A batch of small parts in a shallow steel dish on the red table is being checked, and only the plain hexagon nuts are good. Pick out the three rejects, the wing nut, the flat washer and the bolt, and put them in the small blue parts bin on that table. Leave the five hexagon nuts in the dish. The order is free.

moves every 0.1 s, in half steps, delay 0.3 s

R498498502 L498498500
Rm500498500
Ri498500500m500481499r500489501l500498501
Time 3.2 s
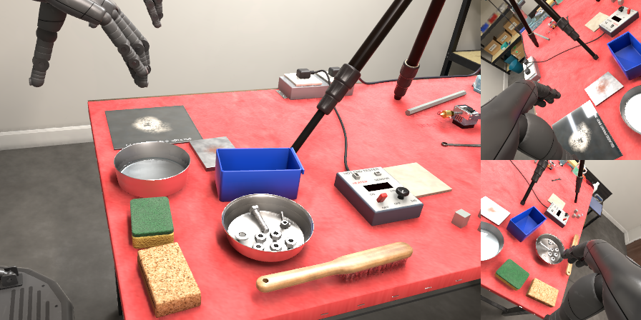C531 R456553384500600500595500531096t515488623i521606624m504606625r487607622l472604602e404550319 L450558471500600500405500469096t515512623i521394624m504394625r487393622l472396602e403516539

Ri496500500m500456485r500458494l502476507 L496498503
Ri495500500m502444462r502436467l506446496
Rm502458456r503448447l507439468
Ri498500500m502482468r502476456l504462454
Rl502488463
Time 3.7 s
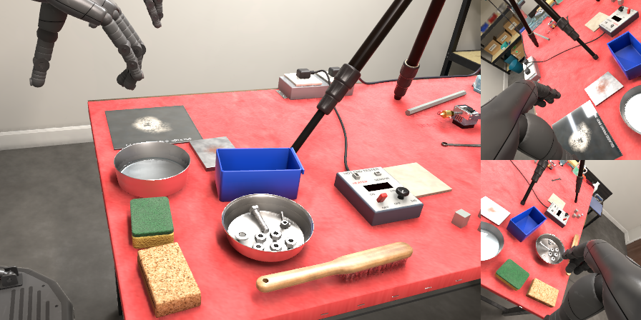C531 R456553384500600500595500531086t515488623i518605624m504573618r487578620l473590608e404550319 L450558471500600500405500469096t515512623i521394624m504394625r487393622l472396602e403516539

Rm500499494l500500483
Ri500499500m500500496r500501495l501500494
R505500503t500506501i499494501
R516506507t500511501i499489501m500500498
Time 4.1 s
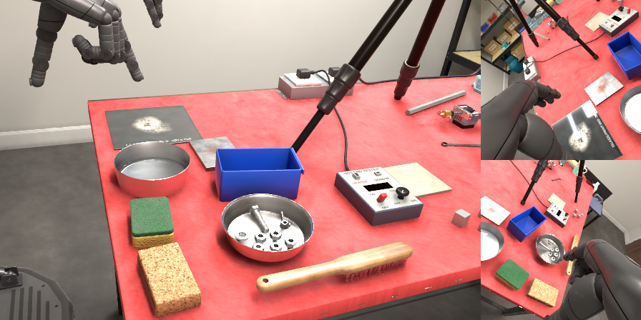C531 R456553384500600500595500531072t515488623i516605624m506544578r490540571l478539563e404550319 L450558471500600500405500469096t515512623i521394624m504394625r487393622l472396602e403516539

R531516512t500512501i500485501
R544526518t500513500i500486500
R559536523t500513500i500487500
R572544527498500498500t500513500i500488500
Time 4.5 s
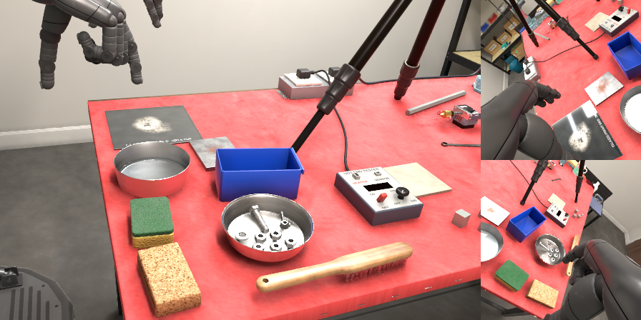C531 R458554384500600500595500531059t515496624i515596625m506544575r490540566l479539560e404549319 L450558471500600500405500469096t515512623i521394624m504394625r487393622l472396602e403516539

R583552529t500513500i500487500
R590558532497500496500t500512500i500488500
R592562533497500496500t500510500i500488500
R592564533t500509500i500495500
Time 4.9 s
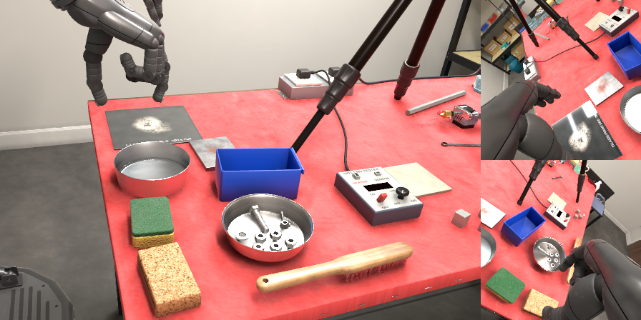C531 R467560388499600499595501532038t515509624i515581625m506544574r490540566l479539559e402538319 L450558471500600500405500469096t515512623i521394624m504394625r487393622l472396602e403516539

R590566534497502496500t500509500i500495500
R588566532497502496500t500503499i500495499
R585568531497500496500t501513496i502483495m500500498r500500497l500501498
R583570531497500496500t500502500i500499500m500500501r500500499l500500501
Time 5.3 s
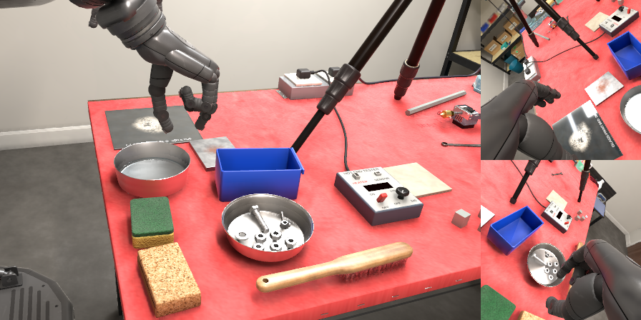C531 R486574394500600497595501532017t515524624i515568625m506543574r490540566l479539559e409521328 L450558471500600500405500469096t515512623i521394624m504394625r487393622l472396602e403516539

R579572530t501507499i501495499m500500499r500500499l500500499
R570570527t499495502i498508503m500500501r500500501l500500501
R557564522500500498500t500501500i500498500
R544556516t499496501i499505501r500500501
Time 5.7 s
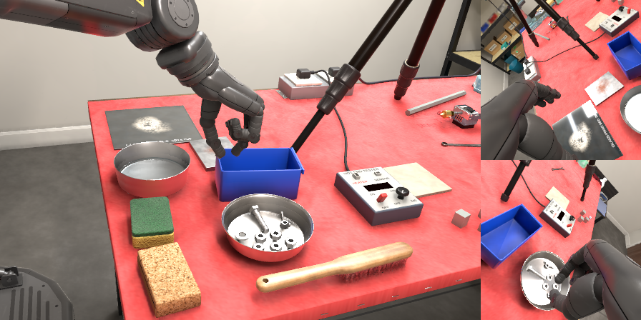C531 R502587400501600494595501531005t516532623i516559624m506543574r490540565l479539559e423515341 L450558471500600500405500469096t515512623i521394624m504394625r487393622l472396602e403516539

R531546510
R518538507
R509526504500500498500
hold
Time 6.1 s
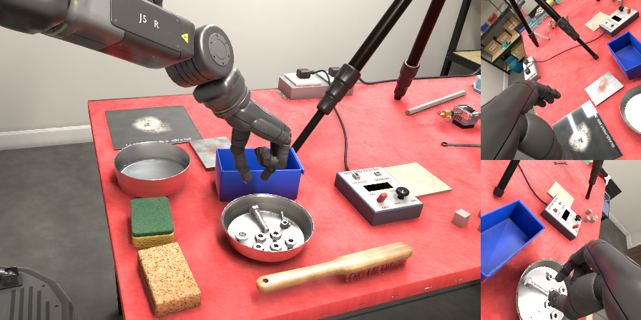C531 R513599403501600493595501532007t515530624i516562625m506543574r490540566l478539559e434517351 L450558471500600500405500469096t515512623i521394624m504394625r487393622l472396602e403516539

hold
hold
hold
hold
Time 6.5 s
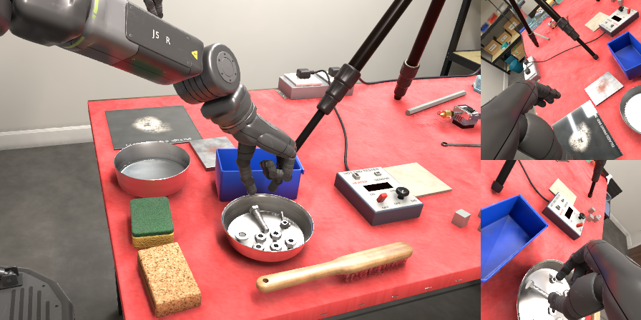C531 R515604404502600493595500532010t515529624i515564625m506544574r490540566l478539559e437520354 L450558471500600500405500469096t515512623i521394624m504394625r487393622l472396602e403516539

R496494503
hold
R494494503
hold
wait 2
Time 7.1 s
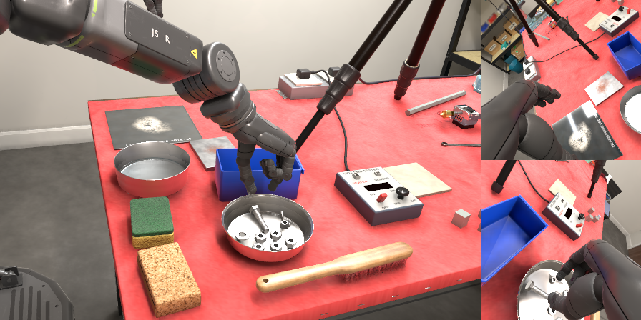C531 R515604404502600493595500531010t515529624i515564625m506544574r490540566l478539559e437519354 L450558471500600500405500469096t515512623i521394624m504394625r487393622l472396602e403516539

R500512500
R500530502
R500548502
R501554504500500498500
R500552502
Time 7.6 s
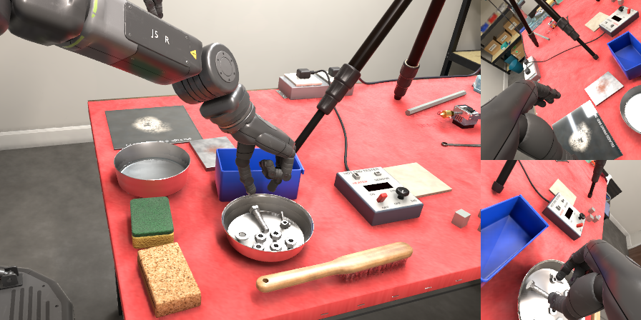C531 R515605404502600493595500532010t515529624i515564625m506544574r490540566l478539559e437519354 L450558471500600500405500469096t515512623i521394624m504394625r487393622l472396602e403516539

R498544500
R498532500
R498522500
hold
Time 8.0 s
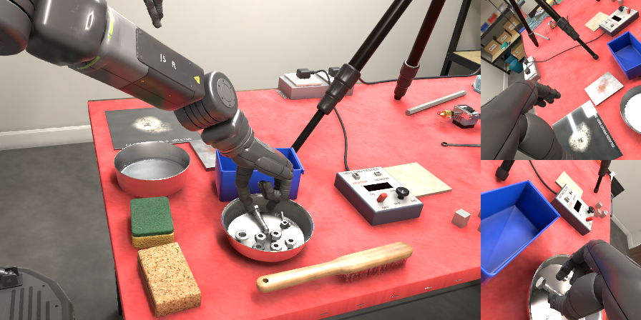C531 R515614405502600493595500532010t515529624i515564625m506544574r490540566l478539559e441523356 L450558471500600500405500469096t515512623i521394624m504394625r487393622l472396602e403516539

hold
R496502501
hold
hold
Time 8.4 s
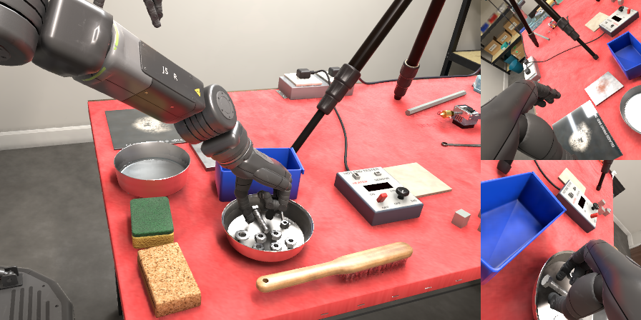C531 R515619404503600493595500531010t515528624i515564625m506544574r490540566l478539559e442526357 L450558471500600500405500469096t515512623i521394624m504394625r487393622l472396602e403516539

Rt500505500i500497500
hold
Ri500496500
Rt501505500i501496500
Rt501505500i500496500
Rt501505500i501495500
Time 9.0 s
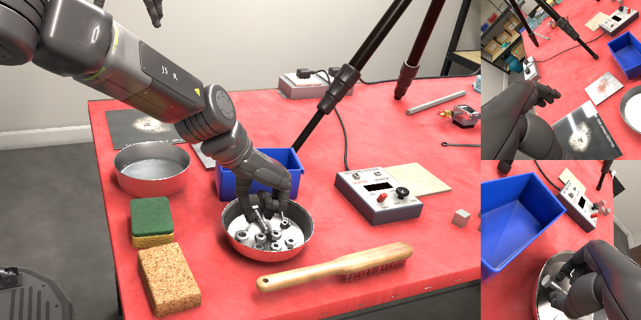C531 R515619405503600493595500531008t514530624i515563625m506543574r490540566l478539559e442526357 L450558471500600500405500469096t515512623i521394624m504394625r487393622l472396602e403516539

Rt501506500i501495500
Rt501506499i501495500
Rt501503499i500499500
Rt501507498i500494498m500500499r500500499
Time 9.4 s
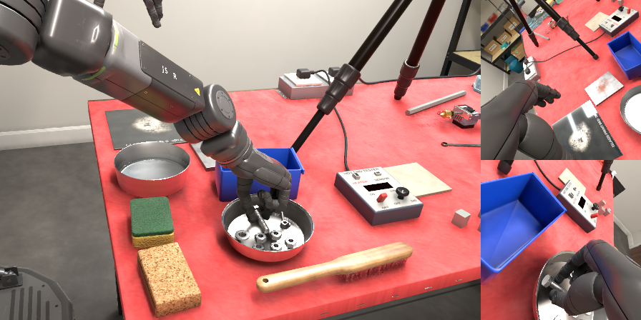C531 R515619405503600493595500531002t514534625i516558626m506543574r490540566l478539559e442526357 L450558471500600500405500469096t515512623i521394624m504394625r487393622l472396602e403516539

Rt502513496i502490496m500500497r500500497l501500498
Rt502517494i502487494
Rm500500497r500500497l501500497
Ri502487495m500500497r500500497
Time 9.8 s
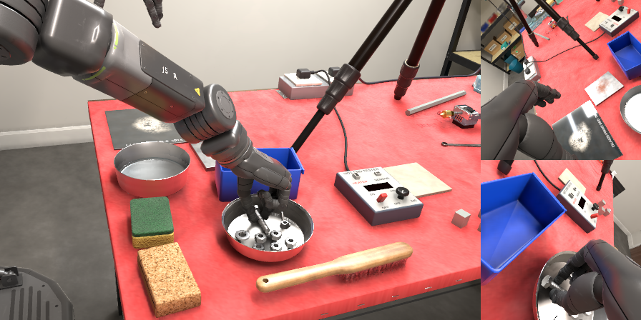C531 R515619405503600493595500532000t514535625i516556626m506543574r490540565l478539559e442526357 L450558471500600500405500469096t515512623i521394624m504394625r487393622l472396602e403516539

Rm500500497l501500498
Rt503515495m500500497r500500497l500500498
hold
Rm500500497r500501497l500500498
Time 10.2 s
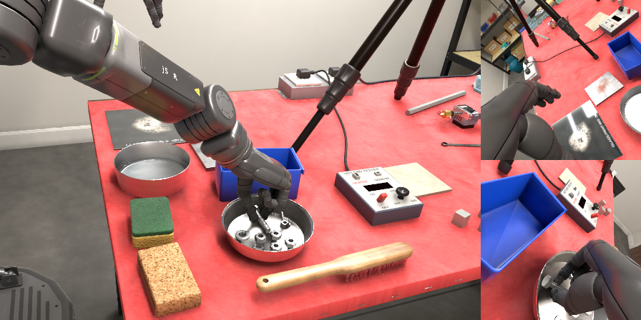C531 R515619405503600493595500532000t514536624i516555625m506544570r490540562l479539556e442526357 L450558471500600500405500469096t515512623i521394624m504394625r487393622l472396602e403516539

R498492500
R496480501m500500497r500501498l500501498
R498460500
R496442503m500501498r500501498l500501498
R501426516497500494500
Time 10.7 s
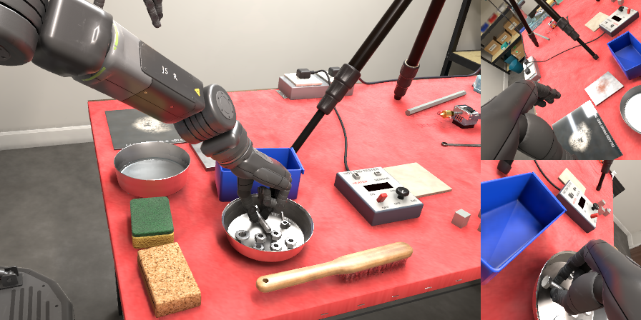C531 R515619405503600493595500531000t514536624i517555625m506544566r490541558l479540554e442526357 L450558471500600500405500469096t515512623i521394624m504394625r487393622l472396602e403516539

R504422534494500489500
R512432565488500478500m500500499r499502499l500501499e508478533
R517450586483500473500e525498548
R521472598482500469500e537518556
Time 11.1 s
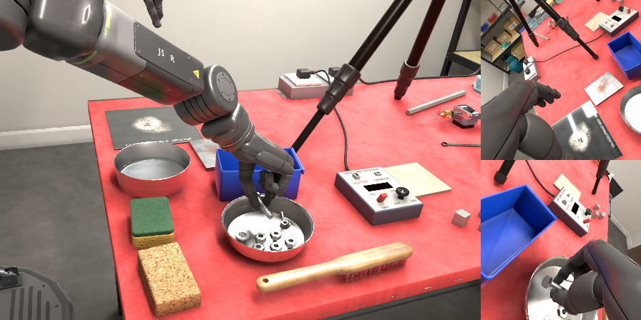C531 R515610405503600493595499531000t514536624i517555625m506545564r490542556l478541551e440521356 L450558471500600500405500469096t515512623i521394624m504394625r487393622l472396602e403516539

R522486595484500470500e541526563
R520498582487500476500e539530564
R516502572490500481500e533532555
R512502555e525526546
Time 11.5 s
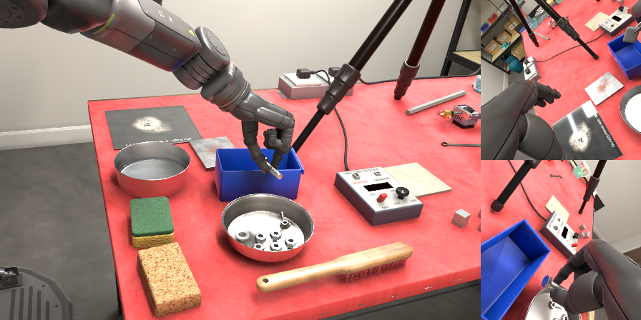C531 R519600419519597484594487532000t514536624i517555625m506545563r490543556l478542551e443519364 L450558471500600500405500469096t515512623i521394624m504394625r487393622l472396602e403516539

R508504539499500494500e518524529
R504502522
hold
R498498502
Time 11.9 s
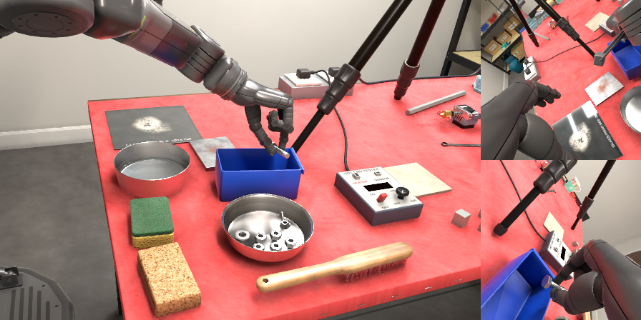C531 R523600431530593478592478533000t514536624i517555625m506545563r490543556l478542551e449525374 L450558471500600500405500469096t515512623i521394624m504394625r487393622l472396602e403516539

hold
hold
R502514502500504500500e507522507
R505534503498508500500e514540510
R503556504e518556511
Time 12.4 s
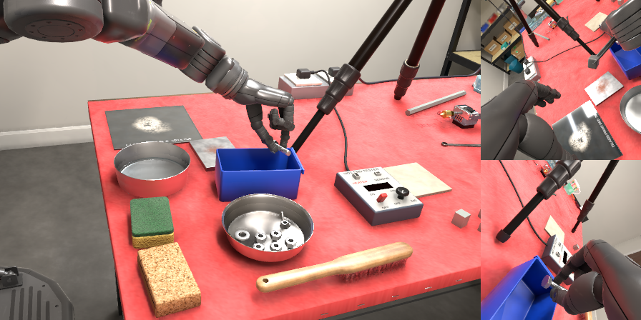C531 R524601435531592478592477533000t514536624i517555625m506545563r490543556l478542551e450526376 L450558471500600500405500469096t515512623i521394624m504394625r487393622l472396602e403516539

R500558502e513550506
R498544500
hold
Rt504515495
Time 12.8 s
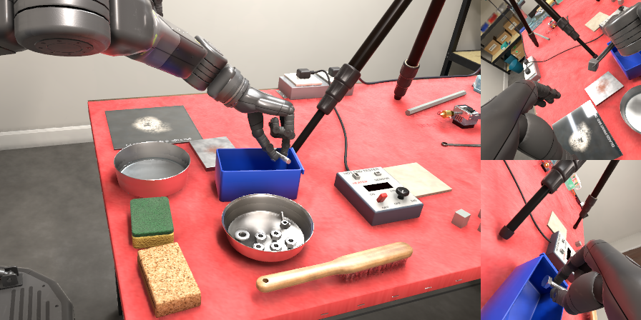C531 R525607435530592476593478530000t514536624i517555625m506545563r490543556l478542551e452532377 L450558471500600500405500469096t515512623i521394624m504394625r487393622l472396602e403516539

hold
hold
R498494500 L498500500e505512503
L500508502e516534501
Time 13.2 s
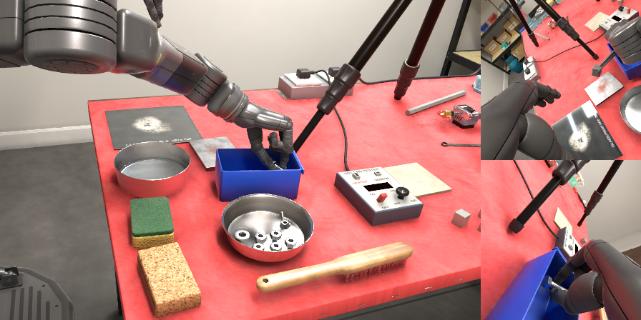C531 R525613435530592476593478530000t514536624i517555625m506545563r490543556l478542551e453536377 L450558471500600500405500469096t515512623i521394624m504394625r487393622l472396602e403516539

R496494501e503508493 L500518502e527556503
Re504512491 L500526502e533568502
R496496501e506518487 L498534500e533580500
Re505520485 L498538502e535584501
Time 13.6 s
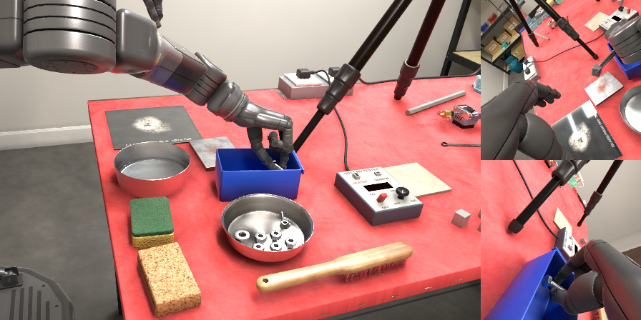C531 R525612435530592476593477530000t515536624i517555625m506545563r490543556l478542551e453537377 L450559471500600500405500469096t515512623i521394624m504394625r487393622l472396602e404518539

Re505522485 L498540500e536584499
Re505526485 L496544501500500502500e538586497
Re507530484 L496544501e538586495
R498494502e506528487 L498540500500500500500e535580493
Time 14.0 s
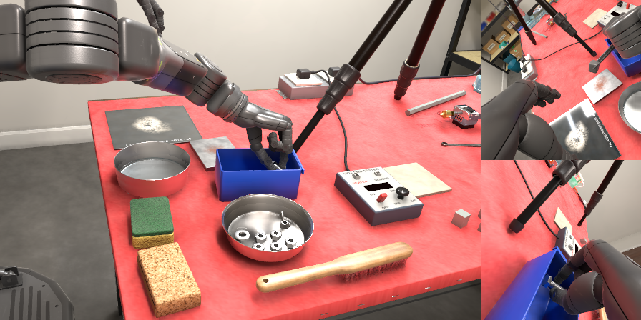C531 R525613435530592476593478530000t515536624i517555625m506545563r490543556l478542551e454539375 L450564471500600500405500469096t515512623i521394624m504394625r487393622l472396602e410532539

Re506528489 L496534501e531568494
R498498500e507526493 L496528501e524548497
R498500502e505520495 L496518501
Re503514495 L494510501
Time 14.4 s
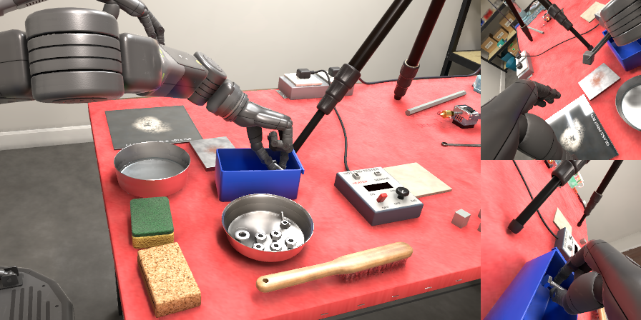C531 R525612435530592476593477530000t515536624i517555625m506545563r490543556l478542551e455544372 L450574471499600500405499469096t515512623i521394624m504394625r487393622l472396602e417547538

R496496501 L492500500500500498500
hold
hold
hold
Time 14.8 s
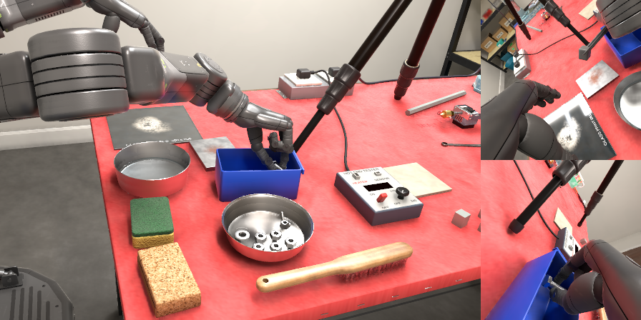C531 R525612435530592476593477530000t515536624i517555625m506545563r490543556l478542551e456548370 L450578471499600500405499469096t515512623i521394624m504394625r487393622l472396602e420554538

hold
R498502502
R498516500
R498532500
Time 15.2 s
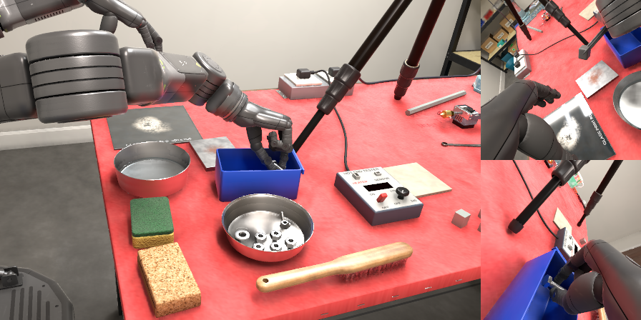C531 R525612435530592476593477530000t515536624i517555625m506545563r490543556l478542551e456549370 L450578471500600500405500469096t515512623i521394624m504394625r487393622l472396602e420554538

R498538500
R498530500
R498514500
R496504501
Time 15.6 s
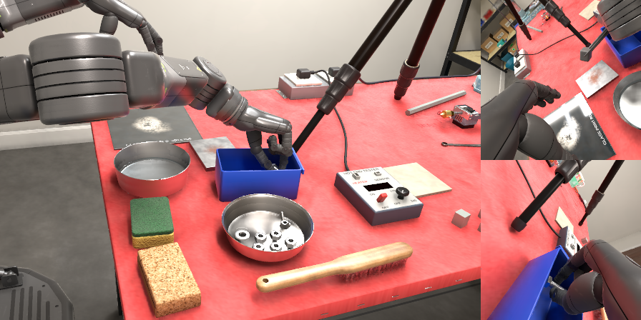C531 R525615435530592476593477530000t515536624i517555625m506545563r490543556l478542551e456550370 L450578471500600500405500469096t515512623i521394624m504394625r487393622l472396602e420554538

hold
hold
hold
Rt501508498i501493498
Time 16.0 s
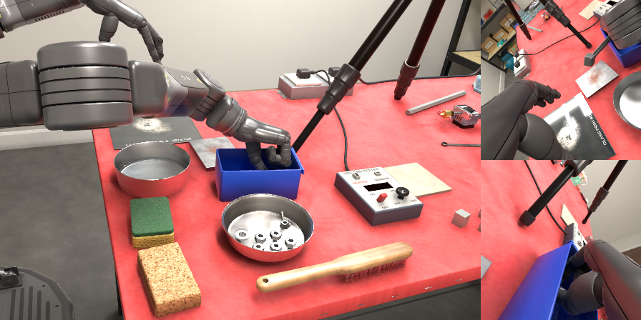C531 R525620435530592476593477530000t515536624i517555625m506545563r490543556l478542551e457552371 L450578471500600500405500469096t515512623i521394624m504394625r487393622l472396602e420554538

Rt500499500i500499500
Ri500501500
Rt500498500i500501500
Rt501499500i500502500
Rt500497500i499505500m500500502r500499501l500499501
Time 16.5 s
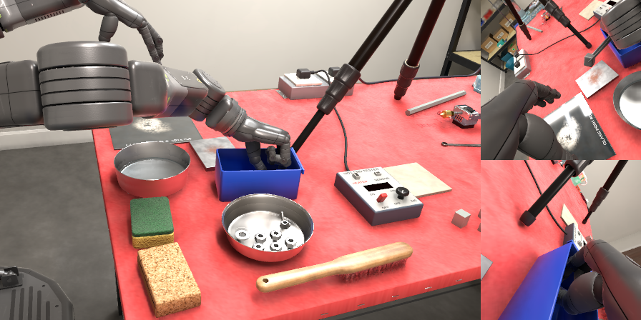C531 R525620435530592476593477530000t515536625i517556626m506545563r490543556l478542551e457552371 L450578471500600500405500469096t515512623i521394624m504394625r487393622l472396602e420554538

Rt500496500i499506500r500499502
Ri499505500m500499507r500498506l501498505
Ri499503500m500499504r500499504l501499504
Rm500498505r500498507l501499506
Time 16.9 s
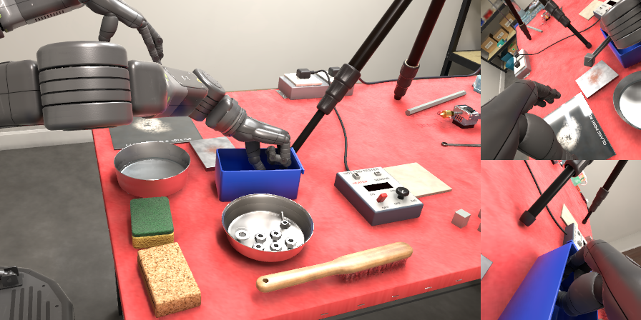C531 R525620435530592476593477530003t515533625i517558626m506545563r490543556l478542551e457552371 L450578471500600500405500469096t515512623i521394624m504394625r487393622l472396602e420554538

Rm500499504
Rr500499504l501499504
Rr500500502l500500502
Rm500501502
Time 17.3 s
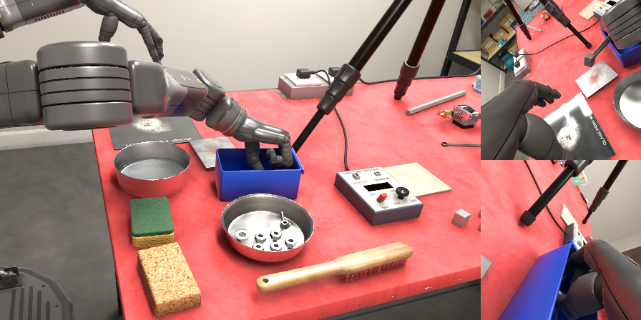C531 R525620435530592476593477530008t515530625i515563626m506543569r490541561l478540556e457552371 L450578471500600500405500469096t515512623i521394624m504394625r487393622l472396602e420554538

hold
Rm500501502
Rl501500500
R498494500t500503500i500497500
R498482500t500505499i500495499
R498466500t500503500i500497500
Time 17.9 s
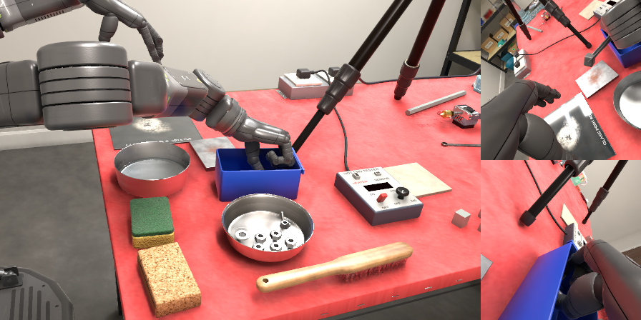C531 R525620435530592476593477530008t515530625i515564626m506543574r490540566l478539560e457552371 L450578471500600500405500469096t515512623i521394624m504394625r487393622l472396602e420554538

R498444500t500501500
R497428496
R499418476504502501500
R500422447509504502500
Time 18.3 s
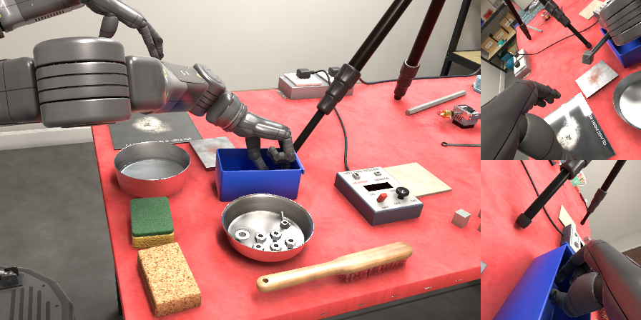C531 R525616435530592476593477530003t515534624i516560625m506544574r490540566l479539560e457550371 L450578471500600500405500469096t515512623i521394624m504394625r487393622l472396602e420554538

R503442412518510507500
R503464389524512510500e453524405
R504488383527514511500
R505500389525514512500
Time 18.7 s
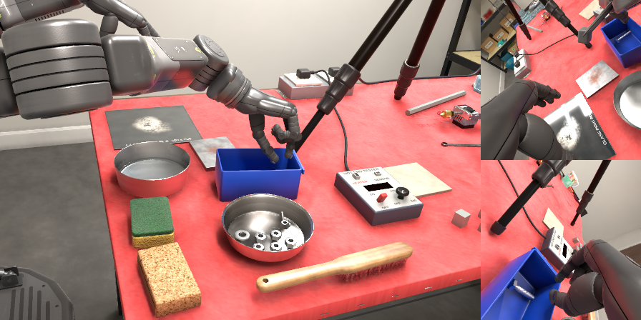C531 R525602429529593479593477528004t515533624i515560626m506544574r490540566l479539560e452545365 L450578471500600500405500469096t515512623i521394624m504394625r487393622l472396602e420554538

R504510406520512508500
R502518424513508506500
R500524449509504502500
R500524469
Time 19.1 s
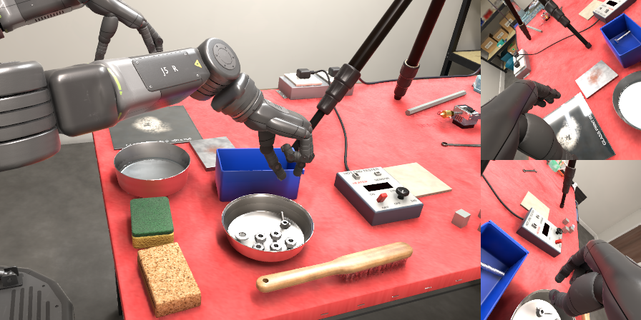C531 R526600408521598492597481516004t515533624i515560626m506544574r490540566l479539560e443550348 L450578471500600500405500469096t515512623i521394624m504394625r487393622l472396602e420554538

R498518488
hold
hold
R498496500
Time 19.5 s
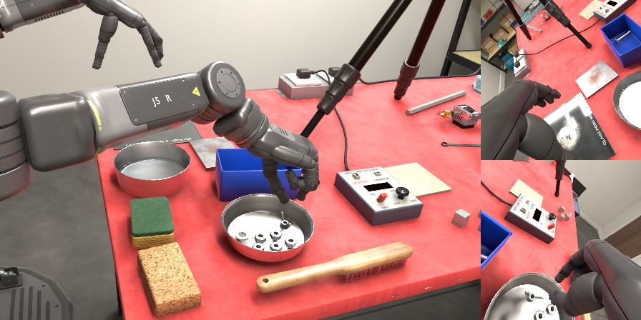C531 R527605399518598497598482512004t515533624i515560626m506544574r490540566l479539560e438555341 L450578471500600500405500469096t515512623i521394624m504394625r487393622l472396602e420554538

hold
R498506500500502502500
R498524502500506502500
R498540502498508502500
R498548502
R496542501500504500500
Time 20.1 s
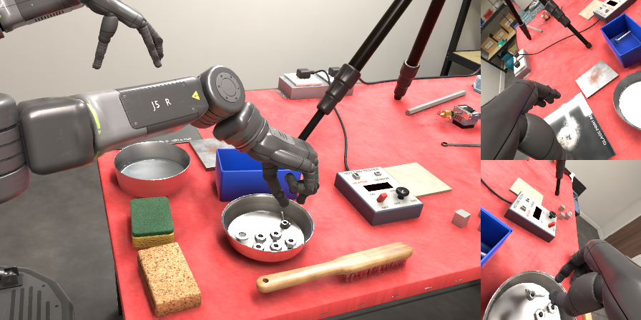C531 R527606399518598497598482512004t515533624i515560626m506544574r490540566l479539560e438555341 L450578471500600500405500469096t515512623i521394624m504394625r487393622l472396602e420554538

R496534501
R496518501
R498508500
hold
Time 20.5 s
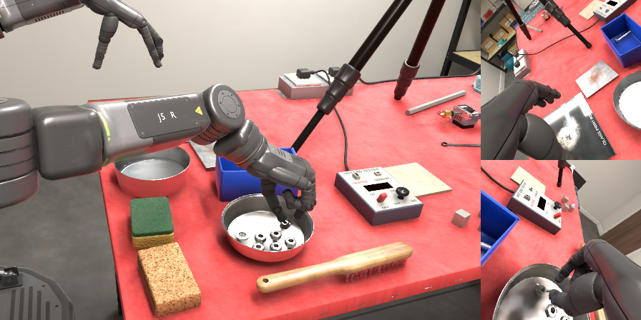C531 R527614399517598496598483508004t515533624i515560626m506544574r490540566l479539560e440557342 L450578471500600500405500469096t515512623i521394624m504394625r487393622l472396602e420554538

hold
hold
Rt500505500i501494500
hold
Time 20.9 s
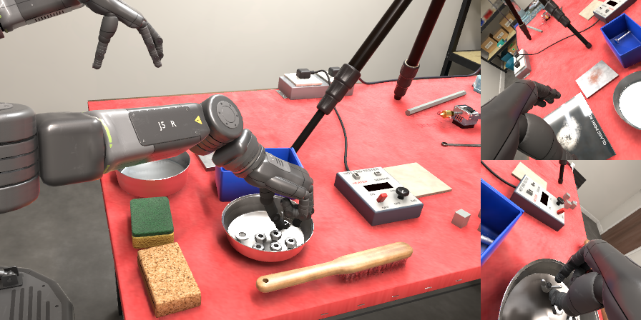C531 R527618399517598496598483507004t515533624i515560626m506544574r490540566l479539560e440558342 L450578471500600500405500469096t515512623i521394624m504394625r487393622l472396602e420554538

Rt500505500i501494500
Rt500505500i501494499
Rt500505500
Rt500502499
Rt501506497i501493497m500500498r500500499l500500499
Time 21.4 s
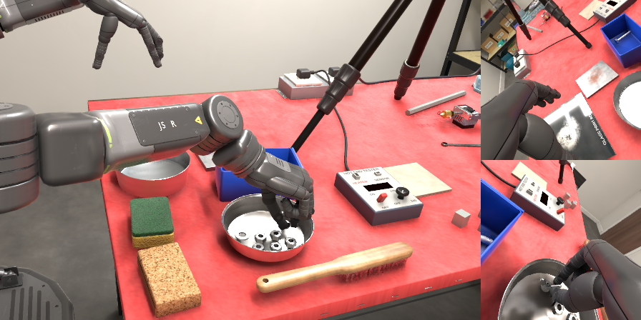C531 R527618399517598496598483507000t515538625i516555626m506544574r490540566l479539560e440558342 L450578471500600500405500469096t515512623i521394624m504394625r487393622l472396602e420554538

Rt502510495i502488495m500500497r500500497l500500497
Rt502512496m500500497l501500497
R498494502t501512496m500500497r500500497
R498486502m500500497r500500497l501501498e502506500
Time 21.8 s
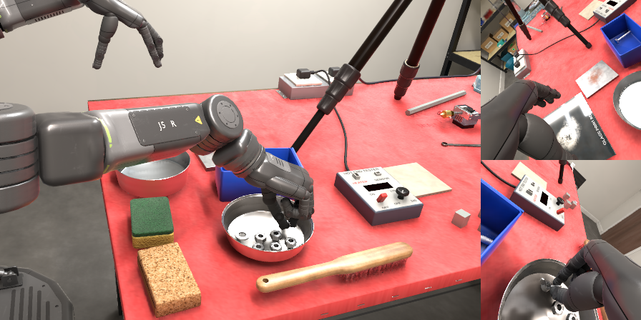C531 R527617399517598496598483507000t515539624i517553625m506544573r490540565l479539559e440558342 L450578471500600500405500469096t515512623i521394624m504394625r487393622l472396602e420554538

R498474500t501511496m500500497l500500498e497502496
R496460501m500500497r500500497l500500498
R496446503m500500497r500501497l500500498
R491432516496500503500
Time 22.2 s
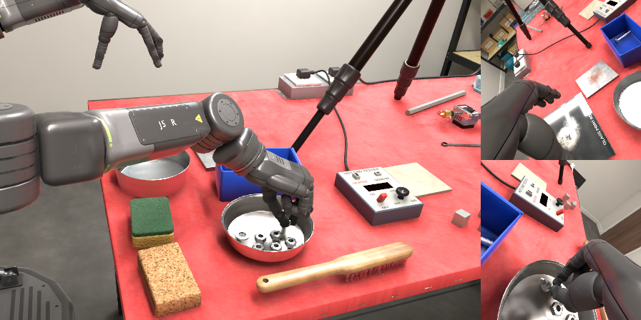C531 R527616399517598496598483507000t515539624i517552625m506544569r490540562l479540556e440558342 L450578471500600500405500469096t515512623i521394624m504394625r487393622l472396602e420554538

R486428531491500508500m500500497r500501497l500501498
R473432560485500515500
R464448580480502522500
R457466596475502527500m500501498r500501499l500501499
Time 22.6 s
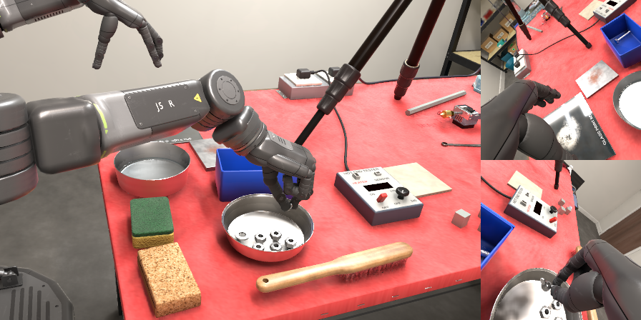C531 R526607400516599495598484507000t515539624i517552625m506544566r490541559l479540553e440556342 L450578471500600500405500469096t515512623i521394624m504394625r487393622l472396602e420554538

R457482596473504528500e549450609
R459494593475504527500e545464609
R460502587478504525500t502511496r499501499e540478604
R465504574485502517500e532494581
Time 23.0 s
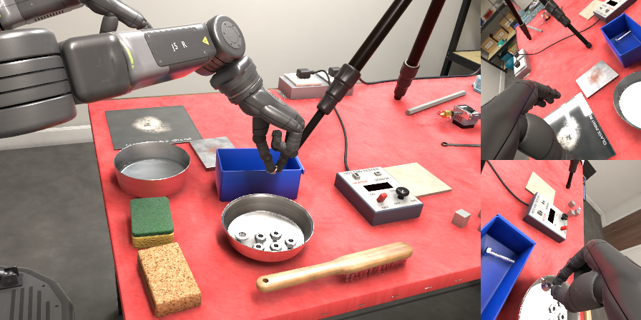C531 R519598414502598482600499508000t515540624i517552625m507544563r490541557l478541552e445545354 L450578471500600500405500469096t515512623i521394624m504394625r487393622l472396602e420554538

R469504563490500510500e526506560
R475506548495500507500e520512541
R480504536e516512530
R488502521
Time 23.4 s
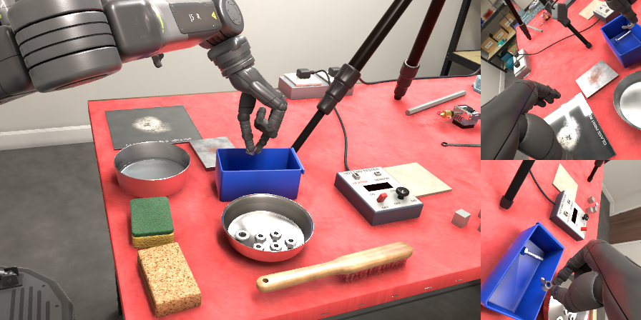C531 R512599429488595470599514505000t515540624i517552625m506545563r490542556l478542551e453539373 L450578471500600500405500469096t515512623i521394624m504394625r487393622l472396602e420554538

hold
hold
hold
R500514498498498500500
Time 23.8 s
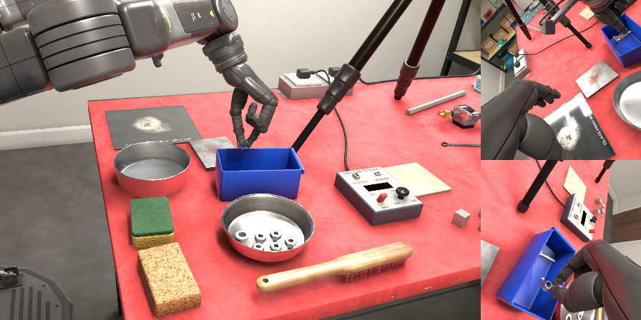C531 R509600435486594468599516504000t515540624i517552625m506545563r489542556l478542551e455541378 L450578471500600500405500469096t515512623i521394624m504394625r487393622l472396602e420554538

R499534496
R499556496
R498566498
R498564498
R498556500
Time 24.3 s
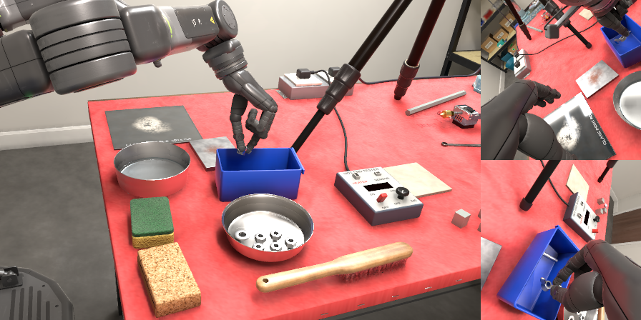C531 R509604434486593467598517505000t515540624i517552625m506545563r489542556l478542551e456542378 L450578471500600500405500469096t515512623i521394624m504394625r487393622l472396602e420554538

R498540500
R496528501
R498514500
R498504500
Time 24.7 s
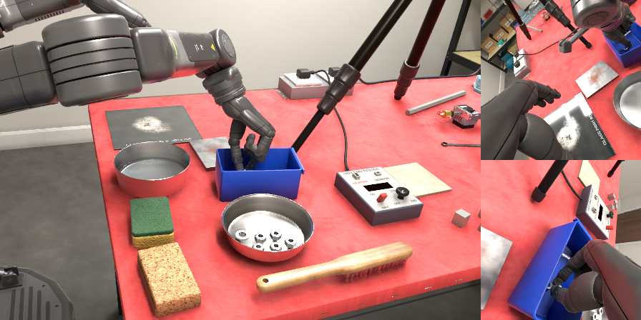C531 R509616434486593467598517505000t515540624i517552625m506545563r489542556l478542551e458546378 L450578471500600500405500469096t515512623i521394624m504394625r487393622l472396602e420554538

hold
hold
Rt502508497i501492497
Rt500503499i500497499
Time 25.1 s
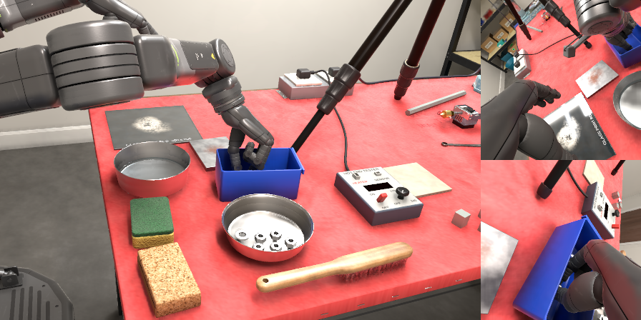C531 R509619434486593467598517505000t515540624i517552625m506545563r489542556l478542551e458548379 L450578471500600500405500469096t515512623i521394624m504394625r487393622l472396602e420554538

Rt500499500i500501500
Rt500499500i500501500
Rt500498500i500502500
Rt500498500i500502500
Rt500496500i499506500m500500502r500499501l500499501
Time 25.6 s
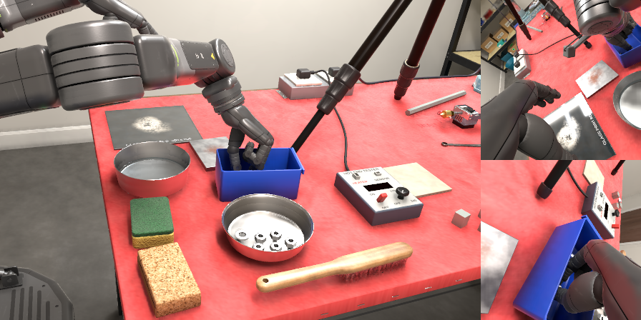C531 R509619434486593467598517505000t515538624i517553625m507545563r489542556l478542551e458548379 L450578471500600500405500469096t515512623i521394624m504394625r487393622l472396602e420554538

Rr501497503l500499504
Rm500499507r500498506l500499503
Rm500499504r500499505l501498504
Rm500499507l501498503
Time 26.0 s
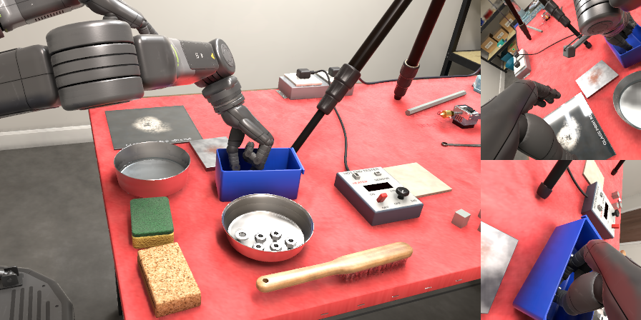C531 R509619434486593467598517505000t515536624i517555625m507545563r489542556l478542551e458548379 L450578471500600500405500469096t515512623i521394624m504394625r487393622l472396602e420554538

Rm500500505r500500502l501499503
Ri500501500m500500505r500500502
Rr500500502l501500502
Rr500500502
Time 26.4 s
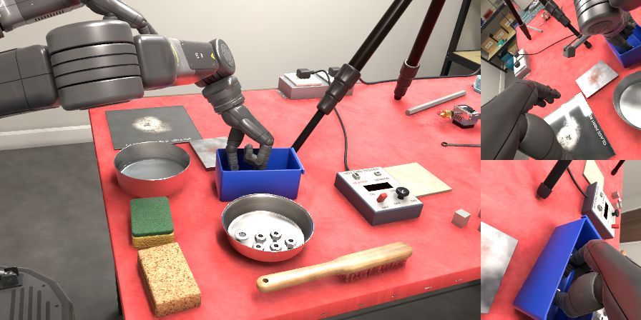C531 R509619434486593467598517505003t515534624i516560625m507544569r490540562l478539556e458548379 L450578471500600500405500469096t515512623i521394624m504394625r487393622l472396602e420554538

Rr500500502
R498490500t500501500i500498500e502506500
R498476500t500506498i500494498m500500499r500501500l500501500
R498456500t500501500i500499500m499500500r500500501l500500501
R498438502t500504499i500496499m500500499r500501500l500501500
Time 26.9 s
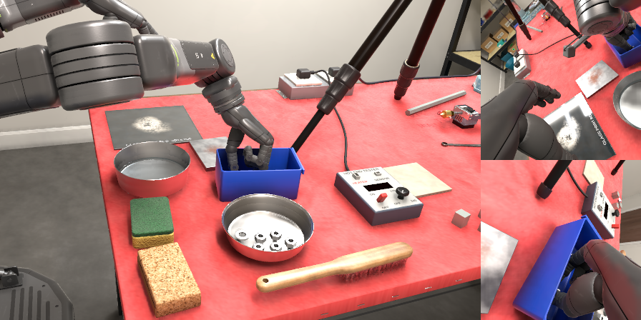C531 R509619434486593467598517505004t515533624i516561625m507544574r490540565l479539559e458548379 L450578471500600500405500469096t515512623i521394624m504394625r487393622l472396602e420554538

R496430491500502498500t501506498i501494498m500500497r500500497l500500498
R494432471501508496500t500499501i500501501m500500501r500500501l500500501
R496444448505518493500t500499500i500501500m500500501r500500501l500500501
R496464436506528491500t500502500i500498500m500500499r500500499l500500499
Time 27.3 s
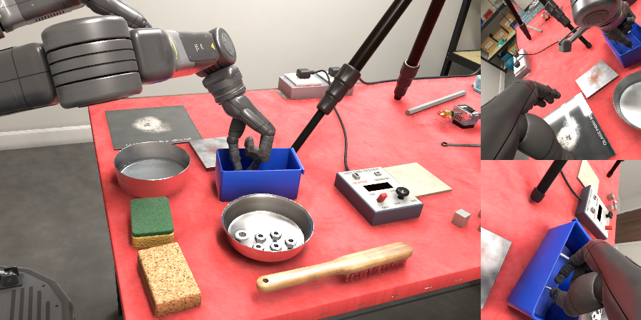C531 R509613434486593467598517505000t515536623i516558625m506544574r490540566l479539559e457546378 L450578471500600500405500469096t515512623i521394624m504394625r487393622l472396602e420554538

R497482433508536490500t500497501i500502501m500500501r500500501l501500500e483504452
R496490438508538488500i499503501r500500501e486510458
R497494443510540488500l500500501
R496496448510540488500
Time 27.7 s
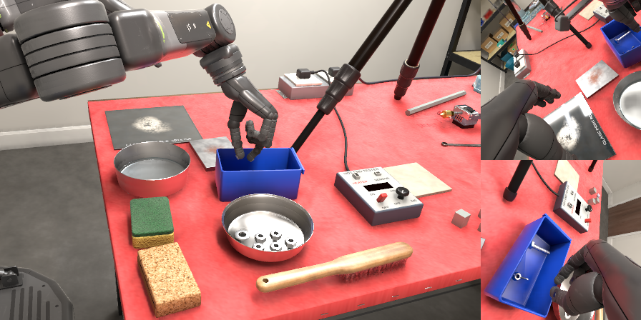C531 R509602426487595471599513496000t515538623i516556624m506544573r490540565l478539559e453542371 L450578471500600500405500469096t515512623i521394624m504394625r487393622l472396602e420554538

R496496448510540488500
R494496448508540486500
R493500444508540486500
R495504442508540488500
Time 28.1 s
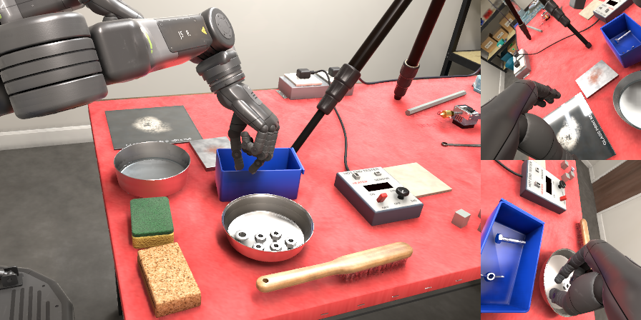C531 R509602415487597481596507471001t515535624i516558625m506544574r490540566l479539559e450543363 L450578471500600500405500469096t515512623i521394624m504394625r487393622l472396602e421554538

R495508440508536488500
R495514440508532490500
R494520448507524493500
R497522462503514495500
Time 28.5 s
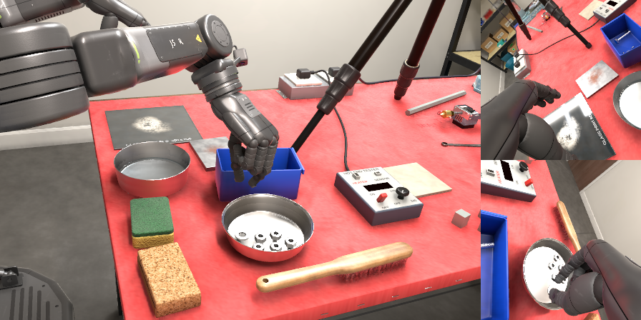C531 R509602405492599489585501448001t515535624i516558625m506544574r490540566l478539559e447545357 L450578471500600500405500469096t515512623i521394624m504394625r487393622l472396602e421554538

R498520478500506498500
hold
hold
hold
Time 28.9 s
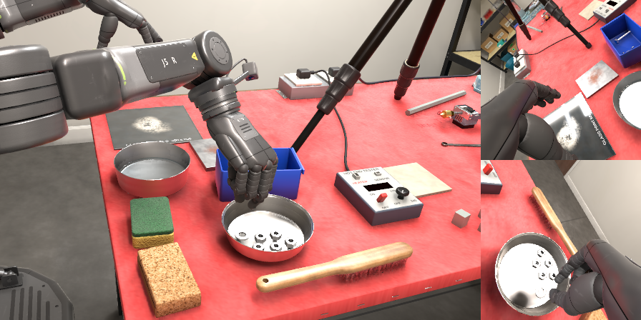C531 R508606395496600495576500434001t515535624i516558625m506544574r490540566l478539559e444548350 L450578471500600500405500469096t515512623i521394624m504394625r487393622l472396602e421554538

R496514503500502500500
R496534503e511520502
R496548503
R498548502
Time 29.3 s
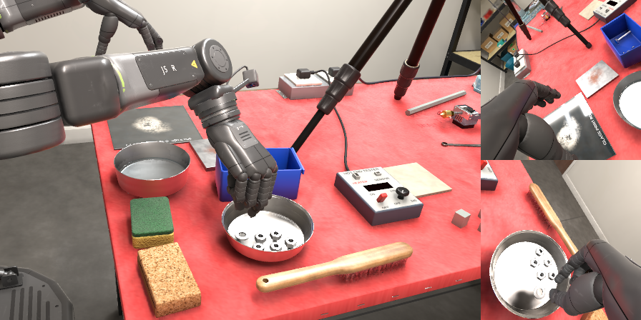C531 R508607394496600495575500434001t515535624i516558625m506544574r490540566l478539559e444548350 L450578471500600500405500469096t515512623i521394624m504394625r487393622l472396602e420554538

R498538500
R498528500
R498514500
hold
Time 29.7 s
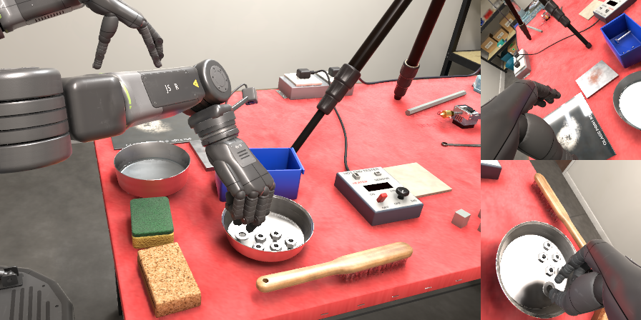C531 R508616394495600495574500433001t515535624i516558625m506544574r490540566l478539559e446552350 L450578471500600500405500469096t515512623i521394624m504394625r487393622l472396602e420554538

hold
hold
Rt500505500i501496500
hold
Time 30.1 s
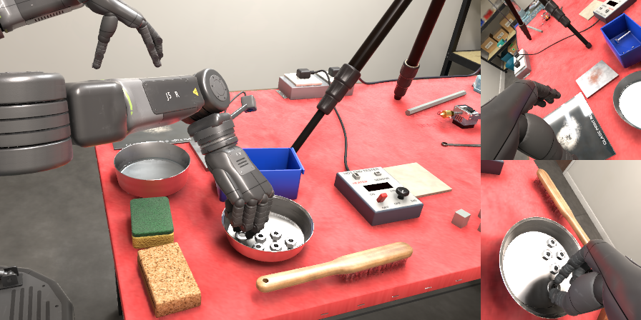C531 R508619394496600495575500433001t515535624i516558625m506544574r490540566l478539559e446553350 L450578471500600500405500469096t515512623i521394624m504394625r487393622l472396602e420554538

Rt500505500i501495500
R496502501t500501500i500495500
Rt500505499i500496499
Rt501511496i501490496m500500498r500500498l501500498
Rt502517494i503485493m500500497r500500497
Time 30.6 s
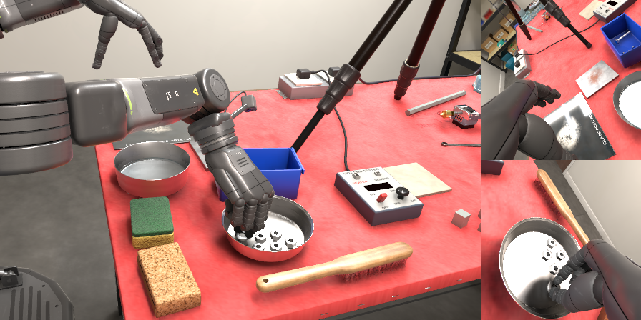C531 R508619394496600495575499433000t515537625i516556626m506544574r490540566l478539559e446553350 L450578471500600500405500469096t515512623i521394624m504394625r487393622l472396602e420554538

Rt502518493i503483493m500500497l501500497
Rm500500497r500500497
Ri503483493m500500497r500500497l501500497
Rm500500497
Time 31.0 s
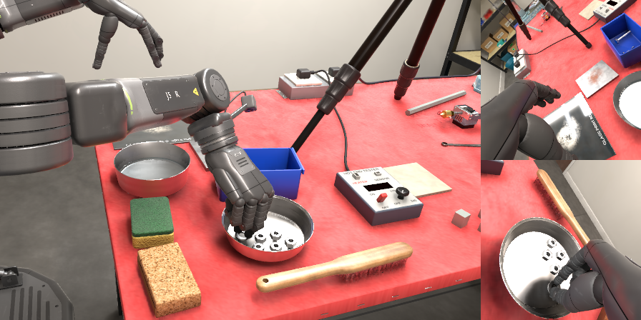C531 R508619394496600495575499433000t515537625i516556626m506544573r490540565l479539558e446553350 L450578471500600500405500469096t515512623i521394624m504394625r487393622l472396602e420554538

Rm500500497r500500497l500500498
Rm500500497l500500498
hold
R496494501m500500497r500501497l500501498
R496486501
R498470500
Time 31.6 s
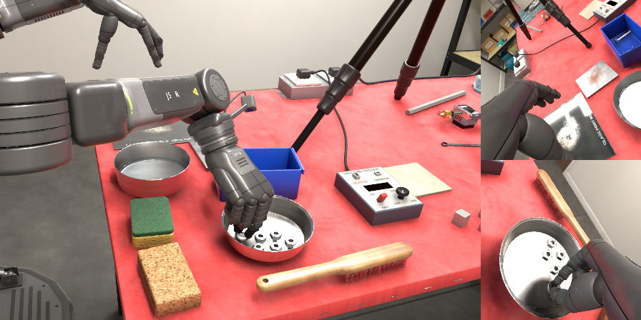C531 R508619394496600495575499433000t515537625i516556626m506544567r490540559l479539554e446553350 L450578471500600500405500469096t515512623i521394624m504394625r487393622l472396602e420554538

R498454502m500501498r500501499l500501499
R500440508498496500500
R501434516498490500500
R506440531494478501500m500500499r499501499l500501499
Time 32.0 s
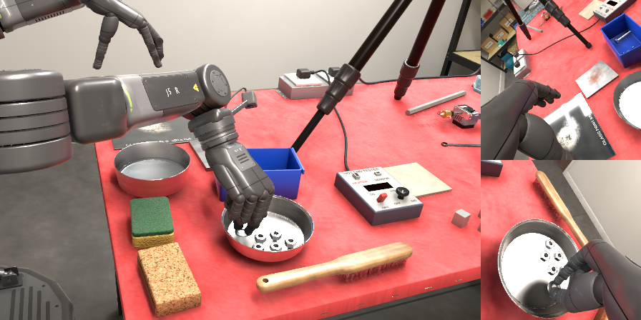C531 R508616394496600495575500433000t515537625i516556626m506544565r490541557l479540552e446552350 L450578471500600500405500469096t515512623i521394624m504394625r487393622l472396602e420554538

R509450545493468503500
R510464553491462504500
R510474553488458502500
R510484551488456502500e514498522
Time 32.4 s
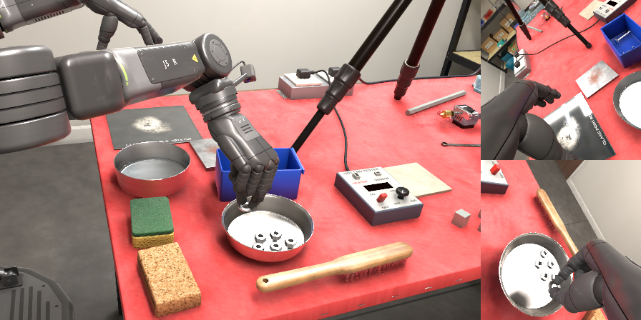C531 R509605398496600492580499440000t515537625i516556626m507545563r490542556l478541551e445548352 L450578471500600500405500469096t515512623i521394624m504394625r487393622l472396602e420554538

R507488549490458502500e511500516
R507492548491458504500
R507494549490458502500
R509494549490456502500
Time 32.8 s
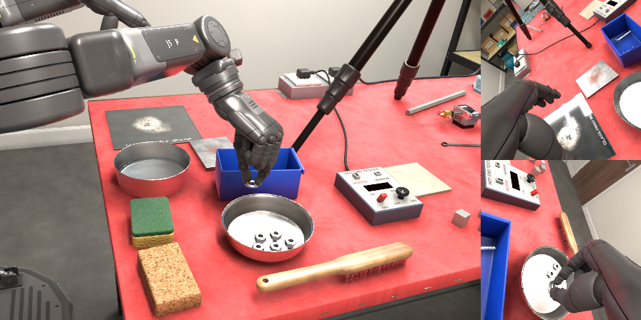C531 R511601407497599484593497464000t515537625i516556626m507545563r490542556l478542550e447544356 L450578471500600500405500469096t515512623i521394624m504394625r487393622l472396602e420554538

R507496549490458502500
R508498551491458504500
R509502555491458504500
R512504561490462502500
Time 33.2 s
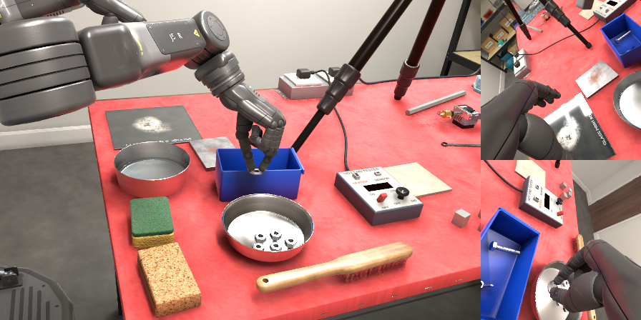C531 R514600416500597477600498491000t515537625i516556626m507545563r490542556l478542550e449544360 L450578471500600500405500469096t515512623i521394624m504394625r487393622l472396602e420554538

R512506563492468502500
R511506557496478501500
R506506544498488500500
R503502524
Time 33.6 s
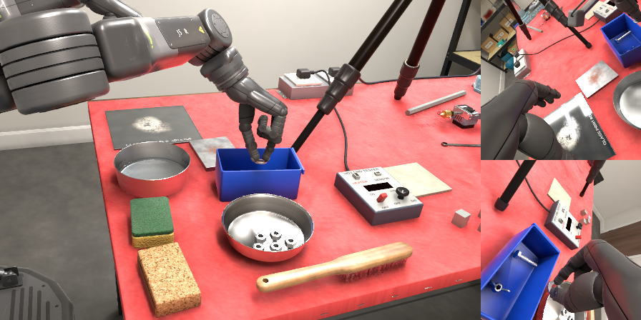C531 R516601426505596471599500517000t515537625i516556626m507545563r490542556l478542550e451543365 L450578471500600500405500469096t515512623i521394624m504394625r487393622l472396602e420554538

R500498510
hold
hold
R494514503500494498500e505516493
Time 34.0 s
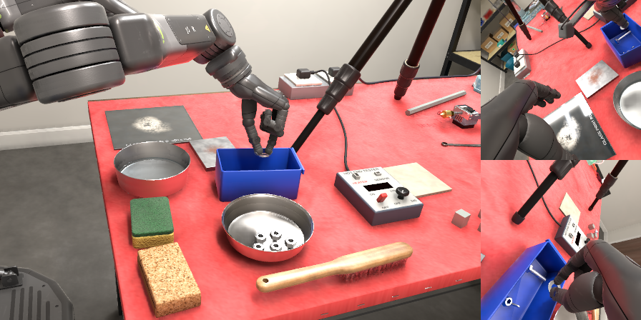C531 R518602433507595470597501524000t515537625i516556626m507545563r490542556l478542550e454542372 L450578471500600500405500469096t515512623i521394624m504394625r487393622l472396602e420554538

R493532505500490498500
R493554505
R496562503
R498564500
R498554500
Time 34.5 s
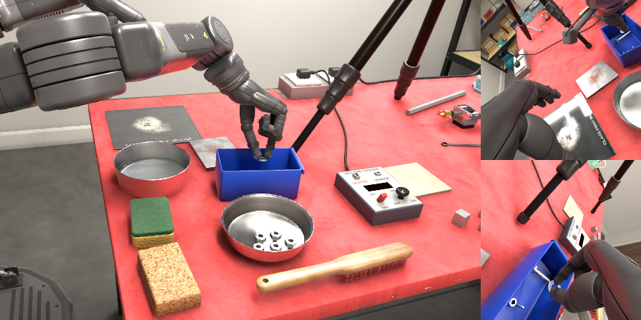C531 R517606434509595470596500528000t515537625i516556626m507545563r490542556l478542550e454544371 L450578471500600500405500469096t515512623i521394624m504394625r487393622l472396602e420554538

R498540500
R496528503
hold
R496504503
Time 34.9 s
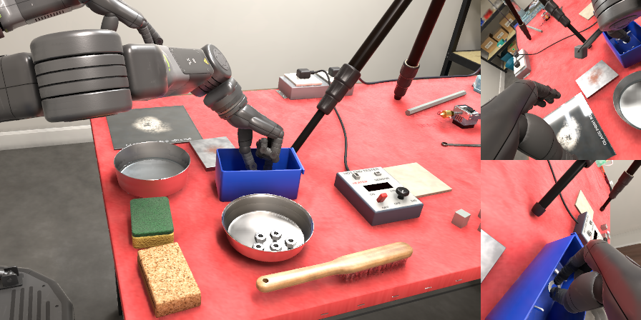C531 R517618434508595470596500528000t515537625i516556626m507545563r490542556l478542550e456549372 L450578471500600500405500469096t515512623i521394624m504394625r487393622l472396602e420554538

R498498500
hold
hold
Rt502516494i503485494m500500501r500501501l500500501
Rt501508497i501493497m500500502r500499504
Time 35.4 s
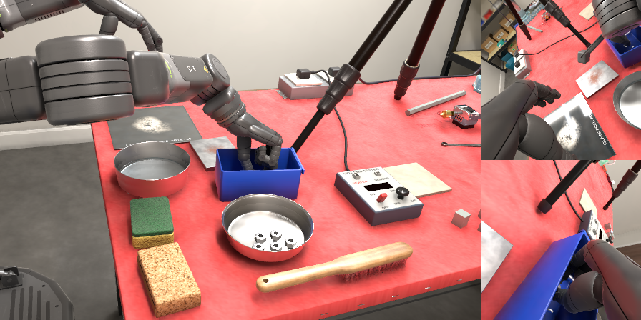C531 R517620434509595470596500528000t515537625i516556626m507545563r490542556l478542550e457550372 L450578471500600500405500469096t515512623i521394624m504394625r487393622l472396602e420554538

Rt501499499i500502499m500500506r500498508l501497505
Rt500495500i499505500m500499506r500499506l501497507
Rt500495500i499505500r500500503
Rm500500503r500500502l500500504
Rm500500502r500500502
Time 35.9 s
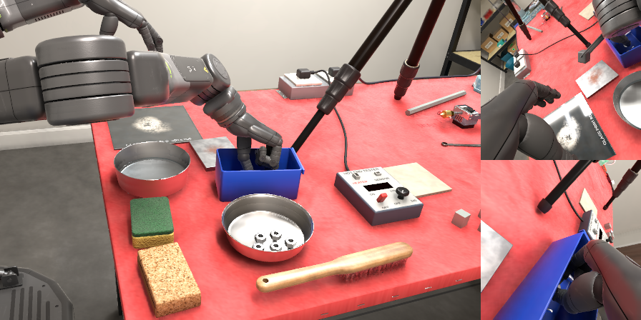C531 R517620434509595470596500528000t515537624i516557626m507545565r490541560l478541552e457550372 L450578471500600500405500469096t515512623i521394624m504394625r487393622l472396602e420554538

Rm500500502
Rm500500502r500500502
Rm500500502
Rr500499501
Ri500499500m500500502
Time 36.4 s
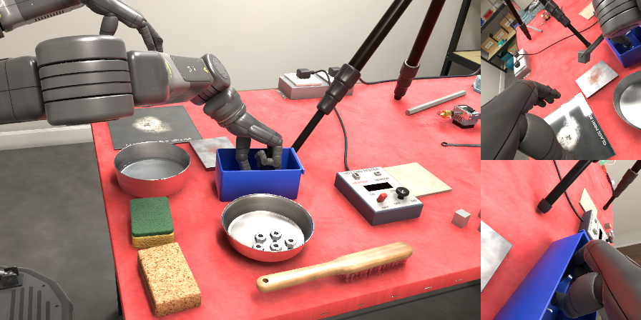C531 R517620434509595470596500528006t515532624i515562626m507544572r490541565l478539559e457550372 L450578471500600500405500469096t515512623i521394624m504394625r487393622l472396602e420554538

hold
R498494500t500497500i500502500
R498478500t500492500i500509500
R498456500t500487500i500514500
R496430501t500483500i500517500
R496414499502500500500t500482500i499518500e486474490
R495404485506500501500t500481500i500518500e478478470
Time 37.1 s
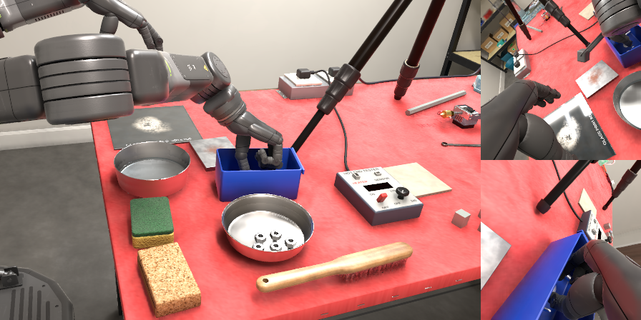C531 R517620434509595470596500528010t515529624i515564626m507544574r490540566l478539559e457550372 L450578471500600500405500469096t515512623i521394624m504394625r487393622l472396602e420554538

R494400469515500503500t500481500i500518500
R492404449524500508500t500484500i500514500
R490414439528500509500t500486498i500513498
R490430437526500507500i500508498
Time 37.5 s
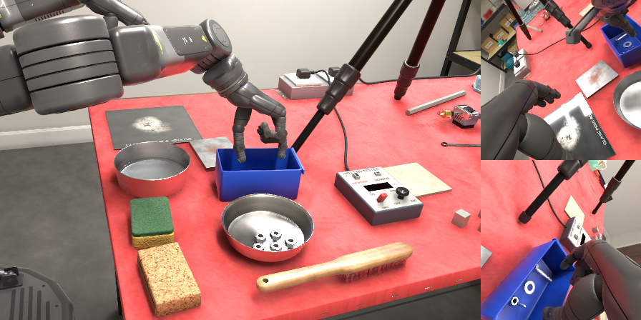C531 R517603433508596473596500528046t515505625i515589626m507544574r490540566l478539559e454545369 L450578471500600500405500469096t515512623i521394624m504394625r487393622l472396602e420554538

R492444447522500506500
R492456461513500504500
R495468472
R495480485
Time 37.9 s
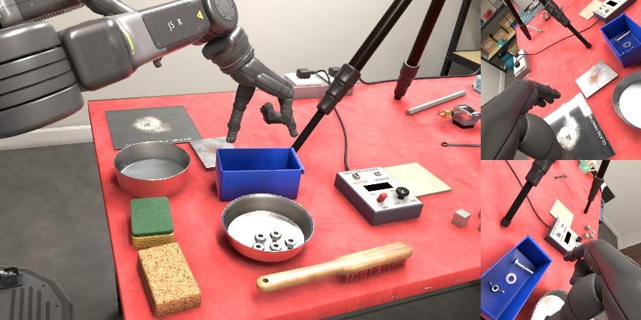C531 R515589422504599489596499528070t515489623i515605624m507544574r490540566l478539559e446544356 L450578471500600500405500469096t515512623i521394624m504394625r487393622l472396602e420554538

R497490493500500500500
hold
hold
R496498503
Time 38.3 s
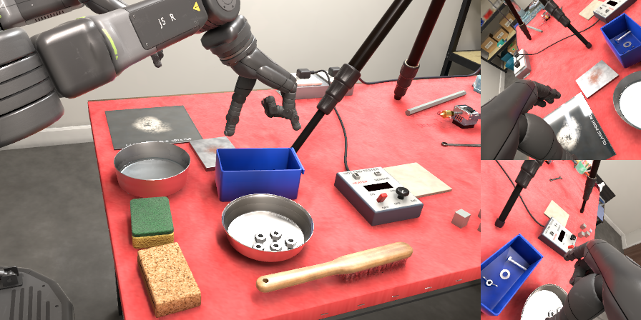C531 R515584417502600493596500528071t515488623i515605624m507544574r490540566l478539559e443545350 L450578471500600500405500469096t515512623i521394624m504394625r487393622l472396602e420554538

hold
hold
hold
hold
hold
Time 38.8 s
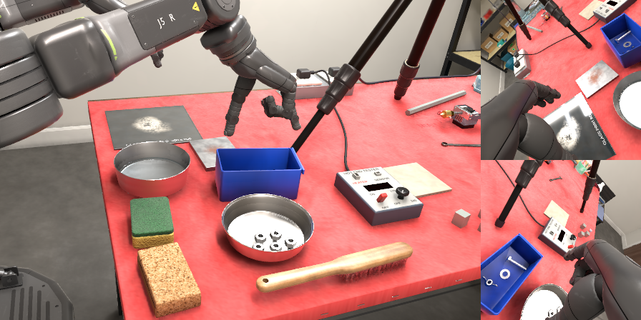C531 R515584417502600493596499528071t515488623i515605624m507544574r490540566l478539559e442545350 L450578471500600500405500469096t515512623i521394624m504394625r487393622l472396602e420554538

hold
hold
hold
hold
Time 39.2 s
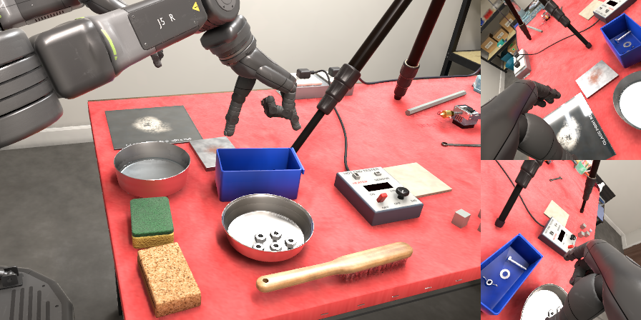C531 R515584417502600493596499528071t515488623i515605624m507544574r490540566l478539559e442545350 L450578471500600500405500469096t515512623i521394624m504394625r487393622l472396602e420554538

hold
hold
hold
hold
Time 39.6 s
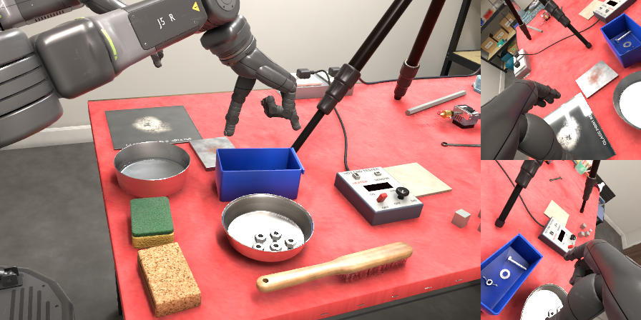C531 R515584417502600493596500528071t515488623i515605624m507544574r490540566l478539559e442545350 L450578471500600500405500469096t515512623i521394624m504394625r487393622l472396602e420554538

done
